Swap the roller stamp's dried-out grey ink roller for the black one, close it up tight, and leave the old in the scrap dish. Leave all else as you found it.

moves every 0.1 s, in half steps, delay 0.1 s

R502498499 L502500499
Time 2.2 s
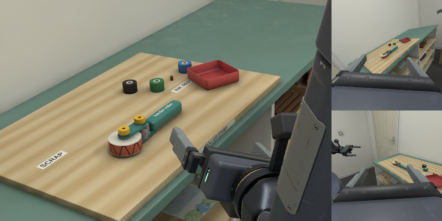C527 R584584510406507468467496594110e646510495 L510594414473507596590538522110e538514340

B503498500
B510492498
B521483497
B531474495
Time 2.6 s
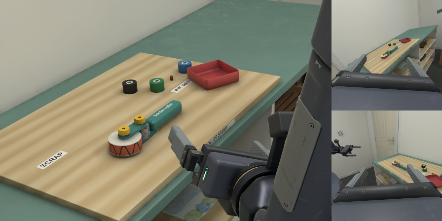C527 R584584512405507468468496595110e646510497 L509594417473507596590538522110e537515342

B539467494
B545462493
B549459493
B549459493
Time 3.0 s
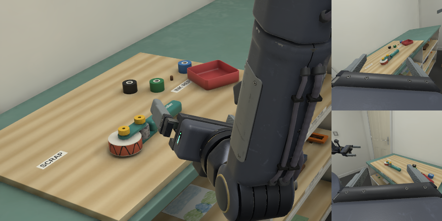C527 R577584537405507470470496595110e639510521 L501594444475507597590538520110e527515369

B549459492
B545463493
B540467494
L501498497 B532474495
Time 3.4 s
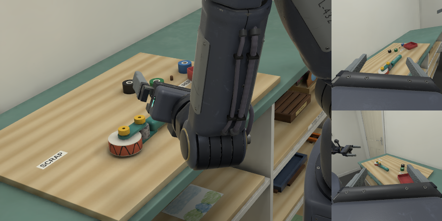C527 R572584559404507472471496596110e635510539 L494594467477507597591538519110e520515389

B523481496
B512490498
hold
hold
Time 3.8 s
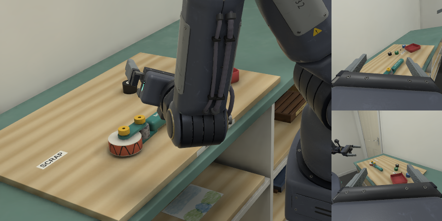C527 R570584570404507472472496596110e632510551 L491594478478507597591538518110e516514402

hold
hold
hold
hold
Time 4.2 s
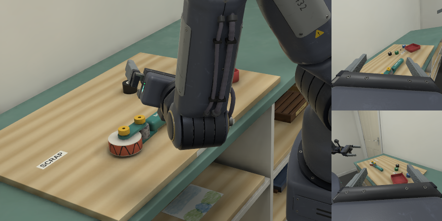C527 R570584569404507472472496596110e632510551 L491594477478507597591538518110e515514402

hold
R490506492502498496460 L500502500494502512460
R475514485505494494460 L497506502485504527460
R450528474509490489460 L491512508472508554460
R431540463512486482500 L489516512460512576500
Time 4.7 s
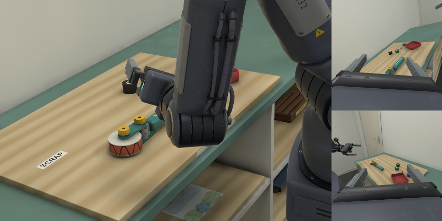C527 R567586567405511470469495595108e631510552 L491595478479511597585551513108e517513403

R418548455514484478460 L487520514454518588460
R414550453516482477466 L486520512452524592460
R412552454516482477500 L486522512450530593464
R412552454514480478500 L486522512451534590500
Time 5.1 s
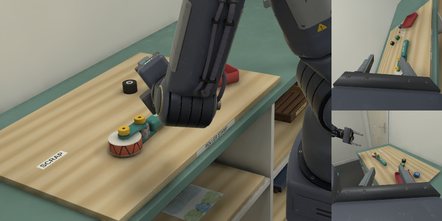C527 R549596558412528461457491590052e627512557 L488599481479529593537591480070e523509405

R412552454514480478500 L486522512449540589500
R412552454516480477500 L486520512449546589500
R414552453516480477500 L486520512452550585500
R415552454514480478500 L485520510454554581500
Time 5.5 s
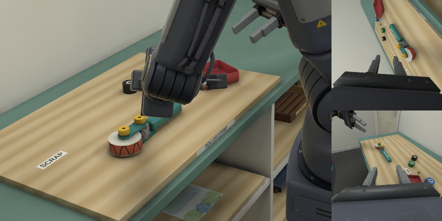C527 R531607549425545452442490581052e616517566 L485604484481549585468579447036e525508407

R413550455512478479500 L488520511454560578500
R413550455512478479500 L488520511453564576500
R415550454512478479500 L487520509455568572500
R415548454514478481500 L487520509456572570500
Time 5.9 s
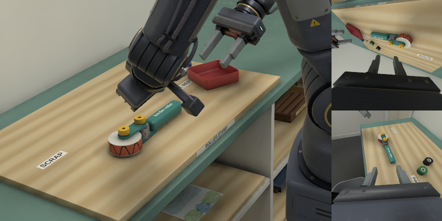C527 R515617541439558446430493572052e600522571 L482608486483564575419534453036e525507409

R419546456514478481500 L487520509457576564500
R427542461512480482500 L488520511457580561500
R446532472508486487500 L488520508458582556500
R466520482504490492500 L488518508459586553500
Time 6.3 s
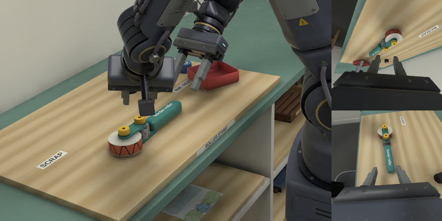C527 R496628531459571443418499558052e571529563 L478613489487580559403476511036e521508416

R487508492502496496500 L488518508460590547500
L488518508460594545500
L488520508461596539500
L488518508463598535500
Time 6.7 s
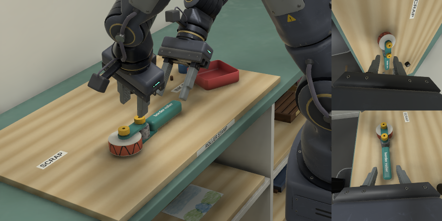C527 R493630529462573443417500556052e568530562 L476617491491591542443461573036e516509424

L487516509464598529500
L486516507467602526500e469518543
L488516508468602520500
L488516508469602514500
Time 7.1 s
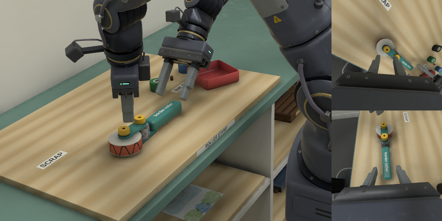C527 R493630529462573443417500556052e568529562 L473621492496597522515479597036e510513433

L488514508471598508500
L489514505473594504500e455538524
L493510505481572501500e457538508
L495506503487546499500e461534493
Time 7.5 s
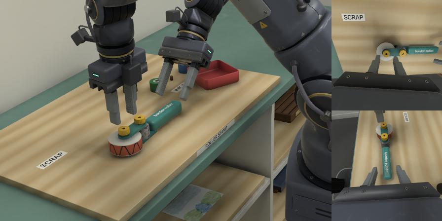C527 R493630529462573443417500556052e569530562 L470624494499600504575498567036e502519437

L498500501494520499500
hold
hold
hold
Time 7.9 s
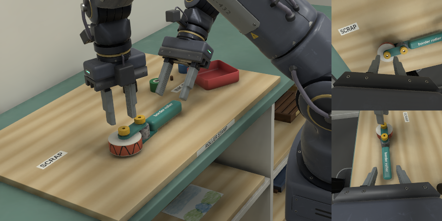C527 R493630529462573443417500556052e569529562 L469624495500600500583500556036e499522436

L502500499500500500500
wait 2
R503496501
hold
R502498499
hold
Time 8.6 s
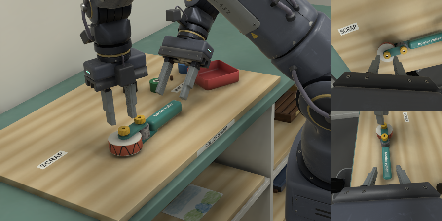C527 R493630530462573443417500556052e569529562 L469624495500600500583500556036e499522436

hold
R502516499 L502512499e488512496
R503534498 L504526499e477522494
R501542497 L504534499e477522499
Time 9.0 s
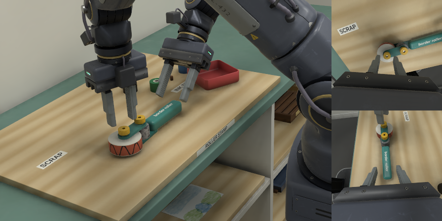C527 R493633529462573443417500555052e567532563 L470627495500600500583500556036e497524436

R502538499 L503530501
R502524499 L502518499
hold
hold
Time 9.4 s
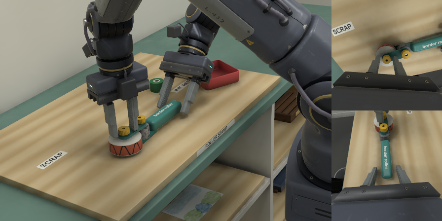C527 R493639529462573443417500555052e565535565 L470631495500600500583500556036e495526436

R503498501500500500460 L502498499501502502464
R503498501500500500460
R502498499500500500460 L502498499500500500500
hold
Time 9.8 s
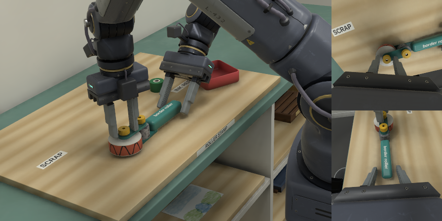C527 R493639529462573443417500555040e565535565 L470631494500600500584500555030e495526436

R502500499500500500461
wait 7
L503498501
L504498499
hold
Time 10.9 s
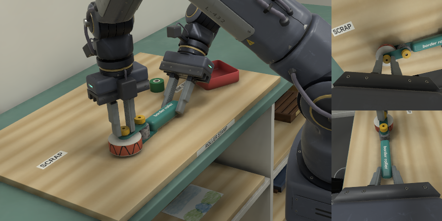C527 R493639529462573443417500555028e565535565 L470631494500600500583500555021e495526436

hold
hold
L503498501500452500500
L503498501500402500500
L503498501500376500500
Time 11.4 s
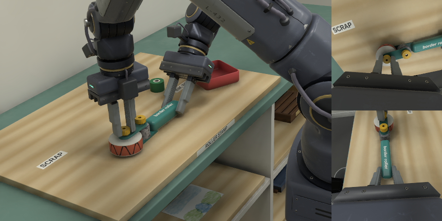C527 R493639529463573443417500555028e565535565 L470631494500600500570500572021e496525438

L502496499500372500500
L502496499500372500500
L502496499498374501500
L502498499498376501500
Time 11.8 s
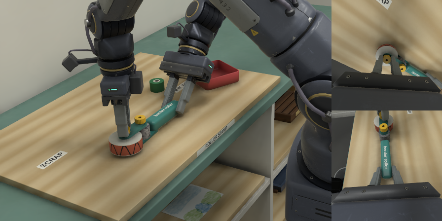C527 R493639529463573443417500555028e565535565 L470631494500600500487500599021e501521443

L502498499500374500500
L502498499500374500500
L502498499498372501500e527488539
L502496499498374501500
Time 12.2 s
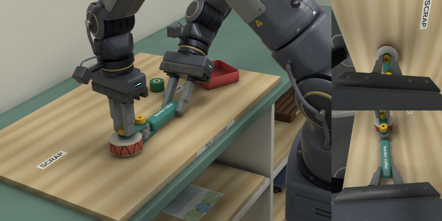C527 R493639529463573443417500555028e565535565 L470631494500600500420500561021e504519447

L502496499500374500500
L502498499500378500500
L502498499500374500500
L502498499500374500500
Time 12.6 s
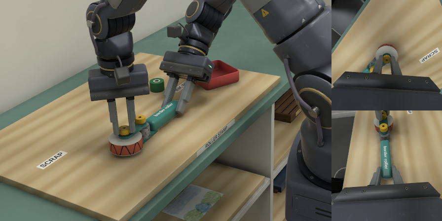C527 R493639529463573443417500555028e565535565 L470631494500600500406500465021e511517456

L502498499500376500500
L503498501500376500500
L503496501500376500500e532504546
L503496501500376500500
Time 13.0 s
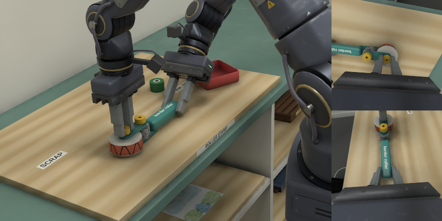C527 R493639529463573443417500555028e565535565 L470631494500600500459500409021e515517462

L503496501500374500500
L502498499500376500500
L502498499500376500500
L503498498500374500500
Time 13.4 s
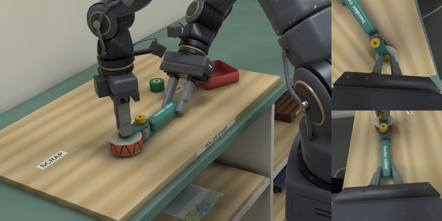C527 R493639529462573443417500555028e565535565 L470631495500600500555500416021e523519473

L503498498500374500500
L502498499500376500500
L502496499500374500500
L503496501500374500500e533530550
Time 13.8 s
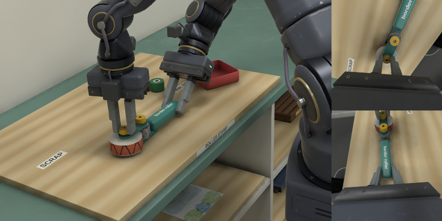C527 R493639529463573443417500555028e565535565 L470631494500600500598500480021e528521480

L503496501500382500510
L502498499500426500508
L502498499500472500500
hold
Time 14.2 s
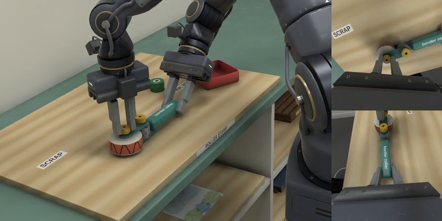C527 R493638529462573443417500555028e565535565 L470631495500600500584500554021e534526488

hold
hold
L501500497500508500500
L501500497500550500500
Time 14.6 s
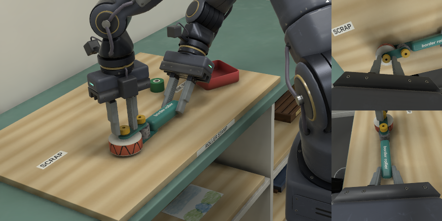C527 R493639529462573443417500556028e565535565 L470631495500600500583500555029e534526488

L502498499500596500500
L502498499500620500500
L502498499500626500500
L501500497500624500500
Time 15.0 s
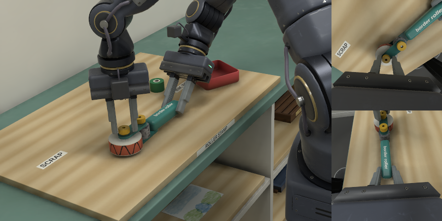C527 R493639529462573443417500556028e565535565 L470631495500600500600500491029e528521480

L501500497500624500500
L502498499500626500500
L502498499500624500500e471492462
L502498499500626500500
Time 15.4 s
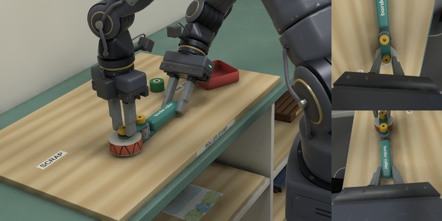C527 R493639529462573443417500556028e565535565 L470631495500600500556500417029e522518471

L502498499499626498500
L502498499499624498500
L502500499500624500500
L501500497502624499500
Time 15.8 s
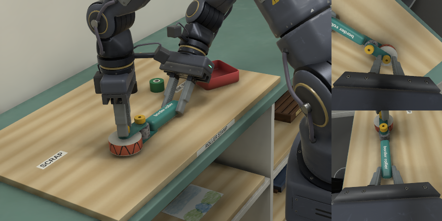C527 R493639529462573443417500556028e565535565 L470631495500600500469500405029e516517462

L501498497500624500500
L500498500500626500500
L503498501500626500500e475506474
L502498499500626500500
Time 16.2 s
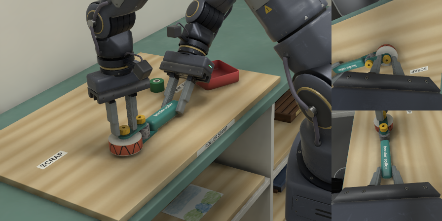C527 R493639529462573443417500556028e565535565 L470631495500600500406500465029e510517454

L502498499500622500500
L502500499500622500500
L502500499500626500500
L502500499500626500500
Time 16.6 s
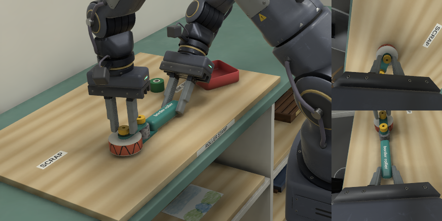C527 R493639529462573443417500556028e565535565 L470631495500600500414500552029e504519448

L502498499500624500500
L502498499500626500500
L502498499500624500500
L502500499500624500500
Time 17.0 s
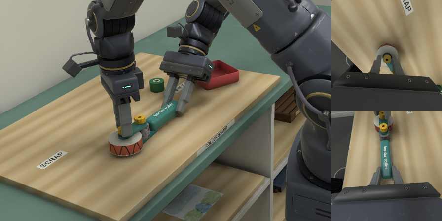C527 R493639529462573443417500556028e565535565 L470631494500600500487500599029e499522441

L502500499500626500500
L502500499500626500500e479518480
L502498499500618500472
L502498499500576500500
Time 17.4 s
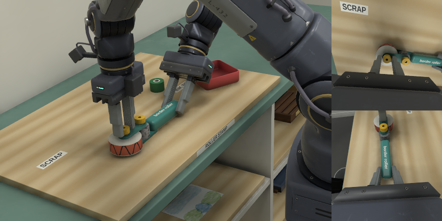C527 R493639529462573443417500556028e565535565 L470631494500600500560500580029e496524437

hold
L503500501500504500500
hold
hold
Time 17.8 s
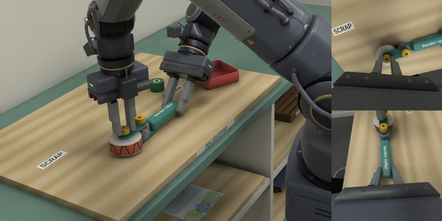C527 R493639529462573443417500556028e565535565 L470631494500600500583500555021e495526436

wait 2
L503498501500450500500
L503498501500400500500
L502498499500378500500
L500498500500376500500
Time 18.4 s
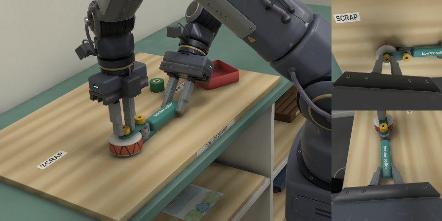C527 R493639529462573443417500555028e565535565 L470631494500600500551500586021e497523439

L500498500500374500500
L502498499500374500500
L502498499500376500500
L501498497500376500500e526486533
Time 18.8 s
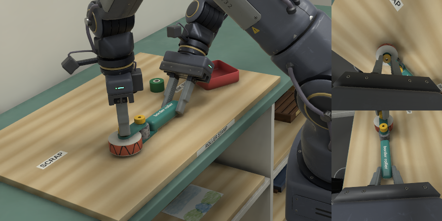C527 R493639529462573443417500555028e565535565 L470631495500600500465500594021e502521444

L501498497500374500500
L501498497498374501500
L502498499498374501500
L502498499498376501500
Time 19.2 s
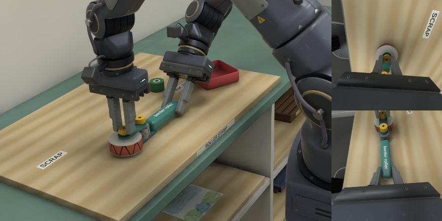C527 R493639529463573443417500555028e565535565 L470631495500600500405500531021e507518451

L503498498500374500500
L503498498500374500500
L502498499500372500500
L502498499500372500500
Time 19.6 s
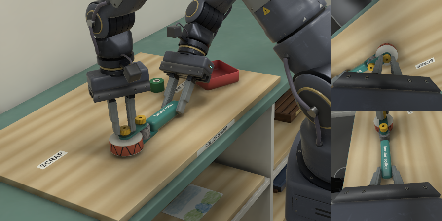C527 R493639529463573443416500555028e565535565 L470631494500600500410500455021e511517456

L503498501500376500500
L503498501500376500500e532504546
L503498501500374500500
L503498501500372500500
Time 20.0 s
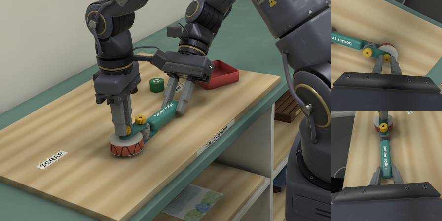C527 R493639529463573443416500555028e565535565 L470631494500600500490500400021e519517466

L503498501500374500500
L503498501500376500500
L503498501500374500500
L504498502500374500500
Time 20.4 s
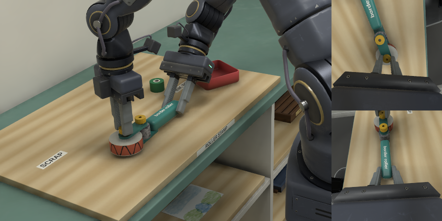C527 R493639529462573443417500555028e565535565 L470631494500600500573500431021e525519475

L503498501500376500500
L503498501500376500500
L503498501500376500500e530530550
L503498501500386500510
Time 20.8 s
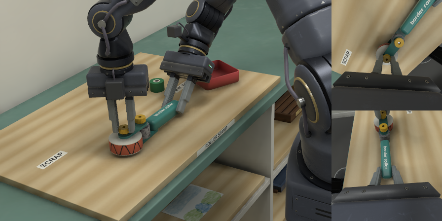C527 R493639529462573443417500556028e565535565 L470631494500600500600500503021e530522482

L503498501500424500508
L503498501500472500500
L502500496500494500500
L501500497500508500500
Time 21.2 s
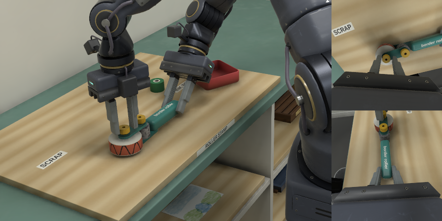C527 R493639529462573443417500556028e565535565 L470630495500600500583500555029e534526488

L501500497500550500500
L501498497500596500500
L502498496500620500500
L502500499500626500500
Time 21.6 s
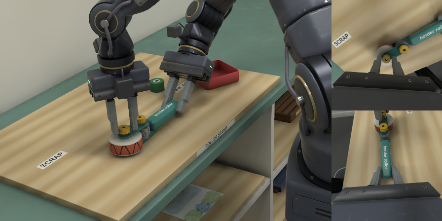C527 R493639529462573443417500555028e565535565 L470630495500600500599500514029e530522482

L502500499500628500500
L499498498500626500500
L501498497500626500500e468488461
L502500499500624500500
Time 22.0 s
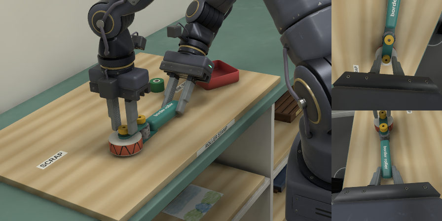C527 R493639529462573443417500555028e565535565 L470631495500600500579500439029e525519474

L502500499499626498500
L502498499500624500500
L502498499500626500500
L502498499500626500500
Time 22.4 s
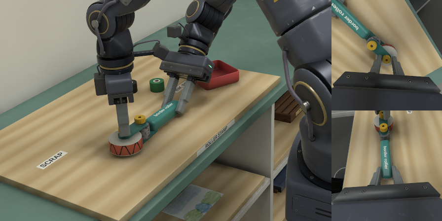C527 R493639529462573443417500555028e565535565 L470631495500600500502500400029e519517466

L502500499499624498500
L502500499499626498500
L502498499500624500500
L502498499500624500500
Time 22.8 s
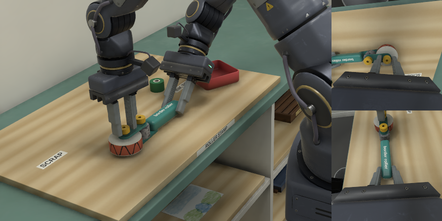C527 R493639529462573443417500556028e565535565 L470631495500600500416500445029e511517456

L502500499500624500500e476508473
L502500499500626500500
L502500499500624500500
L501498497499622498500
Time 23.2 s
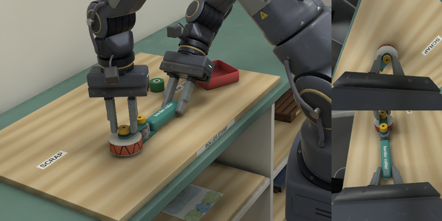C527 R493639529462573443417500555028e565535565 L470631495500600500402500521029e507518451

L502498499499622498500
L502498499500626500500
L502500499502624499500
L502500499502624499500
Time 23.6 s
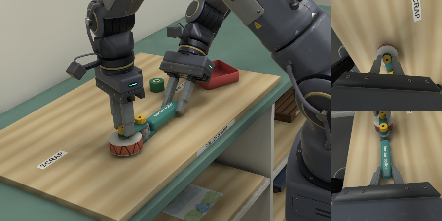C527 R493639529462573443417500556028e565535565 L470631494500600499466500594029e500521443

L502500499500622500500
L502500499500626500500
L500500500500624500500e482516481
L502498499500618500472
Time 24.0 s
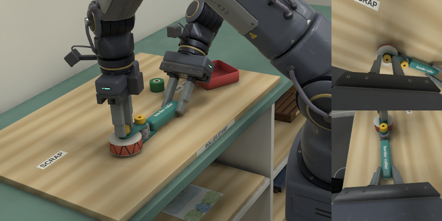C527 R493639529462573443417500556028e565535565 L470631494500600500552500585029e496525438

L503498501500574500500
hold
L502500499500504500500
hold
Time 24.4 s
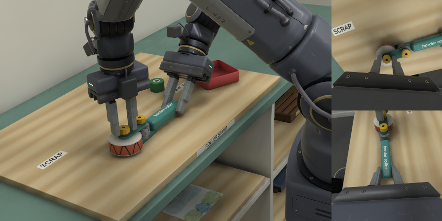C527 R493639529462573443417500555028e565535565 L470631495500600500583500555021e495526436

hold
hold
hold
L502498499500452500500
L502498499500402500500
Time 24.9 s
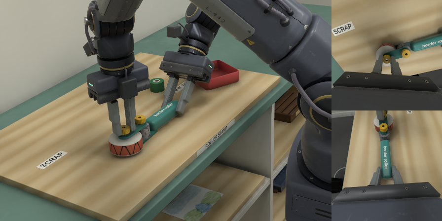C527 R493639529462573443417500555028e565535565 L470631494500600500582500557021e495526436

L502498499500378500500
L502498499501378502500
L502498499501380502500
L502498499500376500500
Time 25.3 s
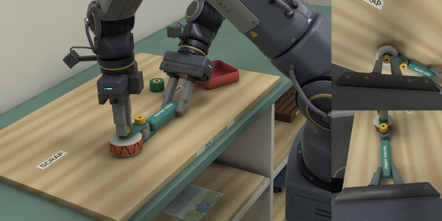C527 R493639529462573443417500555028e565535565 L470631494500600500501500600021e499522441

L500498500500376500500
L502498499500378500500
L502498499498376501500
L502498499498376501500e526488538
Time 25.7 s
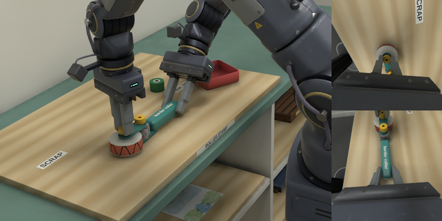C527 R493639529463573443417500555028e565535565 L470631494500600500431500572021e502520445

L502498499500378500500
L502498499500376500500
L502498499498378501500
L502498499498378501500
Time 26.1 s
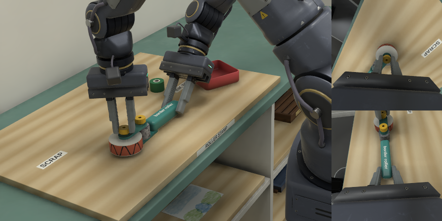C527 R493639529463573443417500555028e565535565 L470631494500600500402500482021e509517454

L502498499500378500500
L502498499500380500500
L503498501498380501500e530500543
L503498501498378501500
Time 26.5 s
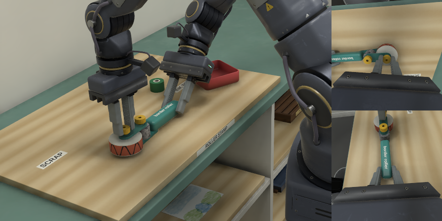C527 R493639529463573443417500555028e565535565 L470631494501600500441500419021e513517458

L503498501500376500500
L503498501500380500500
L503498501500378500500
L503498501500378500500e533512548
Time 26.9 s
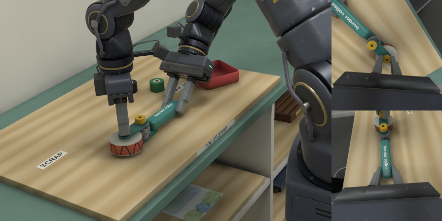C527 R493639529463573443417500555028e565535565 L470631494500600500524500403021e519517467

L503498501500378500500
L503498501500378500500
L503498501500378500500
L502498499500378500500
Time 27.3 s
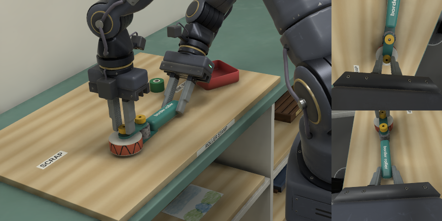C527 R493639529462573443417500555028e565535565 L470631495500600500590500457021e526520476

L502498499500378500500
L502498499500378500500
L503498498500378500500
L502496499500388500500
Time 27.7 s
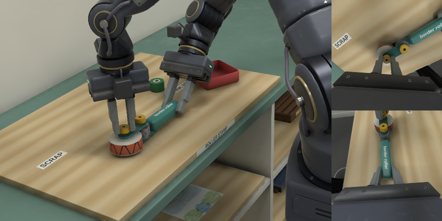C527 R493639529462573443417500556028e565535565 L470631495500600500591500541021e532524485

L502492499500426500500
L502488499500472500500
hold
hold
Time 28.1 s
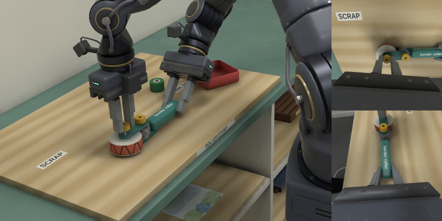C527 R493639529462573443417500555028e565535565 L470629495500600500565500576021e536527489

L501498497
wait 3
L502488496
L505482489
L515494465
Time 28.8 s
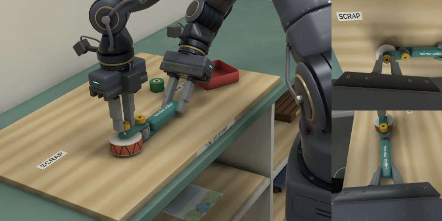C527 R493639529462573443417500556028e565535565 L470627494500600500565500576021e536526488

L525512441e504486488
L529528433
L528534442
L519540457
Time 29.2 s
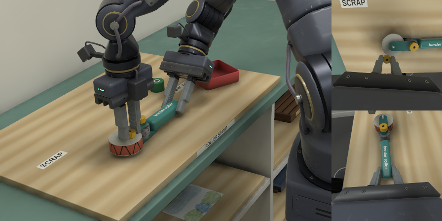C527 R493639529462573443417500556028e565535565 L475631483500600500565500576021e536523485

L510540476
L505536489
L502528496500500500514
L502516499
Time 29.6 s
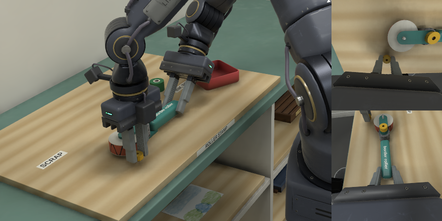C527 R493639529462573443417500556028e565535565 L477638479500600500565500576021e532525486

hold
hold
hold
hold
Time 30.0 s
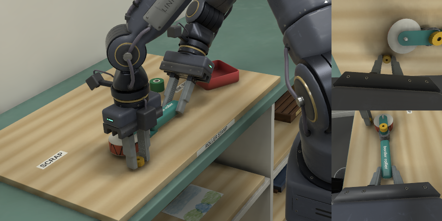C527 R493639529462573443417500556028e565535565 L477640479500600500565500576032e531526486

hold
hold
L500482500
L500466500500504500500
L501448504500530500500
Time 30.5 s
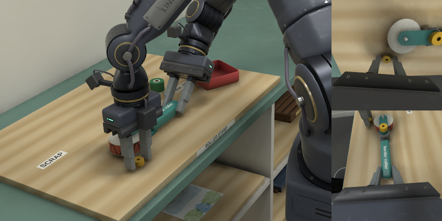C527 R493639529462573443417500555028e565535565 L477638479500600500565500576035e533524485

L500442507500560500500
L501458512500592500500
L502482513500612500500
L503496515500620500500
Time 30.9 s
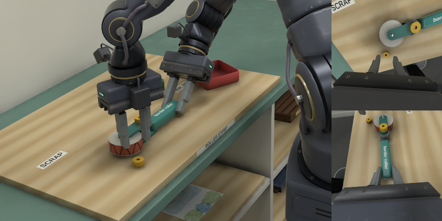C527 R493639529462573443417500556028e565535565 L477629481500600500593500536035e534517477

L501496516500624500500
L501496516500620500500
L501496516500624500500
L501496516500624500500
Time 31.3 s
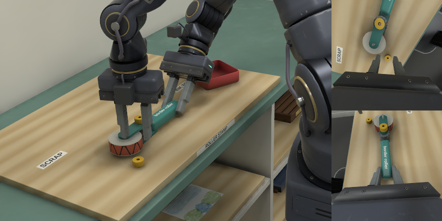C527 R493639529462573443417500555028e565535565 L477629484500600500592500461035e530514470

L501496516502622499500
L501496516502624499500
L501496516500622500500e475500474
L501496516500622500500e477502477
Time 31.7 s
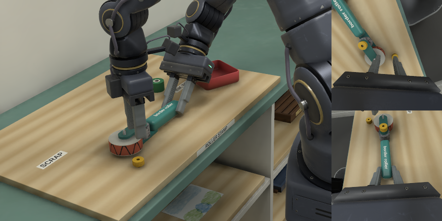C527 R493639529462573443417500556028e565535565 L477628488500600500518500402035e523512460

L503496515500624500500
L503496515500622500500
L501496516500622500500
L501496516500624500500
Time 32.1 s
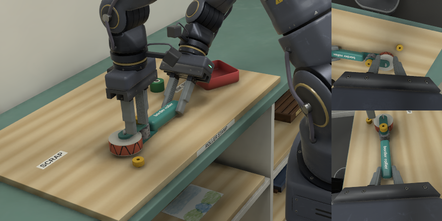C527 R493639529462573443417500556028e565535565 L477627492500600500434500425035e517513455

L501496516500620500500
L501496516500622500500
L501496516500622500500
L501496516500624500500
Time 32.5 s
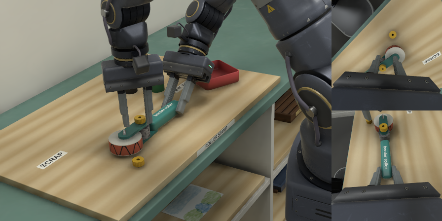C527 R493639529462573443417500555028e565535565 L477627495500600500400500502035e512515450

L503496518500624500500
L503496515500622500500
L503496515500622500500e476514490
L501496516500622500500e477514492
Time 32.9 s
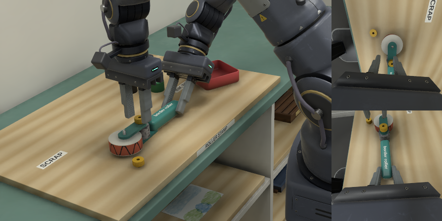C527 R493639529462573443417500556028e565535565 L477626499500600500438500578035e506517446

L503496518500624500500
L501496516500622500500
L501496516500624500500
L501496516500616500500
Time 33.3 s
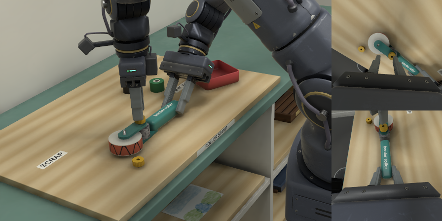C527 R493639529462573443417500555028e565535565 L477626502500600500511500599035e502520444

L503496515500612500500
L502498510500586500500
L502498506500554500500
L502498503500526500500
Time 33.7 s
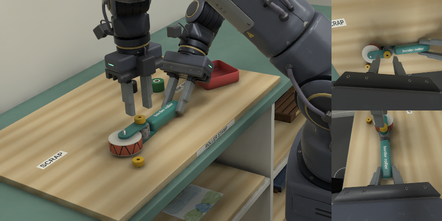C527 R493639529462573443417500556028e565535565 L477625505499600500579501561035e497524442

hold
hold
L502500499500500500500
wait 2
L501510497
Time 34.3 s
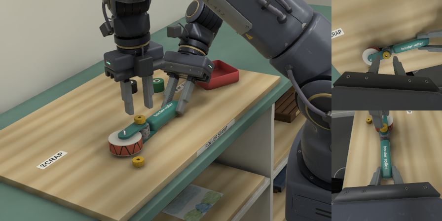C527 R493639529462573443417500556028e565535565 L477625506500600500583500555035e497524442

L499522498
L502530499
L502528499502500499500
L502518499
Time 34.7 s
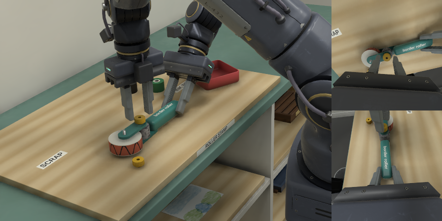C527 R493639529462573443417500555028e565535565 L477630506500600500583500555035e495527444

hold
hold
L502496499500500500466
hold
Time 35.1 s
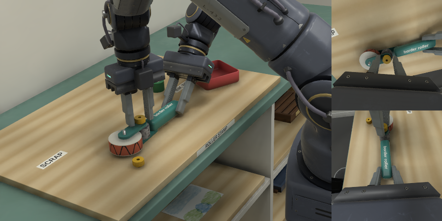C527 R493639529462573443417500556028e565535565 L477632506500600500583500555035e495527444

hold
hold
hold
hold
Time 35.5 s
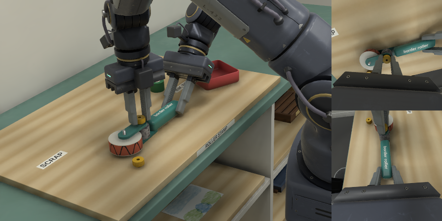C527 R493639529462573443417500556028e565535565 L477631506501600500583499555021e495527444

hold
hold
L502500499500450500500
L502500499498400501500
L502500499498376501500
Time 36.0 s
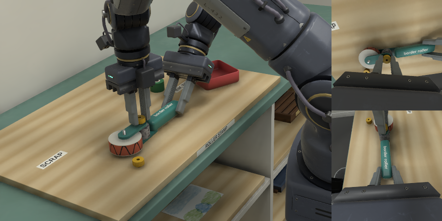C527 R493639529462573443417500556028e565535565 L477631506501600500568499573021e495527444

L502500499499378503500e529480531
L502498499499372503500
L502498499498374501500
L502498499500374500500
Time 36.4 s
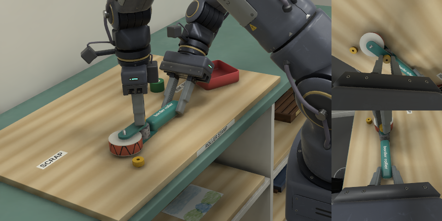C527 R493639529462573443417500555028e565535565 L477631506500600500476500597021e502522451

L502498499500374500500
L502498499500374500500
L502498499500376500500
L502498499500374500500e533492538
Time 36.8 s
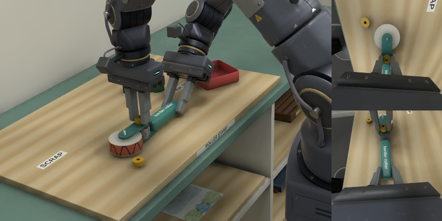C527 R493639529462573443417500555028e565535565 L477631506500600500409500541021e508519456

L502498499500376500500
L502498499500376500500
L502498499500374500500
L502498499500376500500
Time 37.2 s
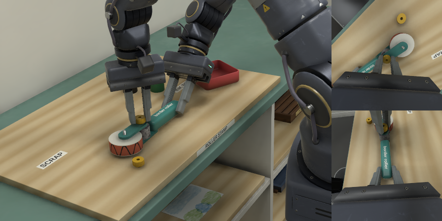C527 R493639529463573443417500555028e565535565 L477631506500600500411500454021e515518464

L502498499500376500500
L502498499500374500500
L503498501500378500500
L503498501500374500500
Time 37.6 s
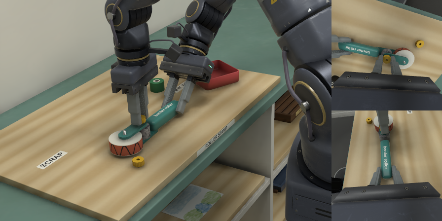C527 R493639529463573443417500555028e565535565 L477631505500600500479500402021e522518471

L503498501500374500500e538512544
L503498501500374500500
L503498501500374500500
L502498499500376500500
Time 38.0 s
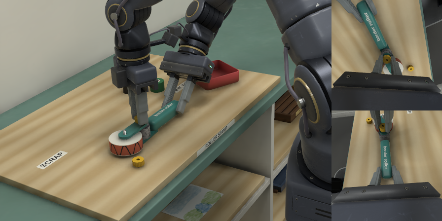C527 R493639529462573443417500555028e565535565 L477631506500600500564500423021e530520479

L502498499500376500500
L502498499500376500500
L502498499500376500500
L502498499500376500500
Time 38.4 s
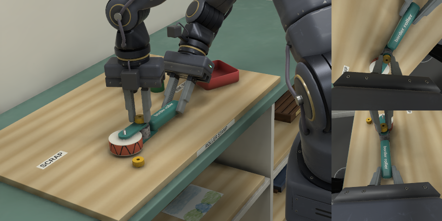C527 R493639529462573443417500556028e565535565 L477631506500600500600500503021e536524487

L502498499500384500510e533532540
L502498499500422500508
hold
L502498499
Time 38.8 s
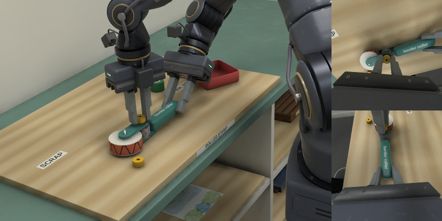C527 R493639529462573443417500556028e565535565 L477631506500600500583500555021e541529492

L502498499500500500500
hold
L501500497500508500500
L501500497500550500500
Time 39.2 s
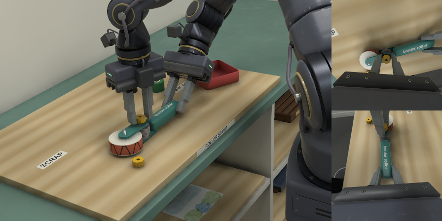C527 R493639529462573443417500556028e565535565 L477631506500600500584500555029e541529492

L501498497500596500500
L501498497500622500500
L501498497500626500500
L501500497500624500500
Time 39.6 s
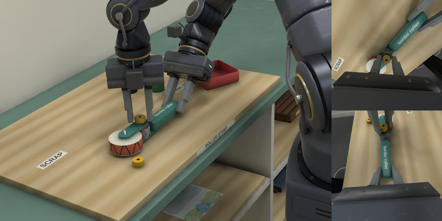C527 R493639529462573443417500556028e565535565 L477631506500600500598500480029e535523485

L502498499500624500500
L502498499500626500500
L500498500500624500500e464488466
L501500497500624500500
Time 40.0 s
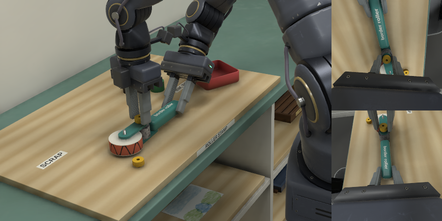C527 R493639529462573443417500556028e565535565 L477631506500600500555500416029e529520479

L502498499500624500500
L501498497499626498500
L500498500499626498500
L502500499500626500500
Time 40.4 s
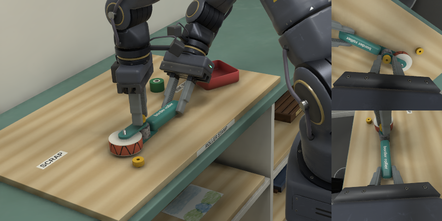C527 R493639529462573443417500555028e565535565 L477631506500600500470500405029e522518471

L503500498500626500500e468502468
L501498497500626500500
L502498499500626500500
L502498499500624500500
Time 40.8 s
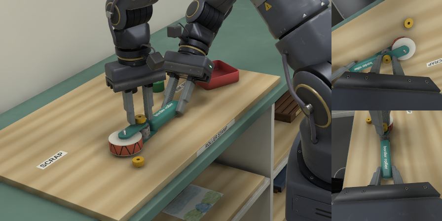C527 R493639529462573443417500556028e565535565 L477631506500600500403500475029e514518462

L502500499499626498500
L501500497499624498500
L501500497500626500500e472510473
L502498499500624500500
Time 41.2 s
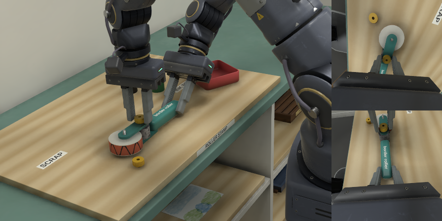C527 R493639529462573443417500555028e565535565 L477631505500600500420500560029e507520455

L503498501500626500500
L500498500500622500500
L502500499502624499500
L502500499500626500500
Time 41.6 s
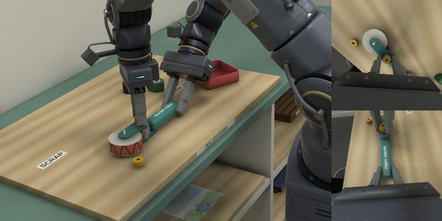C527 R493639529462573443417500555028e565535565 L477631506500600500486500599029e503522451

L502500499500626500500
L502498499500626500500
L502498499499618498472
L502500499500574500500
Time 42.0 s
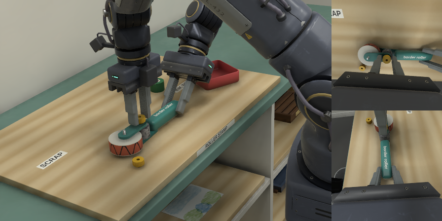C527 R493639529462573443417500555028e565535565 L477631506500600500569500573029e497526445

hold
L502498499500504500500
hold
hold
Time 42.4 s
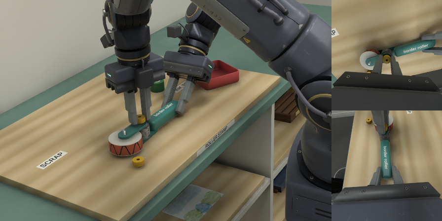C527 R493639529462573443417500556028e565535565 L477631506500600500584500555021e495527444

hold
hold
L502498499500450500500e513490515
L502498499500400500500
L502498499500378500500
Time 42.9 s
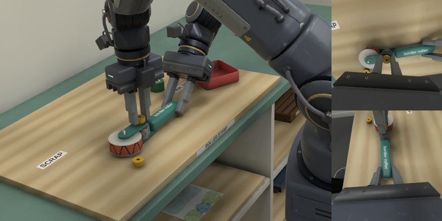C527 R493639529462573443417500556028e565535565 L477631506500600500569500572021e496526445

L502498499501374502500
L502498499501376502500
L502498499500374500500
L502498499500374500500
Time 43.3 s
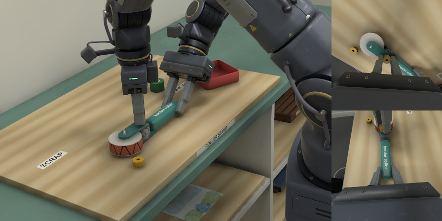C527 R493639529462573443417500555028e565535565 L477631506500600500475500597021e503522451

L502498499500376500500
L502498499500374500500
L502498499498374501500e532488536
L502498499498374501500
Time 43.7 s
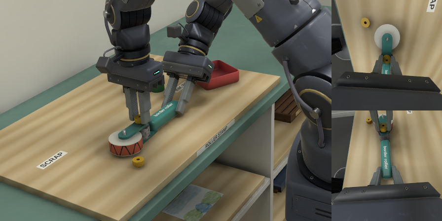C527 R493639529462573443417500555028e565535565 L477631506500600500409500541021e508519457

L502498499500374500500
L502498499500378500500
L502498499500376500500
L502498499498376501500
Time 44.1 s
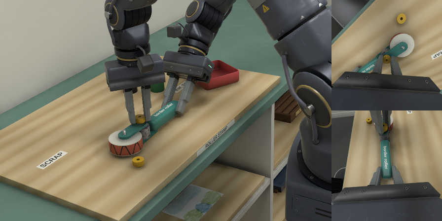C527 R493639529462573443417500555028e565535565 L477631506500600500406500465021e513518461

L502498499498374501500
L502498499500374500500e538504541
L502498499500376500500
L503496501500376500500
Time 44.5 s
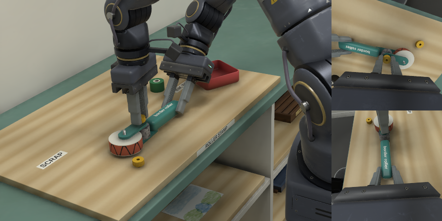C527 R493639529462573443417500555028e565535565 L477631505500600500469500405021e520518469

L503496501500374500500
L502498499500374500500
L502498499500376500500
L502498499500376500500
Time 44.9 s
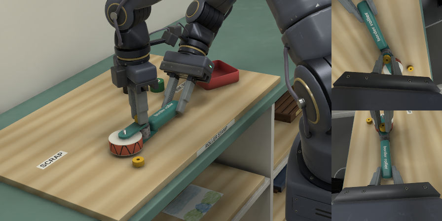C527 R493639529462573443417500555028e565535565 L477631506500600500556500417021e528519477

L502498499500376500500
L502498499500374500500
L502496499500376500500
L502496499500376500500e536532545
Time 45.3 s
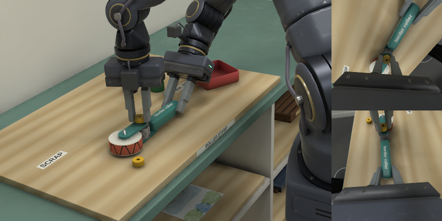C527 R493639529462573443417500555028e565535565 L477631506500600500600500492021e535523484

L502496499500386500510
L502498499500424500508
hold
L501498497500494500500
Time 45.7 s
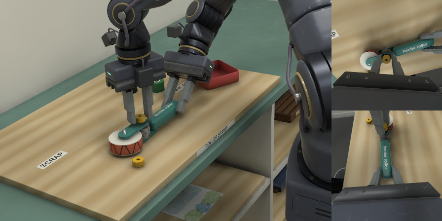C527 R493639529462573443417500555028e565535565 L477631506500600500584500555031e541528492

L502500499500508500500
L502500499500550500500
L501500497500596500500
L501498497500620500500
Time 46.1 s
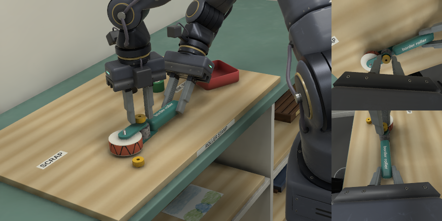C527 R493639529462573443417500556028e565535565 L477631506500600500597500525029e539526489

L501498497500626500500
L501498497500628500500
L502498499500624500500
L502498499500626500500
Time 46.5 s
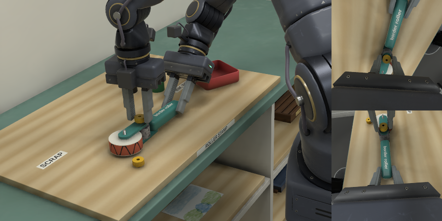C527 R493639529462573443417500556028e565535565 L477631506500600500586500448029e533522483

L502498499500624500500
L501500497500626500500e466492468
L502500499500626500500
L502498499500624500500
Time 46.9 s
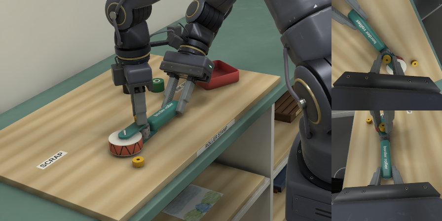C527 R493639529462573443417500555028e565535565 L477631506500600500503500400029e524518473

L502498499500626500500
L501498497500624500500
L501500497500624500500
L500498500500626500500
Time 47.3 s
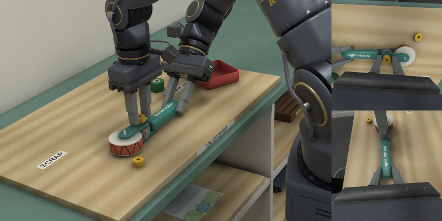C527 R493639529462573443417500556028e565535565 L477631506500600500432500427029e519517467

L502500499500626500500
L502498499500624500500
L502498499500626500500
L502498499500624500500e472510478
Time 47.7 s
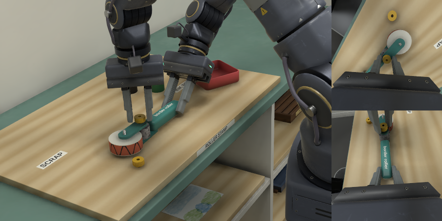C527 R493639529462573443417500555028e565535565 L477631506500600500402500520029e510519458

L502500499500626500500
L502500499500626500500
L501498497500626500500
L502498499500626500500
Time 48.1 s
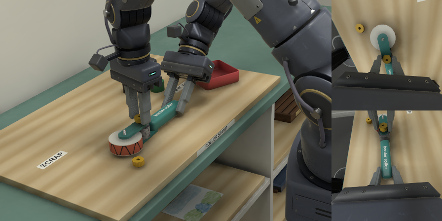C527 R493639529462573443417500555028e565535565 L477631506500600500455500589029e504521452

L502500499500624500500
L502500499500624500500
L502498499500626500500
L502498499500624500500
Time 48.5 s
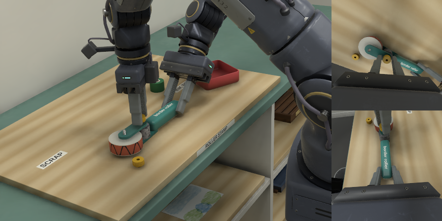C527 R493639529462573443417500555028e565535565 L477631506500600500541500591029e498524447

L502500499500618500472
L502500499500576500500
L502500499500528500500
hold
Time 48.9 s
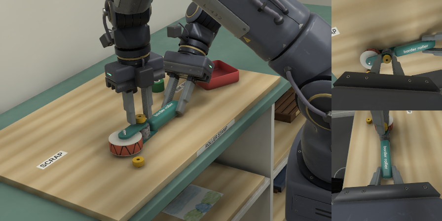C527 R493639529462573443417500555028e565535565 L477631506500600500583500555026e495527444

hold
hold
hold
hold
L502498499500452500500
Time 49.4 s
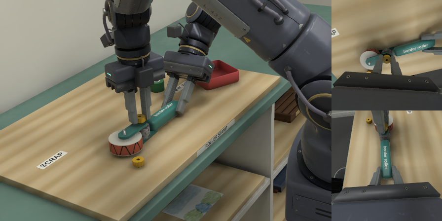C527 R493639529462573443417500556028e565535565 L477631506500600500583500555021e495527444

L502498499500404500500e523484523
L502498499500378500500
L502498499501378502500
L502498499501376502500
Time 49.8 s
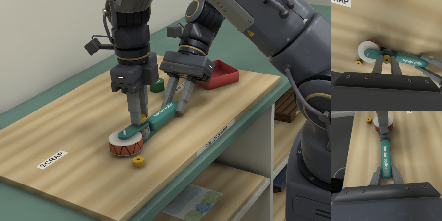C527 R493639529462573443417500555028e565535565 L477631506500600500522500598021e500523448

L502498499500378500500
L500498500500378500500
L500498500501380502500
L502498499499376503500
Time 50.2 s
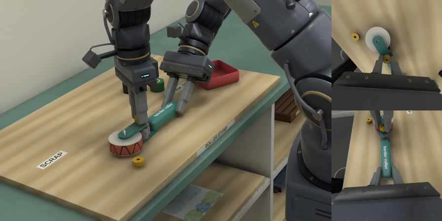C527 R493639529462573443417500556028e565535565 L477631506500600500449500586021e504521452

L502498499500376500500
L502498499500380500500e531490534
L502498499500380500500
L502498499498378501500
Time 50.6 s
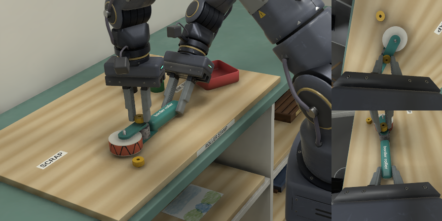C527 R493639529462573443417500555028e565535565 L477631506500600500400500504021e512518459

L502498499498378501500
L502498499500376500500
L502498499500378500500
L502498499500380500500
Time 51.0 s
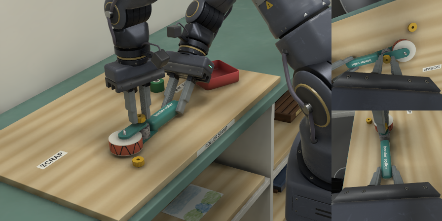C527 R493639529462573443417500555028e565535565 L477631506500600500433500426021e518518466

L502498499498378501500
L502498499498380501500
L502498499500378500500
L503498501500376500500e538510544
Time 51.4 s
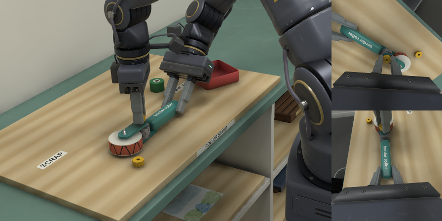C527 R493639529462573443417500555028e565535565 L477631506500600500502500400021e523518471

L503498501500378500500
L503496501500378500500
L502498499500376500500
L502498499500376500500
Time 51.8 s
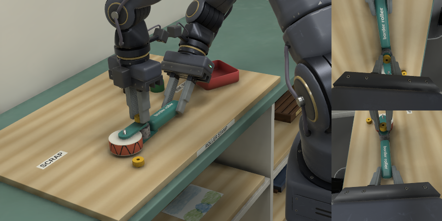C527 R493639529462573443417500555028e565535565 L477631506500600500584500447021e532521481

L502498499500376500500
L502496499500380500500
L502496499500380500500
L502498499500378500500e534536542
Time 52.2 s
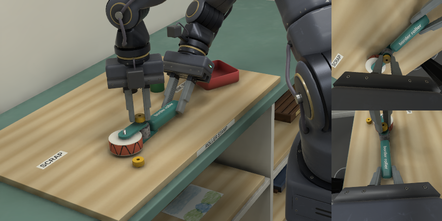C527 R493639529462573443417500556028e565535565 L477630506500600500595500532021e539526489

L502496499500386500500
L502492499500428500500
L502488499
L502492499500496500500
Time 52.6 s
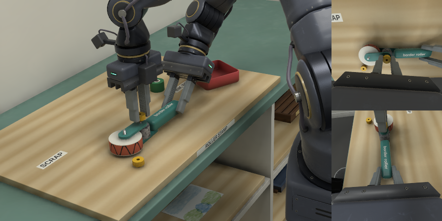C527 R493639529462573443417500555028e565535565 L477630506500600500565500576021e543530494

hold
L501498497
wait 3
L501500497
L499500496
hold
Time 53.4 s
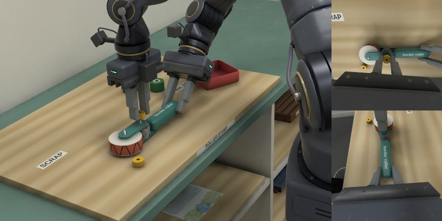C527 R493639529462573443417500555028e565535565 L477629506500600500565500576021e543530494

hold
hold
L508488494
L518482487
L541502472
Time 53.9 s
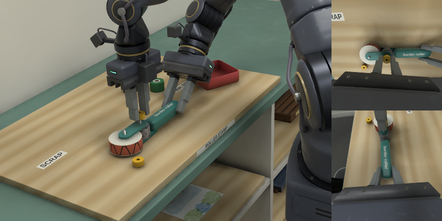C527 R493639529462573443417500555028e565535565 L478628505500600500565500576021e545528493

L560530461
L554546465
L535548476
L515544487
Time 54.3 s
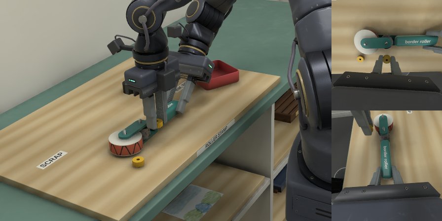C527 R493639529462573443417500556028e565535565 L488634499500600500565500576021e549526492

L505538494500500500514
L502522499
hold
hold
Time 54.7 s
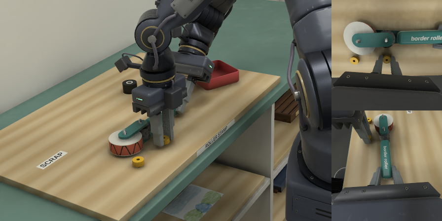C527 R493639529462573443417500555028e565535565 L489640498500600500565500576029e547528493

hold
hold
L501484497
L501468497502502499508
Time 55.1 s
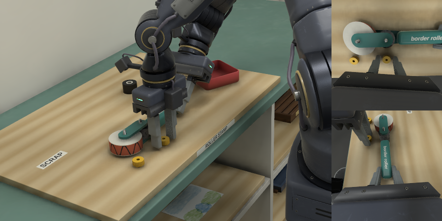C527 R493639529462573443417500555028e565535565 L489640498500600500565500576035e547528493

L496444501505514497500
L490432502513532494500
L482450505525558490500
L475476505535576488500e407462428
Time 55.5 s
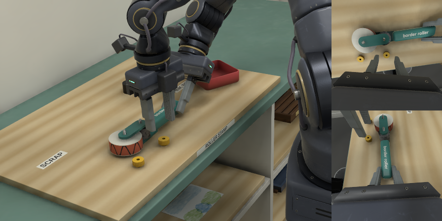C527 R493639529462573443417500556028e565535565 L487628498505599509580491559043e543519483

L470492506540584492500
L470494506547586497500
L470494506548584503500
L470494506552580508500
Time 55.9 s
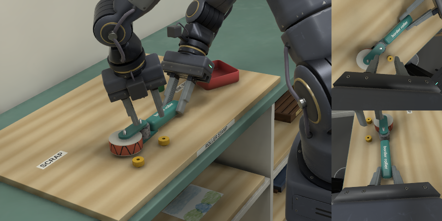C527 R493639529462573443417500555028e565535565 L481627500521593531598479498043e521516468

L473494507554576511500
L475494505551568514500
L483498504540550512500e447526473
L490504502525530507500e468522488
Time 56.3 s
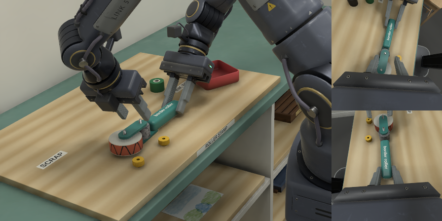C527 R493639529462573443417500555028e565535565 L475626501533581549586496449043e507521457

L498504501512514504500e483514497
L500500500504504502500
hold
L502500499
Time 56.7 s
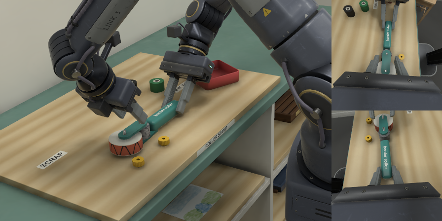C527 R493639529462573443417500555028e565535565 L475627502535579551583500444043e505522456

L502502499
L502510499
L503518501500498500500
L502524499
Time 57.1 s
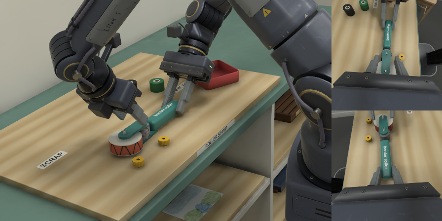C527 R493639529462573443417500555028e565535565 L475628502534579551583500444043e504522457

L502524499
L502516499
hold
hold
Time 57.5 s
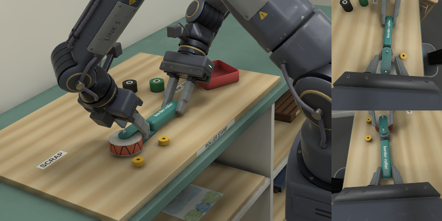C527 R493639529462573443417500555028e565535565 L475632502534579551583500445043e502525458

R502500499500500500525 L502498499500500500460
L502498499500500500460
L502498499500500500460
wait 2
L502498499500500500469
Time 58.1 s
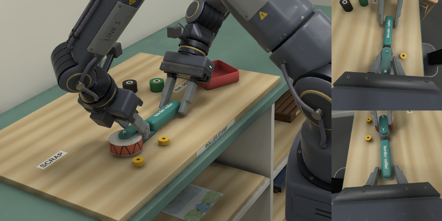C527 R493639529462573443417500555053e565535565 L475632502534579551583500445026e502525458

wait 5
R502498499
hold
hold
hold
hold
L501498502
hold
hold
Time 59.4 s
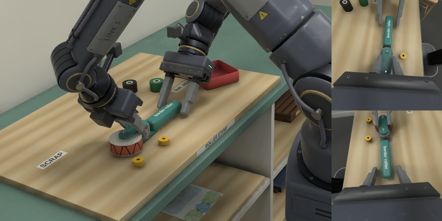C527 R493639529462573443417500555053e565535565 L475632502534579551583499445026e502525458

hold
R502486499 L503488501
R499474496500500500497 L501474497
R487462477 L495456486
R473460453503500498500 L485448471
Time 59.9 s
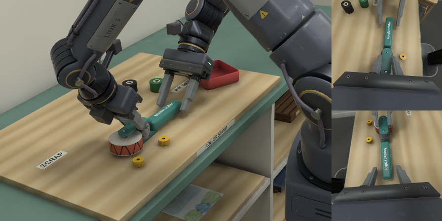C527 R492635529462573443417500556053e566532562 L474629502534579551583499445026e504522456

R458468432506500498500 L467462450
R450476420508500497500 L454484427
R447484420507500495500 L450496420
R453486425505500497500 L457500430
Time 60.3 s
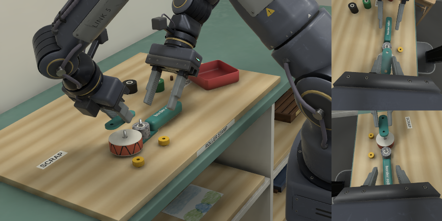C527 R483629515464576446417500555050e558529549 L467623490534579551583499445026e502522450

R467490445503500498500 L471506452
R482492466 L485512474
R494494487503500501500
hold
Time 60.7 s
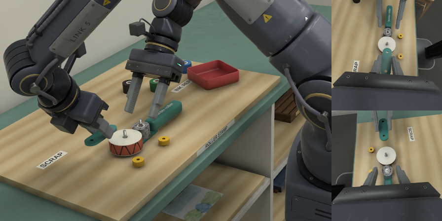C527 R477628504466578448417500555050e554529542 L461624481534579551583499445026e498525447

L503498501
hold
R502500499
R502508499
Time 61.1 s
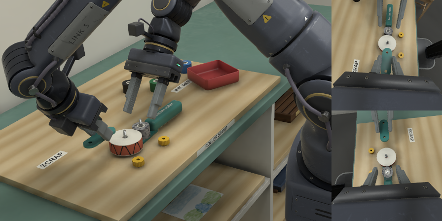C527 R476628504465579449417500555050e554528541 L461624481534579551583500445026e498525447

R500518500
R500532500
R500540500
R503538501
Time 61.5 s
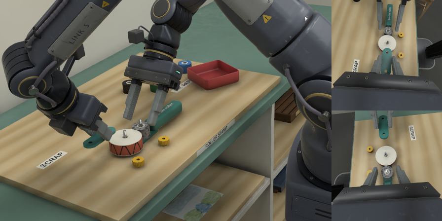C527 R476633504466579449417500555050e553531542 L461624481534579551583500445026e498525447

R503526501
hold
hold
hold
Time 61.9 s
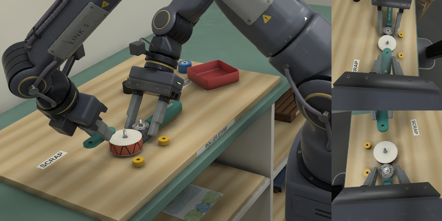C527 R476637504465578449417500555050e550535544 L461624481534579551583500445026e498525447

R503500501499500498481
hold
hold
hold
hold
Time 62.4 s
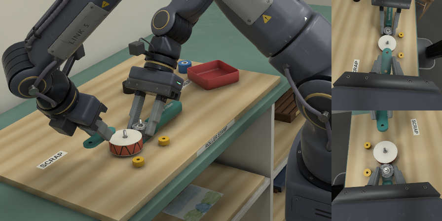C527 R476637504466578448417501555036e550535544 L461624481534579551583500445026e498525447

hold
R502498499499500503494
hold
R503498501500500500500
hold
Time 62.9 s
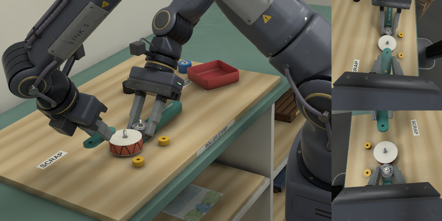C527 R476637504465578448417500555035e550535544 L461624481534579551583500445026e498525447

hold
R503482501
R503464501
R503438505500502500500
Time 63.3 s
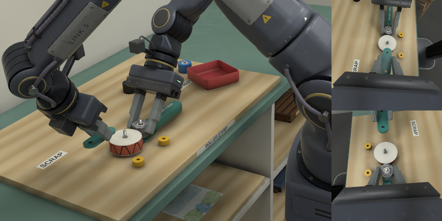C527 R476634504466578448417500555035e552533543 L461624481534579551583499445026e498525447

R510426515500508500500
R530446550500522500500
R549480585500536500500
R557502604500542500500
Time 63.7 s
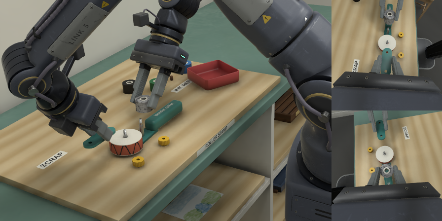C527 R481624514458578454426500567035e562523545 L461624481534579551583500445026e498525447

R560506607500544500500
R562506608500546500500
R561506606500544500500
R562506608500546500500
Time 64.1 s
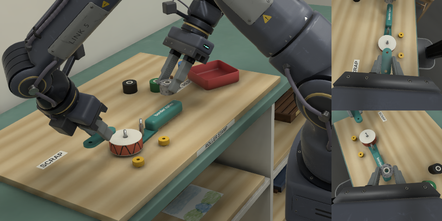C527 R492625533447578467448500585035e572520553 L461624481534579551583499445026e498525447

R562506608500546500500
R562506608502546499500
R562508608502546499500
R562508603500544500500
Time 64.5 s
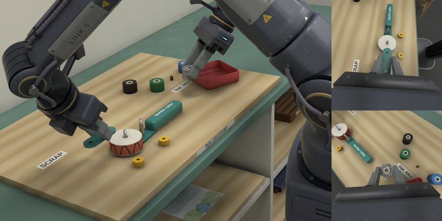C527 R506627559439578489482500598035e590519564 L461624481534579551583500445026e498525447

R558506594500540500500
R544504574500530500500
R529502546500520500500
R515500521
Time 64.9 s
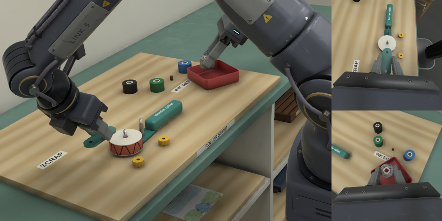C527 R515628573438578502503500600035e599520568 L461624481534579551583500445026e498525447

R506498505
hold
hold
R503510498
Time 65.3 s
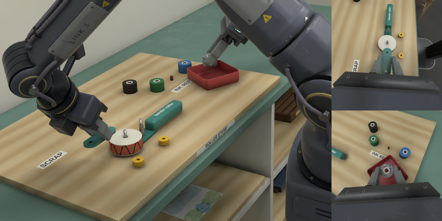C527 R516628575438578503506500600035e601520569 L461624481534579551583500445026e498525447

R506520498
R506532498
R503538498
R502536499
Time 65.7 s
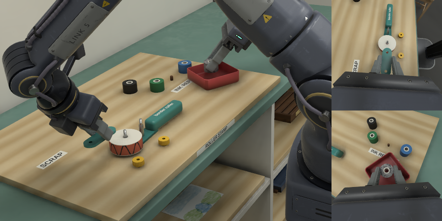C527 R517634575438579503506500600035e604528577 L461624481534579551583500445026e498525447

R500524500501500502512
R502512499
hold
hold
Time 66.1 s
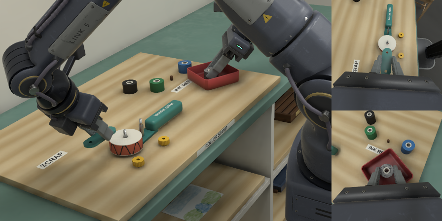C527 R517638575438578504506500600035e605534582 L461624481534579551583500445026e498525447

hold
hold
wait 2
R502484499
R499470498500500500505
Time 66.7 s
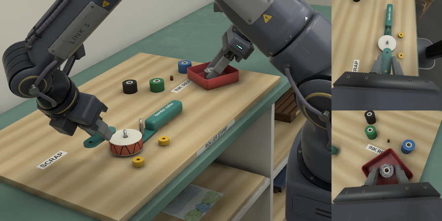C527 R517638575438578504506500600047e605533581 L461624481534579551583500445026e498525447

R482456495
R463452492500502500500
R432464486
R407484482501502502500
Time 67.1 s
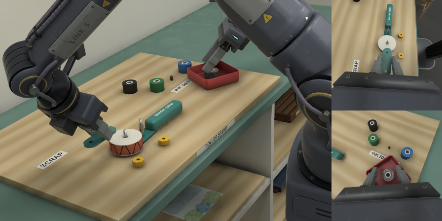C527 R511629574438578504507500600052e595522569 L461624481534579551583500445026e498525447

R394500481
R394502481499502503500
R393498479501502504500
R396500480e402518436
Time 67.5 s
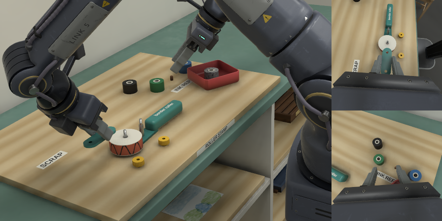C527 R490629571437577505508500600052e573523558 L461624481534579551583500445026e498525447

R399500480e406522427
R410500482501502502500e415526427
R433500488e440524444
R457498491e461518464
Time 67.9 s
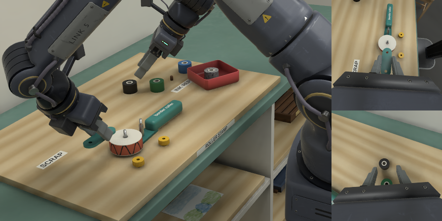C527 R471629567436577505508500600052e559526547 L461624481534579551583500445026e498524447

R483498497499500503500e483510485
hold
hold
L503498501
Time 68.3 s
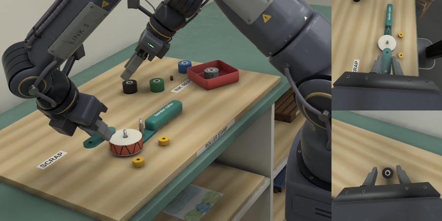C527 R465629566435576505509500600052e554528542 L461624481534579551583500445026e498524447

hold
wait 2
R503500501
hold
hold
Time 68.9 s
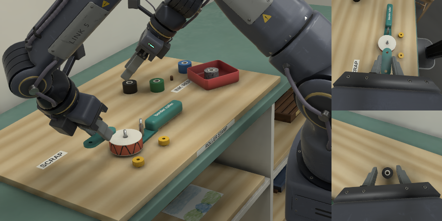C527 R466629566435576505509500600052e555529542 L461624481534579551583500445026e498524447

R503498501
hold
R503508501
R504524499
R504538499
R503542501
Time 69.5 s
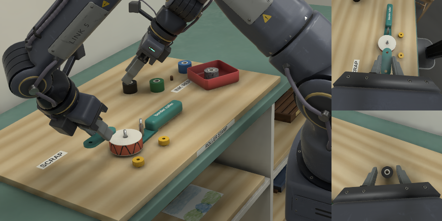C527 R466633566435576505509500600052e554530545 L461624481534579551583500445026e498524447

R502534499
R502516499
hold
hold
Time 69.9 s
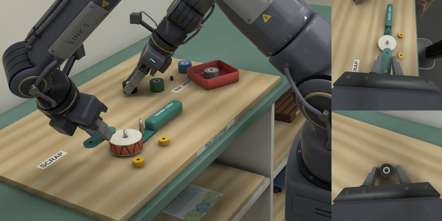C527 R466638566435576505509500600052e554535552 L461624481534579551583500445026e498524447

R503498501500500500478
hold
hold
hold
hold
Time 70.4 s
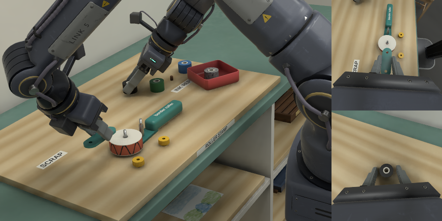C527 R466638566435576505509500600041e554535551 L461624481534579551583500445026e498524447

hold
hold
R502500499500500500494
hold
hold
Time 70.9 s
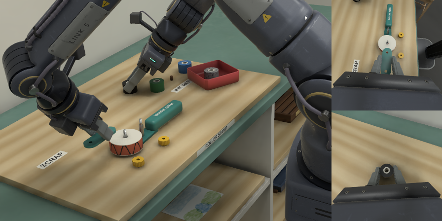C527 R466638566435576505509500600035e554535551 L461624481534579551583500445026e498524447

R503486501
R503470498
R504446488501496502500
R506432474501488502500
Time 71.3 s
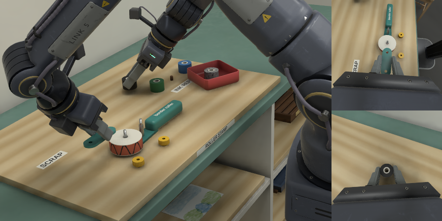C527 R466634566435576505508500600035e554532548 L461624481534579551583499445026e498524447

R510438444500472500500
R514458415499458498500
R518478395500448500500
R520492384500444500500
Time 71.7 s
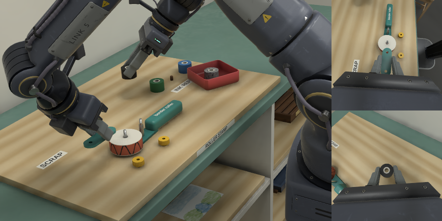C527 R468624553436576491486500599035e558524541 L461624481534579551583500445026e498524447

R521498383500442500500
R521498383500442500500
R523498382498440501500
R524500384498442501500
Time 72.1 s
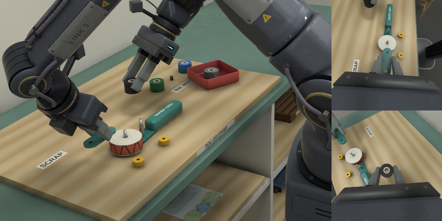C527 R472623529445576466447499585035e559523540 L461624481534579551583500445026e498524447

R523498392500446500500
R523500399499450498500
R518508431499464498500
R509514464500480500500
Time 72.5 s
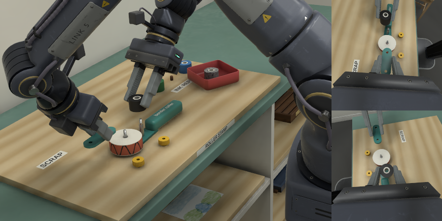C527 R476624506462576447419500558035e555525536 L461624481534579551583500445026e498524447

R504510488
R503504498
hold
hold
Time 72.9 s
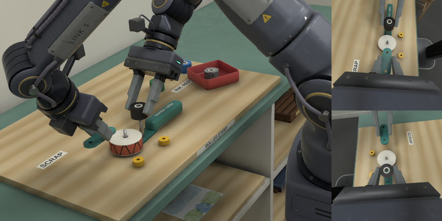C527 R476626504464576446417500556035e554526536 L461624481534579551583500445026e498524447

hold
R503502501
R504506502
R504518502
R501524502
R500522500
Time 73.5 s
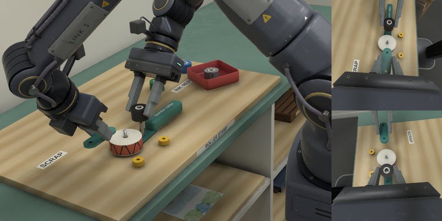C527 R476628505464576446417500556035e553528537 L461624481534579551583500445026e498524447

R502514499
R503506501
hold
hold
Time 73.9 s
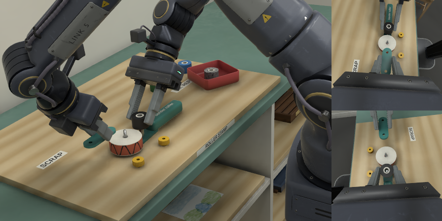C527 R476631505464576446417500556035e552530538 L461624481534579551583500445026e498524447

R503498501
R503500501
R503510501
R503520501
R502526499
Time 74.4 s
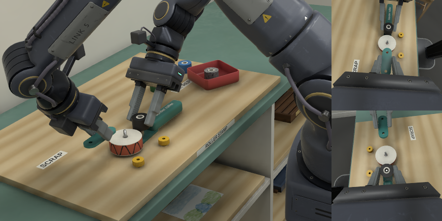C527 R476633505464576446417500556035e551530538 L461624481534579551583500445026e498524447

R502524499500500500513
R503516501
hold
hold
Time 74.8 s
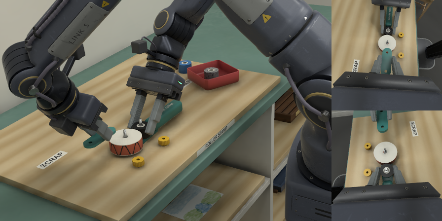C527 R476637505464576446417500556040e549533539 L461624481534579551583500445026e498524447

hold
R502498499
hold
hold
hold
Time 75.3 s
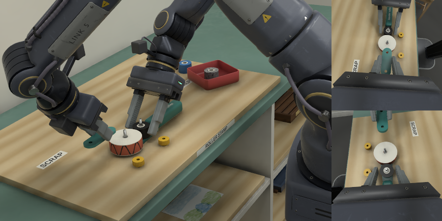C527 R476637504464576446417500556048e549533539 L461624481534579551583500445026e498524447

R503484501 L510500510
R505470504498500501504 L519502524
R515458519 L532502546e515494526
R526458538498500501500 L543504562
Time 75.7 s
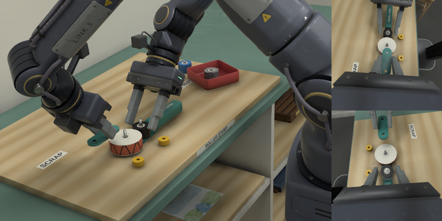C527 R477632506464576446417500556048e552530540 L464625486534579551583500445026e500524450

R542474564498500501500 L550506572
R554494582497500502500 L550508572
R559506586497500502500 L539506556
R555508579497498502500 L524502535
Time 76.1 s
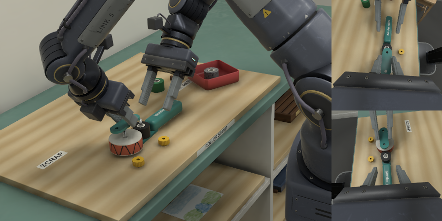C527 R486629519463574445417500556052e558527546 L473627499534579551583499445026e503522454

R541504556 L512498514
R526502538498500501500
R512500514
hold
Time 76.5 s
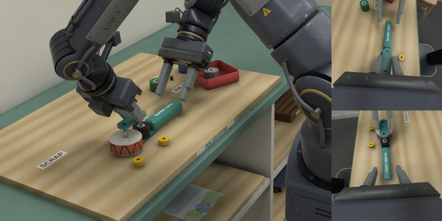C527 R493630530462573443417500556052e564527554 L475627502534579551583499445026e505522456

R502500499
hold
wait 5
R501514497 L503504501
R501528497 L503512501
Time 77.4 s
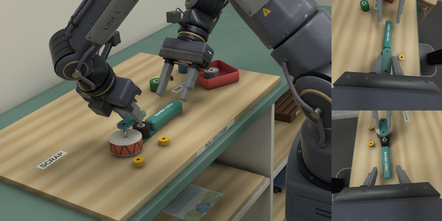C527 R493632530462573443417500555052e564528555 L475627502534579551583500445026e504522456

R502538499 L502518499
R503534501 L502518499
R502522499 L502512499
R502506499
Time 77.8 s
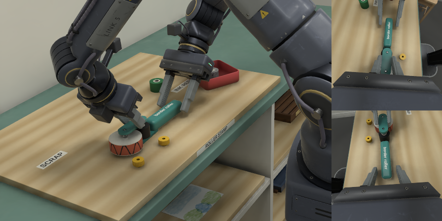C527 R493638530462573443417500555052e562532557 L475630502534579551583499445026e503524457

hold
R503498501500500500460
R502498499500500500460
R502498499500500500460
hold
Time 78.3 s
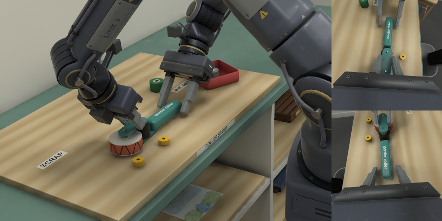C527 R493639530462573443417500555044e561532557 L475631502534579551583499445026e503524457

R503498501500500500464
hold
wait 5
L502500499
L503504501
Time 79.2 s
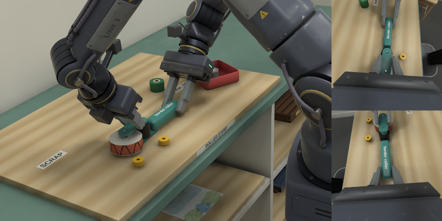C527 R493638530462573443417500555028e561532557 L475631502534579551583499445026e503524457

L503508501
L502506499
L502502499
hold
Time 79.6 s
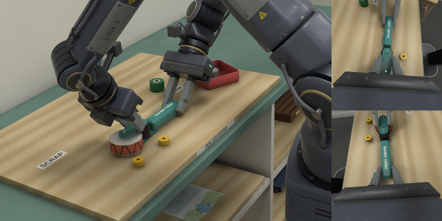C527 R493638530462573443417500555028e561532557 L475632502534579551583500445026e502525457

hold
L502500499500500500514
hold
L502498499
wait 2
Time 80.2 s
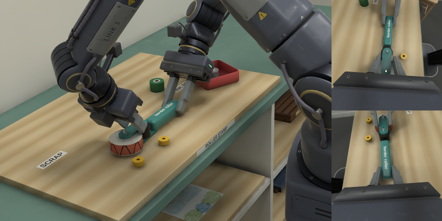C527 R493638530462573443417500555028e561532557 L475632502534579551583499445040e502525457

hold
L503492501
L503480501
L506470498489488498496
L514466495473468492500
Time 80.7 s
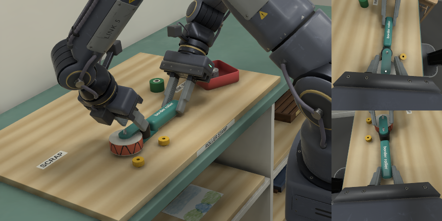C527 R493638530462573443417500555028e561532558 L475630502534579551584499445040e505522457

L523476494459448490500e571466539
R502500499 L529490492450434488500e579472555
L531500493449426489500e583482564
L530502491449422494500e587492569
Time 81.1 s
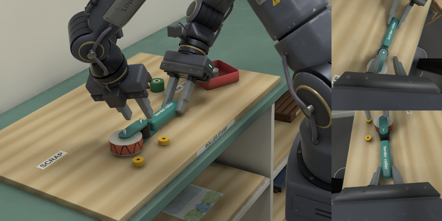C527 R493638530462573443417500555028e561532557 L479626501525589539596483477036e516517463

L529502489453420499500e593502572
L530502491456418504500e601512576
L530502491461420507500e601524576
L528504491466422511500
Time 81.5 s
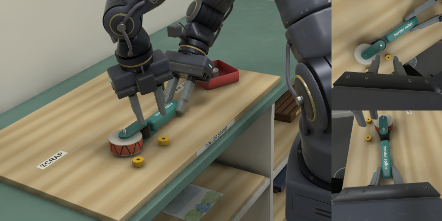C527 R493638530462573443417500555028e561532557 L485627499511598517591483539036e535517477

L522510492474436511500
L514522495486464507500
L505522497494484502500
hold
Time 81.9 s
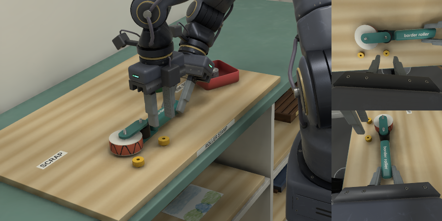C527 R493638530462573443417500555028e561532557 L489629498500600501566500575036e551523489

L502502499500500500500
L502500499
hold
L502504499
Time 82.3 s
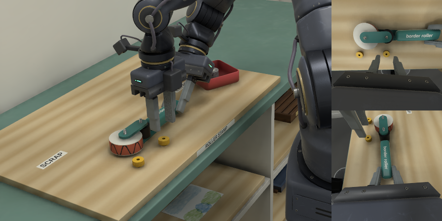C527 R493638530462573443417500555028e561532557 L489631498500600500565500576036e551524490

L502512499
L501524497
L501536497
L502538499
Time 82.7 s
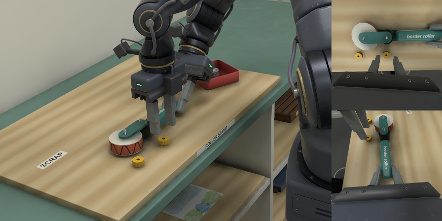C527 R493638530462573443417500555028e561532558 L489635498500600500565500576036e548526492

L502530499
L502518499
L502508499
hold
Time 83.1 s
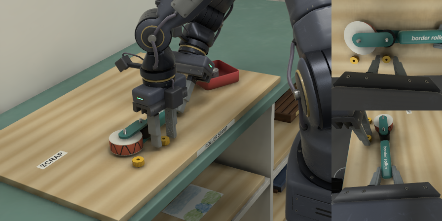C527 R493638530462573443417500555028e561532557 L489640498500600500565500576036e547528493

hold
L501498497500500500464
hold
hold
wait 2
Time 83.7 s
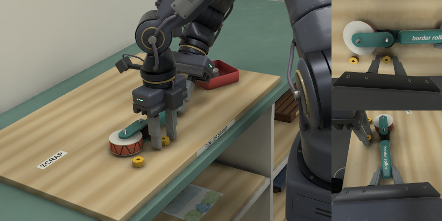C527 R493638530462573443417500555028e561532557 L489640498500600500565500576025e546528493

hold
hold
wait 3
L498482501500498500500
L495464506500490500500
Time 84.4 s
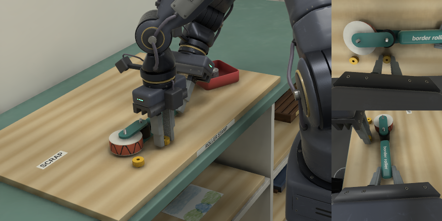C527 R493638530462573443417500555028e561532557 L489640498500600500565500576021e547528493

L476444522500468500500
L460436533500450500500
L460446533500452500500
L472464522500464500500
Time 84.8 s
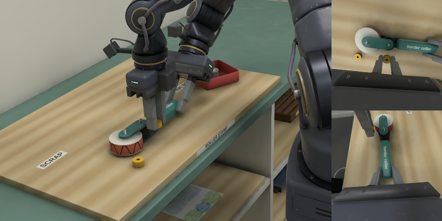C527 R493638530462573443417500555028e561532557 L483629503500600500544500590021e549529494

L487482509500480500500
hold
hold
hold
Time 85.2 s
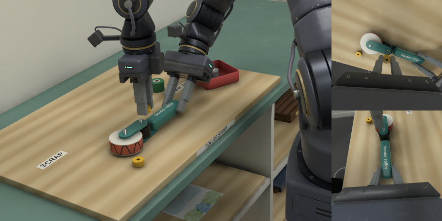C527 R493638530462573443417500555028e561532557 L481626505500600499533500594021e549530495

hold
L490504502
L480508506
L483514504
L494516502
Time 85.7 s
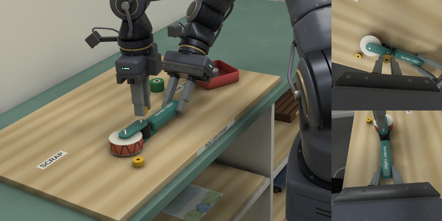C527 R493638530462573443417500555028e561532557 L478627506501600499533500594021e546532496

L501518497501500502500
L502516499
L502510499
hold
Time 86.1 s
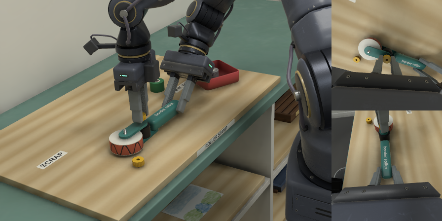C527 R493638530462573443417500555028e561532558 L478631506500600500533500594021e545533497

hold
L502502499500550500500e490494492
L502502499500600500500
L502502499500624500500
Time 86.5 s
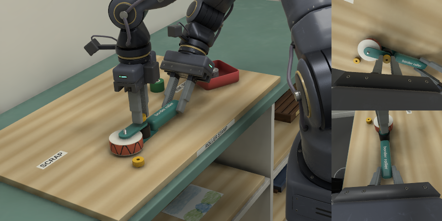C527 R493638530462573443417500556028e561532557 L478631506500600500544500590021e544532496

L502502499502624499500
L502502499502628499500
L502502499500628500500
L502502499500628500500
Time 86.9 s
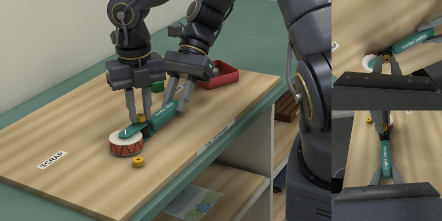C527 R493638530462573443417500556028e561532558 L477631506500600500599500512021e536524486

L502502499501626497500e463482465
L502502499501626497500
L503502498499628498500
L503502498500626500500
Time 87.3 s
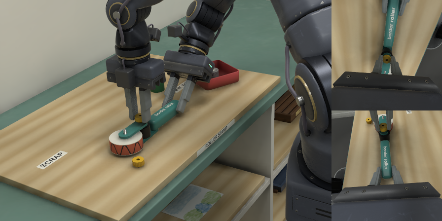C527 R493638530462573443417500556028e561532557 L477631506500600500571500430021e529520479

L503502498499626498500
L503502498499628498500
L503502498499628498500
L503502498499626498500
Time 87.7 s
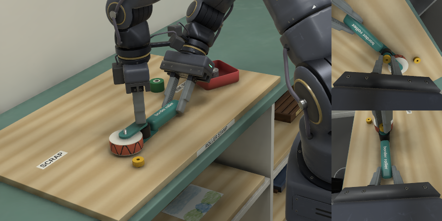C527 R493638530462573443417500555028e561532557 L477631506500600500489500401021e522518470

L503502498499626498500
L503502498499624498500
L502502496499626498500e466506472
L502502496499630498500
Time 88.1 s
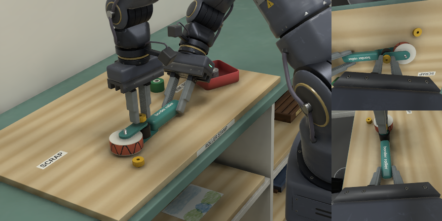C527 R493638530462573443417500555028e561532557 L477631506500600500423500436021e516518464

L502502496497630499500
L502502496497626499500
L502502496499626498500
L501502497500626500500
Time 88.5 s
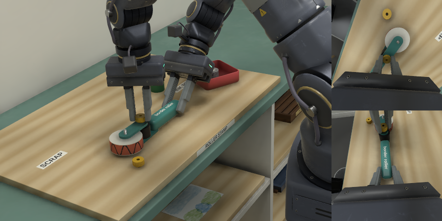C527 R493638530462573443417500555028e561532557 L478631506500600500402500522021e510519458

L501502497500628500500
L501502497500624500500
L501504497500626500500
L501504497500628500500
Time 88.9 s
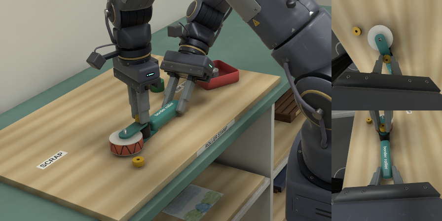C527 R493638530462573443417500555028e561532558 L478631506500600500466500594021e502522450

L501504497499618498510e476518483
L501504497499576498508
L501504497500534500500
hold
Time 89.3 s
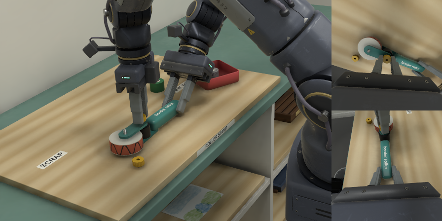C527 R493638530462573443417500555028e561532557 L478631506501600500532500595031e499524448

L502498499500492500500
L502496499498450501500
L502498499498404501500
L502498499500380500500
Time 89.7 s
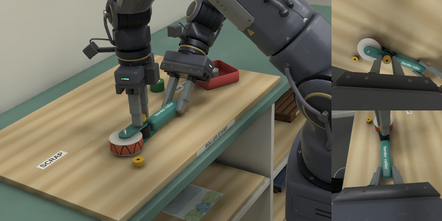C527 R493638530462573443417500555028e561532557 L478631506500600499511501599029e501523450

L500498500501374502500
L500498500501376502500
L502498499500376500500
L502498499500376500500
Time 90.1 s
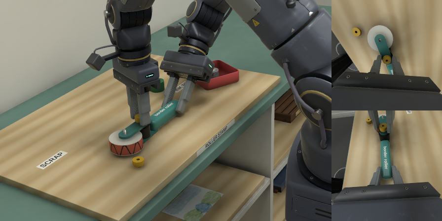C527 R493638530462573443417500555028e561532557 L477631506500600500437500578029e505521454

L502498499498376501500
L503498501498374501500e533492538
L502498499500374500500
L502498499500376500500
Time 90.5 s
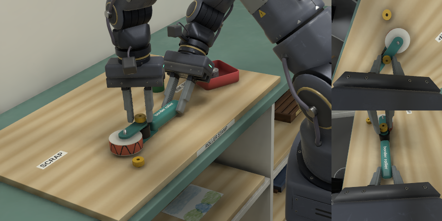C527 R493638530462573443417500555028e561532557 L478631506500600499401500489029e513518462

L502500499500374500500
L502500499500376500500
L502498499500376500500
L502498499498374501500e540504543
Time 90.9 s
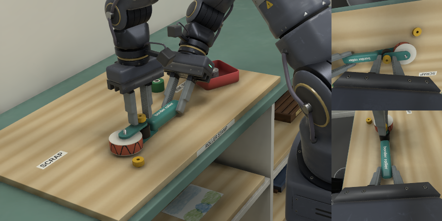C527 R493638530462573443417500555028e561532557 L477631506501600500437500422029e517518466

L502498499498374501500
L502500499500376500500
L502498499501374502500
L502498499499376503500
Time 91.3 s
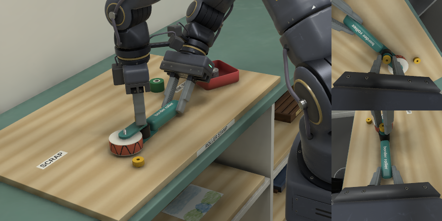C527 R493638530462573443417500555028e561532557 L477631506501600500534500406029e527519476

L502498499498378501500
L502500499500374500500
L502500499501376502500
L502498499500376500500e535526544
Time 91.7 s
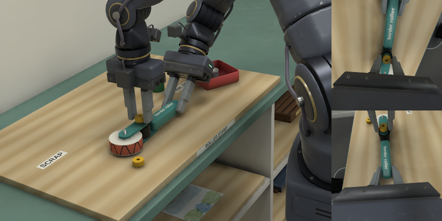C527 R493638530462573443417500555028e561532557 L478631506500600500594500467029e534523484

L502498499500376500500
L502498499500376500500
L503500498500374500500
L502500499498374501500
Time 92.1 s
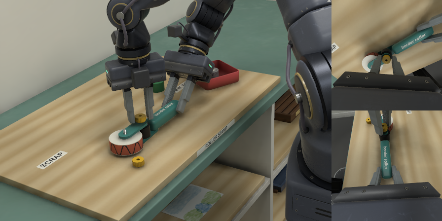C527 R493638530462573443417500555028e561532557 L478631506501600500584499554029e541529492

L501500497498384501472
L502498499501426502500
L501498497500472500500
hold
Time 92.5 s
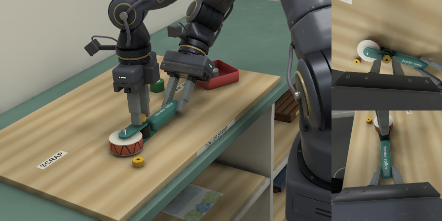C527 R493638530462573443417500555028e561532557 L478631506500600500533500594029e545533497

L500500500500500500500
hold
hold
hold
L502500499500550500500e492492491
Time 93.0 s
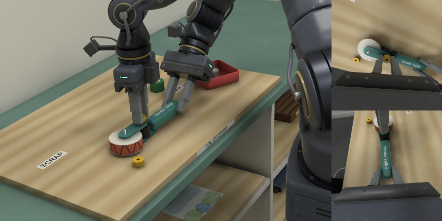C527 R493638530462573443417500556028e561532558 L478631506500600500533500594021e545533497

L502500499500600500500
L502500499500624500500
L502500499502628499500
L502500499502626499500
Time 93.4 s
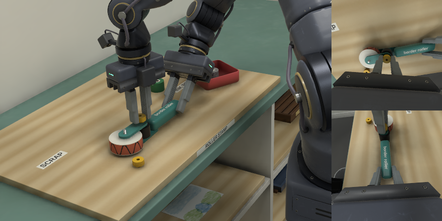C527 R493638530462573443417500556028e561532557 L477631506500600499590500543021e540527491

L502500499502626499500
L502500499502624499500e466478465
L502500499501626497500
L503500498501626497500
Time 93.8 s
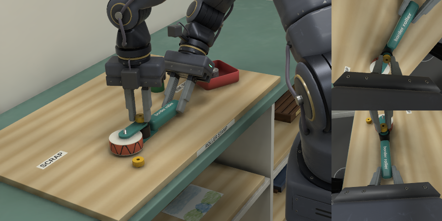C527 R493638530462573443417500556028e561532558 L477631506499600500594500467021e535523485

L503500498501624497500
L503500498499624498500
L503500498499624498500
L503500498499622498500
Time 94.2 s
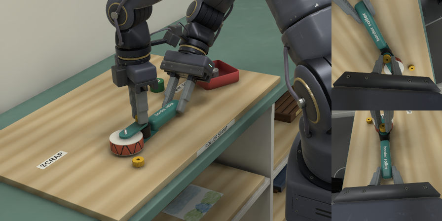C527 R493638530462573443417500555028e561532558 L477631506500600500532500405021e527519476

L503500498499622498500
L503500498499626498500
L502500499499624498500
L501500497499626498500
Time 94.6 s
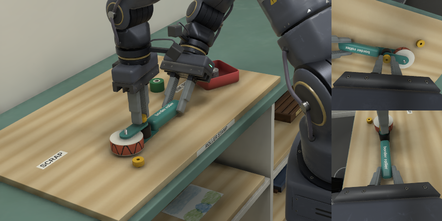C527 R493638530463573443416500555028e561532557 L478631506500600500446500416021e520518468

L501500497499624498500e467506474
L501500497499626498500
L501502497499624498500
L501502497500626500500
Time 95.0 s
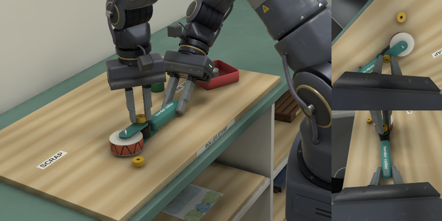C527 R493638530462573443417500555028e561532557 L478631506500600500400500499021e511518460

L501502497500626500500
L501502497499626498500
L501502497499626498500
L501502497500624500500
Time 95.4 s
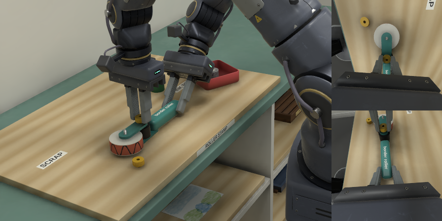C527 R493638530462573443417500555028e561532557 L478631506500600500429500570021e506520455

L501502497500626500500
L501502497499624498500
L499502498499618498510e476518483
L500502500500574500508
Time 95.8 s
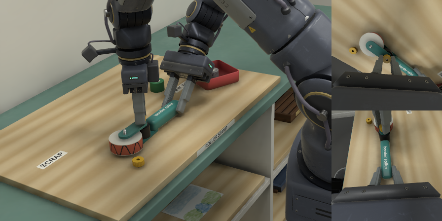C527 R493638530462573443417500556028e561532557 L478631506500600500511500599021e500523449

L502502499
L502502499500504500500
hold
hold
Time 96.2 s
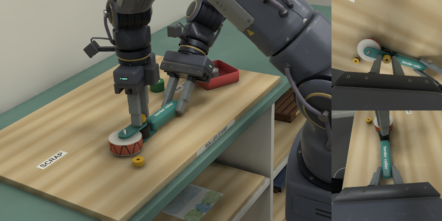C527 R493638530462573443417500556028e561532557 L477631506500600500533500594029e499524448

L502498499500490500500
L502498499500450500500
L502498499500404500500
L503498501500382500500
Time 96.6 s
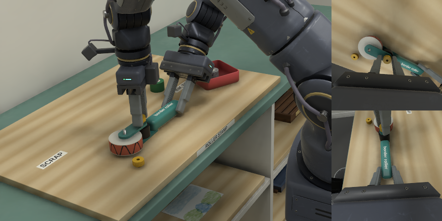C527 R493638530462573443417500555028e561532557 L477631506500600500510500599029e500524448

L503498501498376501500
L503498501498374501500
L502498499500376500500
L502498499501374502500
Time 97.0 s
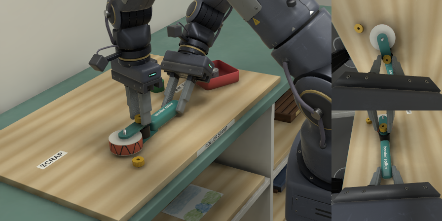C527 R493638530462573443417500555028e561532557 L478631506500600500421501562029e506520455

L502498499500376500500
L503500501500376500500e532492536
L502500499500376500500
L502498499498374501500
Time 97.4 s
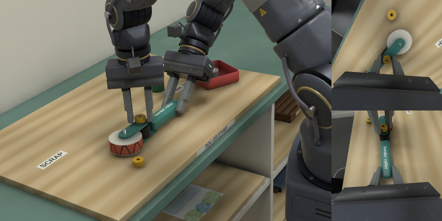C527 R493638530462573443417500555028e561532557 L478631506500600500401500488029e511519460

L502498499498376501500
L502498499500378500500
L502500499500374500500
L502500499500374500500
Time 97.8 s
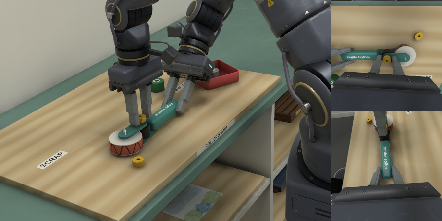C527 R493638530462573443417500555028e561532557 L478631506501600500456500410029e519518468

L502498499498374501500
L502498499498374501500e540510543
L502498499501376502500
L502500499501376502500
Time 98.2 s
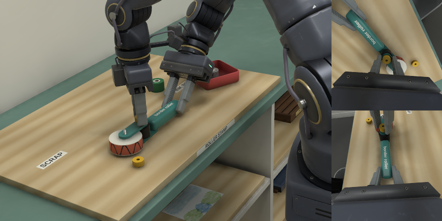C527 R493638530462573443417500555028e561532557 L478631506500600500543500410029e527519476

L502500499500372500500
L500498500500378500500
L502498499500378500500
L502498499498376501500
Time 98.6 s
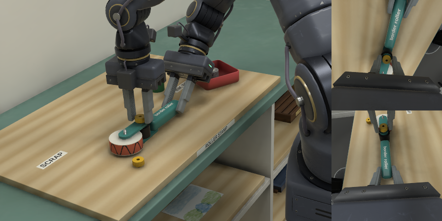C527 R493638530462573443417500555028e561532557 L477631506501600500594500466029e532522482

L502500499498372501500e537532547
L502500499501376502500
L503500498501376502500
L502498499500378500500
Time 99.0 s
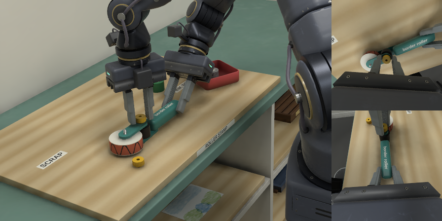C527 R493638530462573443417500555028e561532557 L478631506500600500578500562029e541529492

L502498499500382500472
L501500497500424500500
L501500497
hold
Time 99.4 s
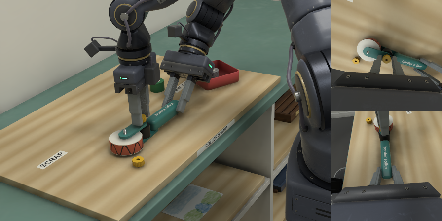C527 R493638530462573443417500555028e561532557 L478631506500600500533500594028e545533497

hold
hold
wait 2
L502498499500550500500e493492493
L502500499500600500500
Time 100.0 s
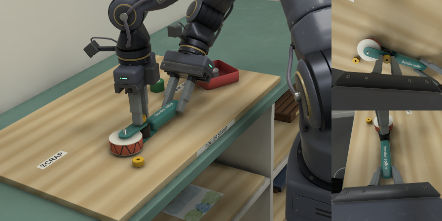C527 R493638530462573443417500555028e561532557 L478631506500600500536500593021e544532496

L502500499500622500500
L502500499500626500500
L502500499500626500500
L502500499500624500500
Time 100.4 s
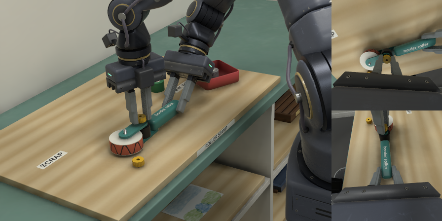C527 R493638530462573443417500555028e561532558 L478631506500600500590500543021e540527491

L502500499502624499500
L502500499501624497500
L502500499499626498500e464484466
L503500498499626498500
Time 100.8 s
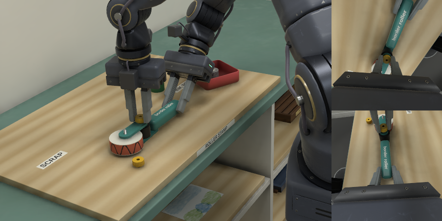C527 R493638530462573443417500555028e561532558 L477631506500600500590500457021e532522482

L503500498501624497500
L503500498501626497500
L502500499499624498500
L503500498499626498500
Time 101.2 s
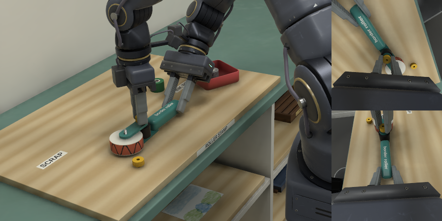C527 R493638530462573443417500555028e561532558 L477631506500600500522500403021e525519475

L503500498499624498500
L503500498499624498500
L501500497499624498500e468504471
L501500497499626498500
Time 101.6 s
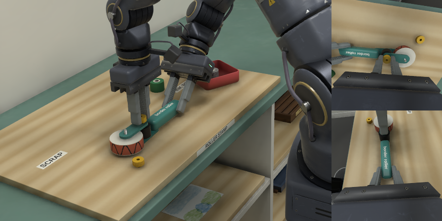C527 R493638530462573443417500555028e561532558 L478631506500600500438500421021e518518467

L501500497499626498500
L501500497499624498500
L501500497499624498500
L501500497500624500500
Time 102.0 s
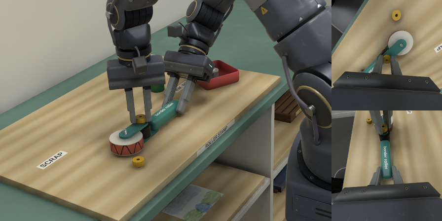C527 R493638530462573443417500555028e561532557 L478631506500600500401500512021e509519458

L501500497500622500500
L501500497500624500500
L501500497499626498500
L501500497499624498500e474516479
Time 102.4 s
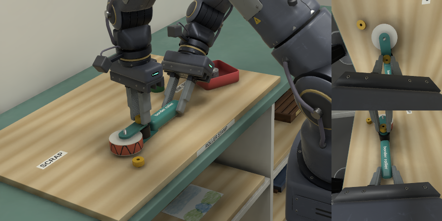C527 R493638530462573443417500555028e561532557 L478631506500600500446500584021e503522452

L502500499500626500500
L502500499500624500500
L502500499500608500500
L502500499499592498500
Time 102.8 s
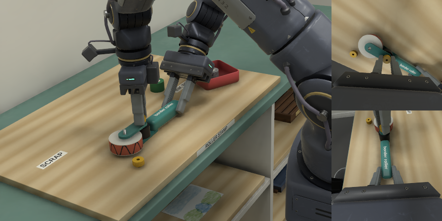C527 R493638530462573443417500556028e561532557 L478631506500600500530500595021e498525447

L502500499500578500500
L502500499500566500500
L502500499500556500500
L502500499500550500500
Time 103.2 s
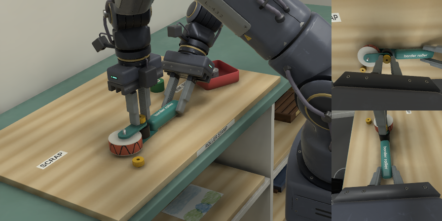C527 R493638529462573443417500556028e561532557 L477631506500600500574500568021e495527445

L503500501500542500500
L503500501500536500500
L503500501500524500500
hold
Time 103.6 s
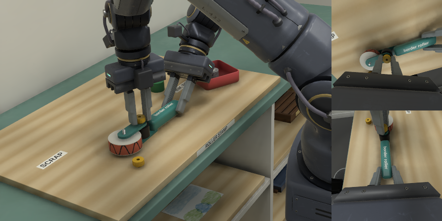C527 R493638530461573444417500556028e561532558 L477631506500600500588500548022e494528444

hold
L503500501500502500514
hold
hold
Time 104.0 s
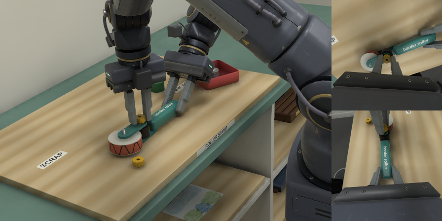C527 R493638530462573443417500556028e561532558 L477631506500600500590500544022e494528443

hold
hold
hold
L502496499
L502482499
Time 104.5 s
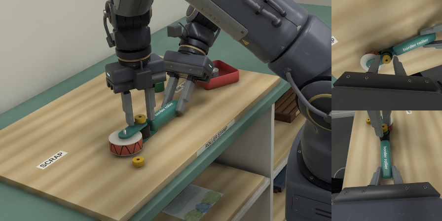C527 R493638530462573443417500555028e561532557 L478632506500600500590500544036e494528444

L501468497500494500500
L501466494500460500500
L502474489500420500500
L501486484500394500500
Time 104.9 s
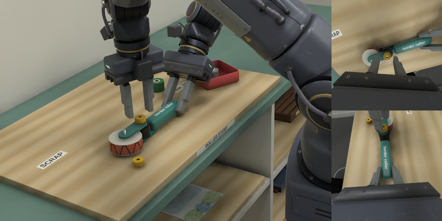C527 R493638530462573443417500555028e561532557 L478626505500600500575500566036e497524442

L502496482500382500500
L502502482500378500500
L502502482498376501500
L500502483498376501500e528480519
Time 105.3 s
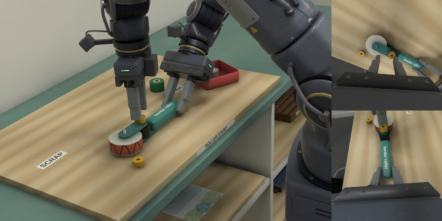C527 R493638530462573443417500555028e561532557 L477626502501600500508500600036e501521443

L500502483501376502500
L502502482501374502500
L502502482500378500500
L500502483500378500500
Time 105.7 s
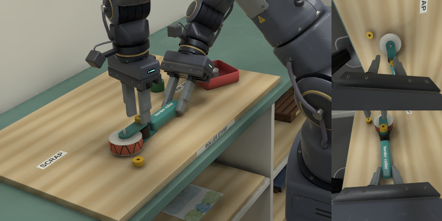C527 R493638530462573443417500556028e561532558 L477626498500600500421500561036e508516447

L501504480500376500500
L502502482500378500500
L502502482500378500500
L502502482500378500500e528492529
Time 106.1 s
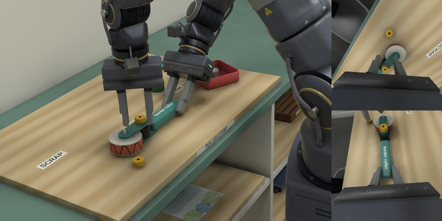C527 R493638530462573443417500555028e561532557 L477627494500600500403500477036e513514451

L502504482500378500500
L501502484500376500500
L500502483500374500500
L502502482500378500500
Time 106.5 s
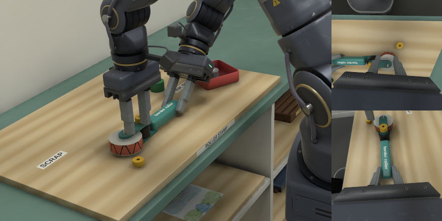C527 R493638530462573443417500555028e561532557 L477628491500600500457500410036e519512456

L502504482500378500500
L502502482500376500500
L500502483500376500500
L502502482500376500500
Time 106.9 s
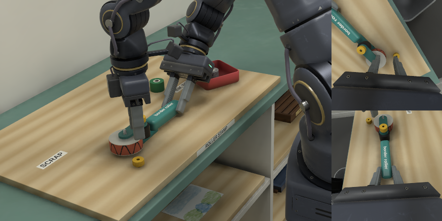C527 R493638530462573443417500555028e561532557 L477629487500600500543500410036e524512463

L502502482500378500500
L502504482500376500500
L500504483500378500500e527518549
L502502482500378500500
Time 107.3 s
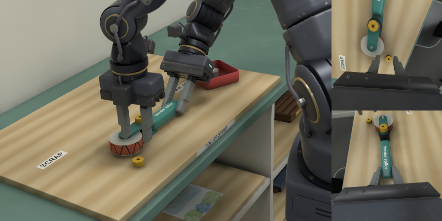C527 R493638530462573443417500555028e561532557 L477630484500600500594500466036e528513468

L500502483500380500500
L500502483500380500500
L500502483500390500500
L503502486500416500500
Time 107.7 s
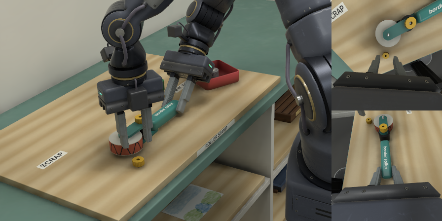C527 R493638530462573443417500555028e561532557 L477630480500600500587500550036e534518478

L502502492498448501500
L502500496500474500500
hold
hold
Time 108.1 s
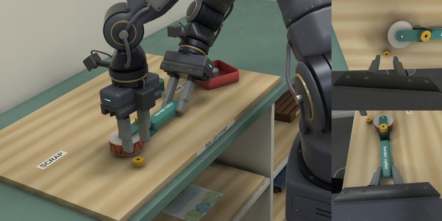C527 R493638530462573443417500555028e561532557 L477631479500600500565500576036e536521483

hold
L500508500
L500518500
L502532499
L501540497
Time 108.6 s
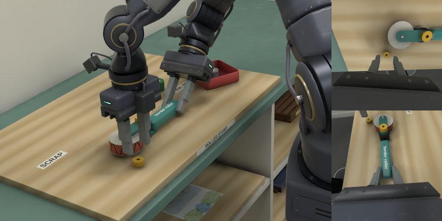C527 R493638530462573443417500556028e561532557 L477633479500600500565500576036e535521483

L501536497
L501526497
L502512499
hold
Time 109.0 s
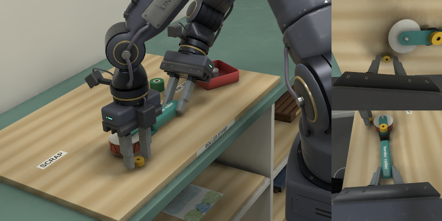C527 R493638530462573443417500555028e561532557 L477640479500600500565500576036e531525485

hold
L503498501500500500464
hold
hold
hold
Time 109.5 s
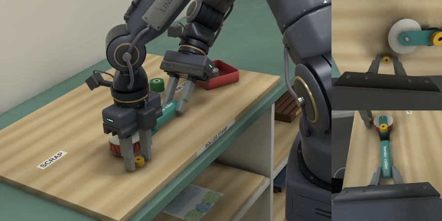C527 R493638530462573443417500555028e561532557 L477640479500600500565500576036e530525485

hold
hold
hold
hold
L502488499
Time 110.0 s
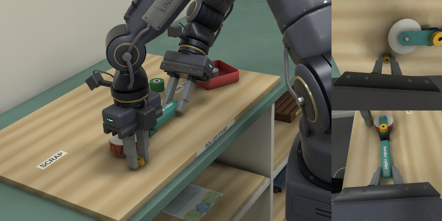C527 R493638530462573443417500556028e561532557 L477640479500600500565500576021e530525485

L501472502500496500500
L497454517500482500500
L492442535500468500500
L487446555498450501500
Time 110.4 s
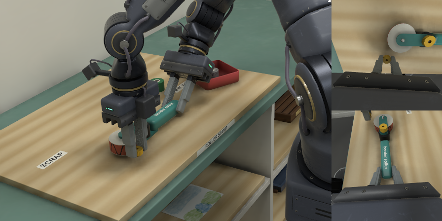C527 R493638530462573443417500556028e561532557 L476632483500600500556500583021e536523486

L484460565498440501500
L487474555500450500500
L492484535502466499500
L497492517
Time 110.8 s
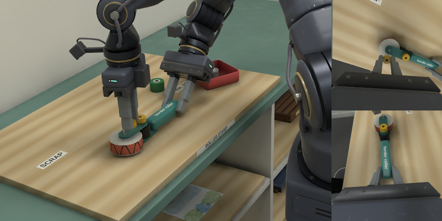C527 R493638530462573443417500555028e561532557 L473626493500600500526500596021e541527491

L501496504500494500500
L502498499
hold
hold
hold
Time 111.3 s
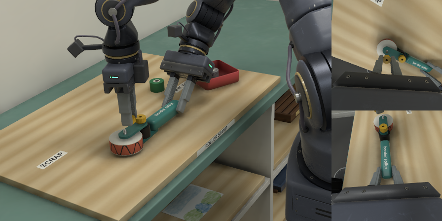C527 R493638530462573443417500555028e561532557 L473626494500600500522500598021e541528492

L488504501
L480510502
L484516501
L494516499
L499518498501500502500
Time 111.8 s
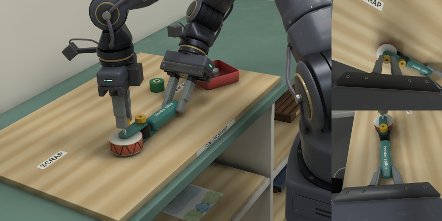C527 R493638530462573443417500555028e561532557 L470628495501600500522500598021e538531493

L502518499
hold
hold
hold
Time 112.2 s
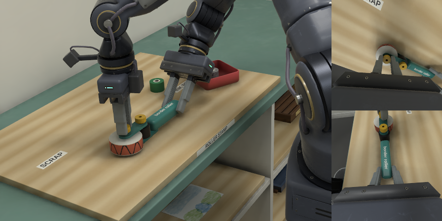C527 R493638530462573443417500555028e561532558 L470631495500600500522500598021e537531494

L501502497500550500500
L501502497500600500500e481480476
L501502497500624500500
L501502497500626500500
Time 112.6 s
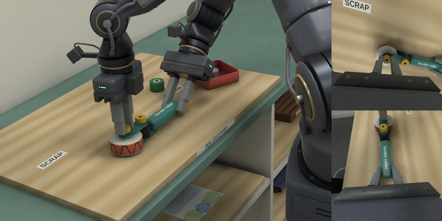C527 R493638530462573443417500555028e561532558 L470631495500600500553500585021e535529491

L501502497500628500500
L501502497500628500500
L501502497500626500500
L501502497500626500500
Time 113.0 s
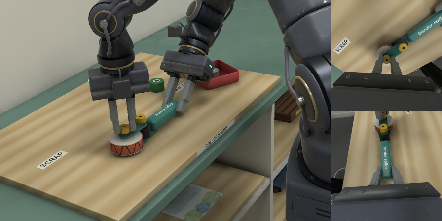C527 R493638530462573443417500555028e561532558 L470631495500600500600500501021e528522480

L501502497500628500500
L501502497500628500500
L501502497500626500500
L501502497500628500500
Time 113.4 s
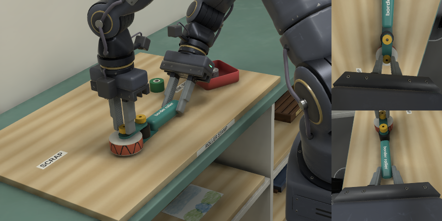C527 R493638530462573443417500555028e561532558 L470631495500600500564500423021e522518471

L501502497500630500500
L501502497500628500500
L501502497500626500500e470500467
L501502497500628500500
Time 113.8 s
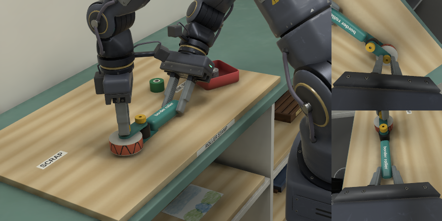C527 R493638530462573443417500555028e561532558 L470631495500600500491500400021e517517464

L501502497500628500500
L501502497500626500500
L501502497500628500500
L501502497500628500500
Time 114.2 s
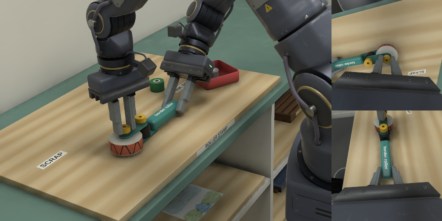C527 R493638530462573443417500555028e561532558 L470631495500600500410500456021e510517455

L501502497500626500500
L501504497500628500500
L501504497500628500500
L501504497500628500500
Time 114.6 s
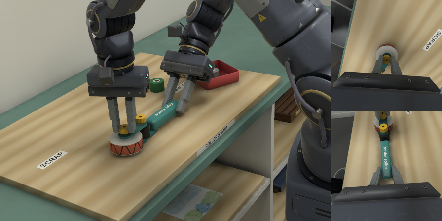C527 R493638530462573443417500555028e561532558 L470631495500600500409500542021e504519448

L501504497500628500500
L501504497500626500500e478516479
L501504497500626500500
L501504497500620500510
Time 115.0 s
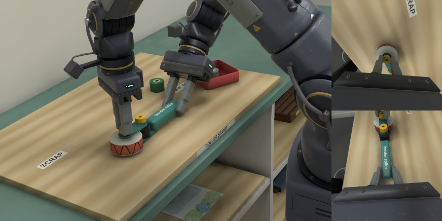C527 R493638530462573443417500555028e561532558 L470631495500600500465500594021e501521443

L501504497500578500508
hold
hold
hold
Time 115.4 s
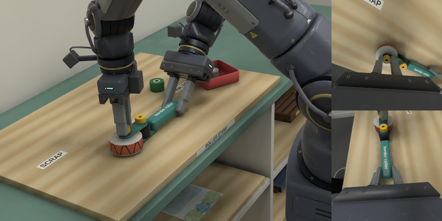C527 R493638530462573443417500555028e561532558 L470631495500600500521500598021e498523440

hold
L502498499500492500500
L502498499500452500500
L503498501499406503500
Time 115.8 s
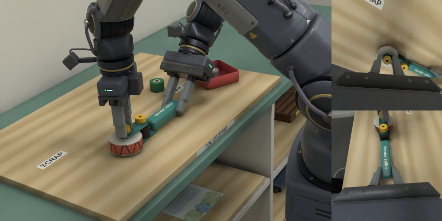C527 R493638530462573443417500555028e561532558 L470632495500600500520500598029e498524440

L503498501499380503500
L502496499500374500500
L499498498500374500500
L502498499500374500500
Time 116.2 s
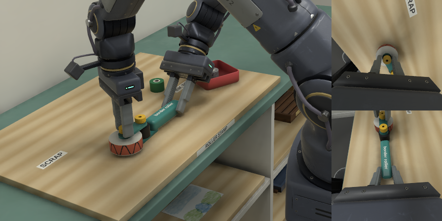C527 R493638530462573443417500555028e561532558 L470631495500600500438500578029e503520446

L503498501500374500500
L502498499500374500500
L502500499500374500500e527492539
L502500499500374500500
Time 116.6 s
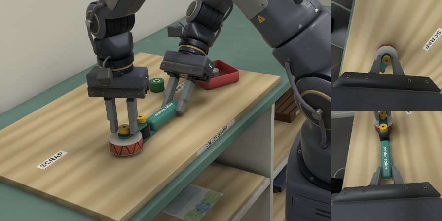C527 R493638530462573443417500555028e561532558 L470631495500600500401500512029e506519451

L503498501500376500500
L502498499500374500500
L502498499498376501500
L502498499498372501500
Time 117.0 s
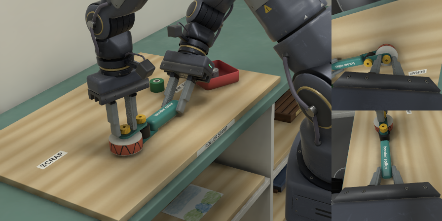C527 R493638530462573443417500555028e561532558 L470631495501600500438500422029e514517460

L502498499500376500500
L502498499500376500500
L502498499500374500500
L503498501501376502500
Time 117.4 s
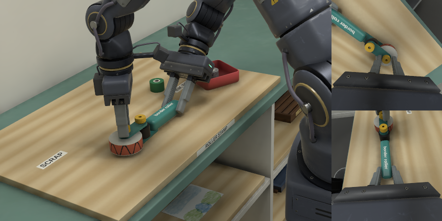C527 R493638530462573443417500555028e561532558 L470631495501600500523500403029e520518468

L502500499501376502500e534514549
L502500499500378500500
L502498499500376500500
L502498499500374500500
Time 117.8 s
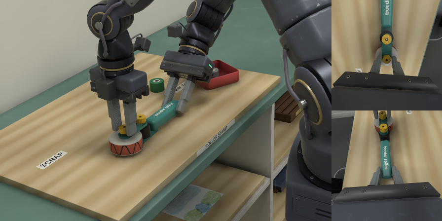C527 R493638530462573443417500555028e561532557 L470631495500600500590500456029e527521478

L502498499500374500500
L500500500500374500500
L502498499500374500500
L502498499500372500500
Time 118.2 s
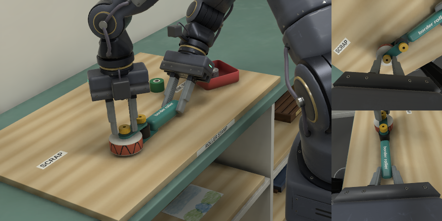C527 R493638530462573443417500555028e561532558 L470631495500600500595500532029e531524484

L502498499498376501500
L502500499498384501472
L502500499500426500500
hold
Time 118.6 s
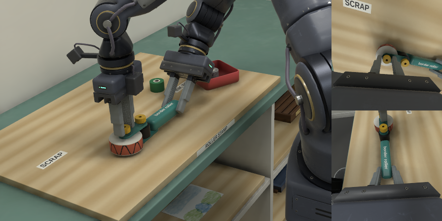C527 R493638530462573443417500555028e561532557 L470631495500600500527500596029e537532494

hold
hold
hold
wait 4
L499500496500550500500
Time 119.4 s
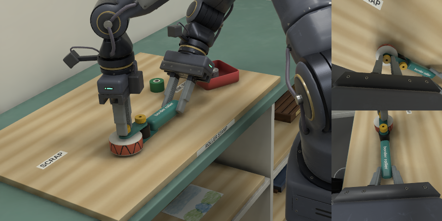C527 R493638530462573443417500555028e561532557 L470631495500600500522500597021e537532494

L499500496500598500500e480478475
L499500496500622500500
L501500497500626500500
L501500497500628500500
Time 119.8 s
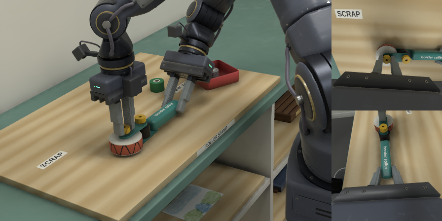C527 R493638530462573443417500556028e561532557 L470631495500600500570500572021e534528489

L501500497500626500500
L501500497500626500500
L501500497500626500500
L501500497500624500500
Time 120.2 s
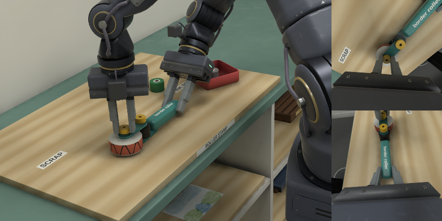C527 R493638530462573443417500556028e561532558 L470631495500600500599500489021e528522480

L501500497500628500500
L501500497499624498500e469492463
L501500497499626498500
L501500497499624498500
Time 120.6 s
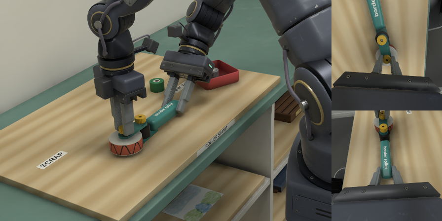C527 R493638530462573443417500556028e561532557 L470631495500600500553500415021e522518471

L501500497500626500500
L499500496500626500500
L499500496499626498500
L501500497499624498500
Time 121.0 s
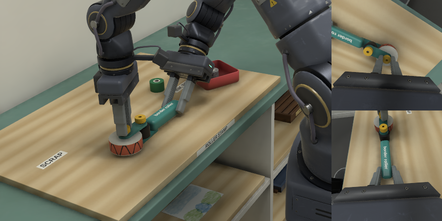C527 R493638530462573443417500556028e561532557 L470631495500600500467500406021e515517462

L502500496500626500500
L502500496500626500500
L502500496500626500500e475508474
L501500497498626501500
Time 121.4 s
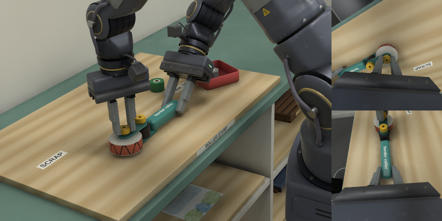C527 R493638529462573443417500555028e561532557 L470631495500600500403500477021e508518453

L501500497498626501500
L501500497500626500500
L501500497500624500500
L501500497500626500500
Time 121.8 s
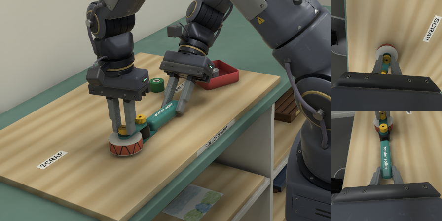C527 R493638529462573443417500555028e561532557 L470631495500600500421500562021e503520446

L501500497500626500500
L501500497500626500500
L501500497498616501510
L501500497498574501508
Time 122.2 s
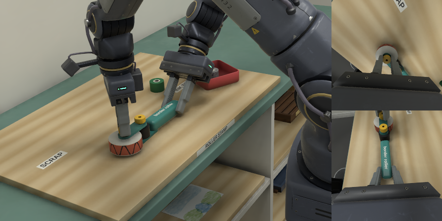C527 R493638529462573443417500556028e561532557 L470631495500600500499500600021e498523440

L501500497500530500500
hold
L503500501500492500500
L504500499500450500500
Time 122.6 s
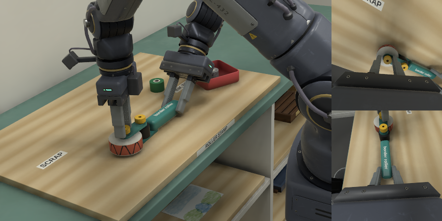C527 R493638530462573443417500555028e561532558 L470631495500600500522500598029e497524440

L504500499500404500500
L503498501500378500500
L503498501500374500500
L501498502500374500500e525486536
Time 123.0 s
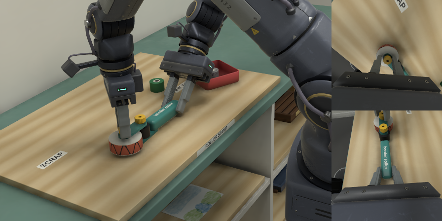C527 R493638530462573443417500555028e561532558 L470632494500600500467500594029e500522443

L502498499500374500500
L502498499498374501500
L502500499498376501500
L503498501500376500500
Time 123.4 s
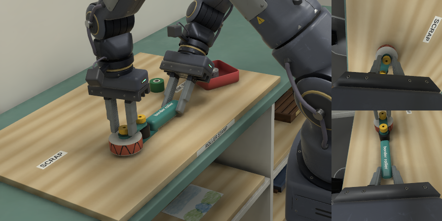C527 R493638530462573443417500555028e561532558 L470631495500600500405500532029e505519450

L502498499500374500500
L502498499500374500500
L502498499500378500500
L502498499500376500500
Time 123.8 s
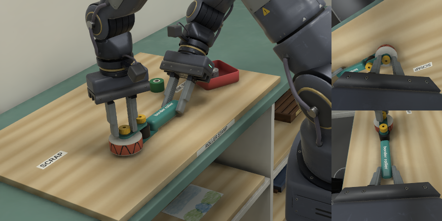C527 R493638530462573443417500555028e561532558 L470631495500600500422500437029e512517458

L502500499500376500500e531502544
L503500501500374500500
L503498501498376501500
L502498499498376501500
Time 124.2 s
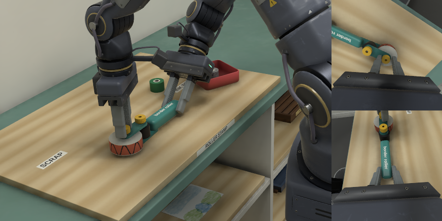C527 R493638530462573443417500555028e561532557 L470632495501600500500500400029e518518467

L502498499501374502500
L502500499501376502500
L502498499500376500500
L502498499500376500500
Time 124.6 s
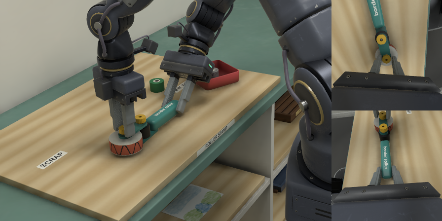C527 R493638530462573443417500556028e561532558 L470632495500600500578500437029e525520475

L502498499500374500500
L502500499500374500500
L500500500500376500500
L502500499500374500500
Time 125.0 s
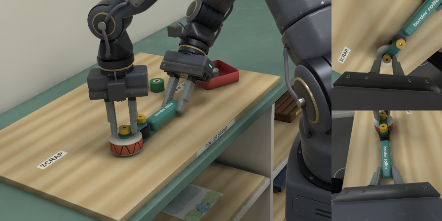C527 R493638530462573443417500555028e561532557 L470631495500600500597500524029e531524484

L502498499500378500500e529536548
L502498499498374501500
L502498499498384501472
L502500499500424500500
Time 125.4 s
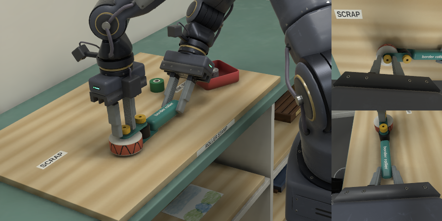C527 R493638530462573443417500555028e561532557 L470631495500600500544500590029e537531493

L501500497500470500500
hold
hold
hold
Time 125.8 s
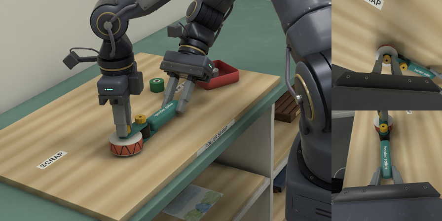C527 R493638530462573443417500555028e561532557 L470631495500600500521500598021e537532494

hold
hold
L501498497500550500500
L501498497500600500500
L501500497500626500500
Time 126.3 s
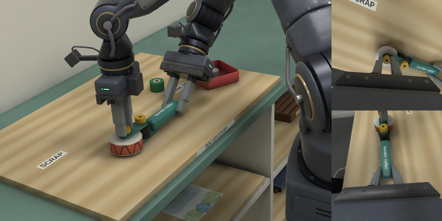C527 R493638530462573443417500555028e561532557 L470631495500600500553500585021e535530491

L501500497500624500500
L501500497500624500500
L501500497502624499500
L501500497502624499500
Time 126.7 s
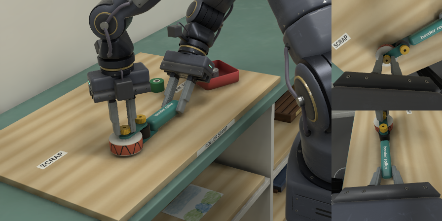C527 R493638529462573443417500555028e561532557 L470631495500600500597500523021e531524485

L501500497500626500500
L501500497500626500500e470486460
L499500496500624500500
L499500496500624500500
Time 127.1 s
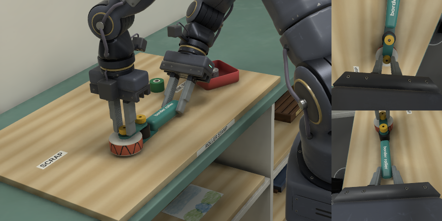C527 R493638529462573443417500555028e561532557 L470632495500600500578500438021e525520476

L499500496500626500500
L501500497499624498500
L501500497499624498500
L501500497500626500500
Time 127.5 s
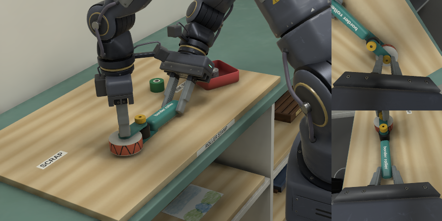C527 R493638529462573443417500556028e561532557 L470632495500600500501500400021e518518467

L501500497500626500500
L501500497500626500500
L501500497500626500500e472504471
L501500497500626500500
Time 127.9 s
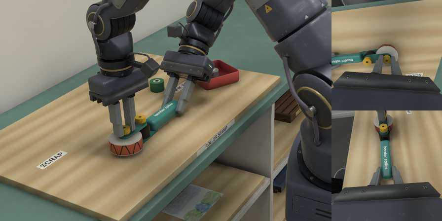C527 R493638529462573443417500556028e561532557 L470632495500600500415500447021e511517456

L501500497500622500500
L501500497498626501500
L501500497498626501500
L501500497500626500500
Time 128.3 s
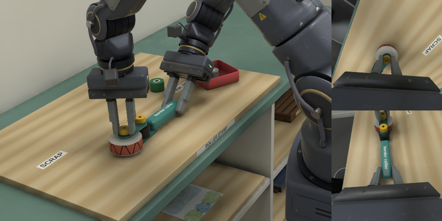C527 R493638529462573443417500556028e561532558 L470632495500600500406500533021e505519450

L501500497500624500500
L501500497500626500500
L501500497500624500500
L501500497500626500500
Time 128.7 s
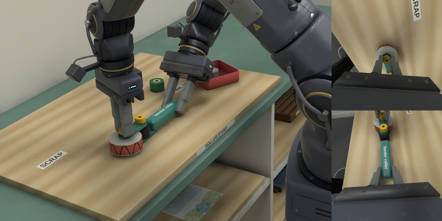C527 R493638529462573443417500556028e561532557 L470632495500600500467500594021e500522443

L501500497500622500500
L501500497500608500500
L502500496500590500500
L502500496500576500500
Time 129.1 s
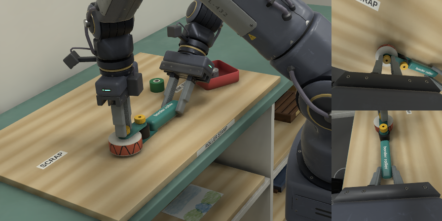C527 R493638529462573443417500556028e561532558 L470632495500600500535500594021e497524439

L502500496498564501500
L502500496498554501500
L502500496500548500500
L502500496499544498500
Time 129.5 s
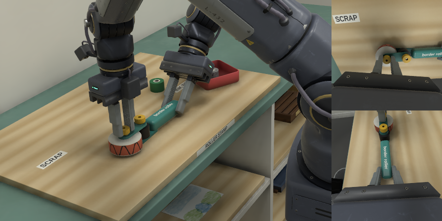C527 R493638529462573443417500556028e561532558 L470632495500600501574500568021e494526436

L502500496497538499500
L503500498498524501500
hold
hold
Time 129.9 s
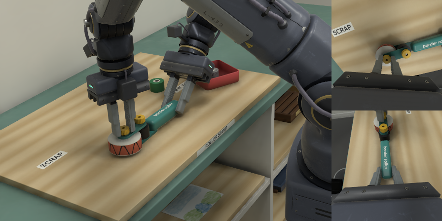C527 R493638529461573443417500556028e561532558 L470632495500600501584500554022e493527435

L503500498499502498515
hold
hold
hold
L502500499
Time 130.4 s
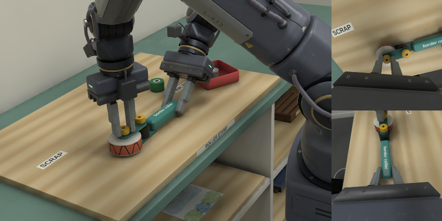C527 R493638529462573443417500556028e561532558 L470632495500600500584500554031e493527435

hold
R503500501500500500532 L503496501
L503484501
L503468498500500500524
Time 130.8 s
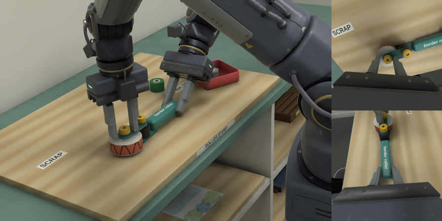C527 R493638530462573443417500555028e561532558 L470631494500600500584500554037e493527435

L506444481e528468478
R502498499 L509428460e538460457
L514424439e536468429
R501494497 L515434431e526484414
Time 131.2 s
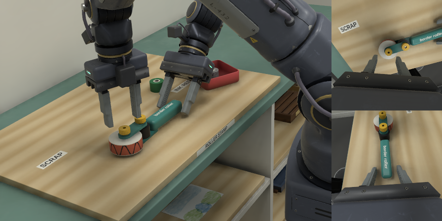C527 R493639530462573443417500555060e561532558 L471620490500600500584500554061e500520426

R501484497 L513450442e518494427
R503468501 L509468464e510500454
R518444505 L506486484e502502479
R536424509 L503494493e498502494
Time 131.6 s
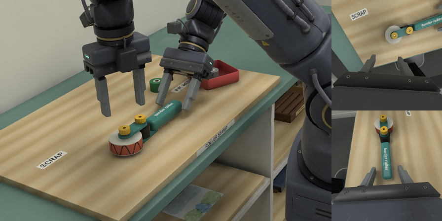C527 R493634530462573443417500556060e564528556 L473611479500600500584500554061e503519414

R555418513
R566426518
R555448513
R537468508
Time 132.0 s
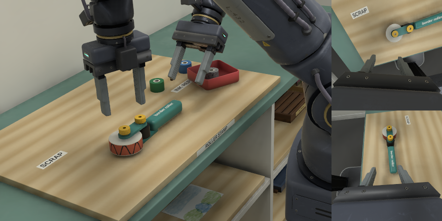C527 R504619533462573443417500556060e578516553 L473610479500600500584500554061e503519414

R518486505
hold
R502498499
hold
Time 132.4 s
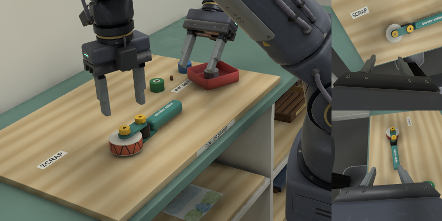C527 R507616533462573443417500555060e581515553 L473611479500600500584500554061e503519414

hold
hold
L503498501
L504498502
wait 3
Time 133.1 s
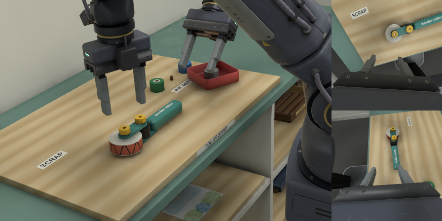C527 R507616533462573443417500555060e581515553 L473610479500600500584500554061e503519414

hold
hold
hold
hold
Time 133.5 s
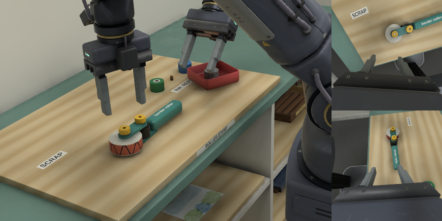C527 R507616533462573443417500555060e581515553 L473610479500600500584500554061e503519414

hold
hold
hold
hold
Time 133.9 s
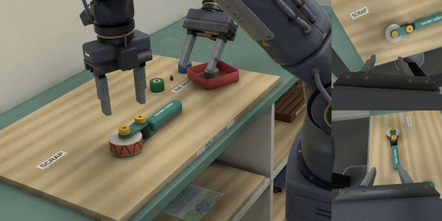C527 R507616533462573443417500555060e581515553 L473610479500600500584500554061e503519414

done
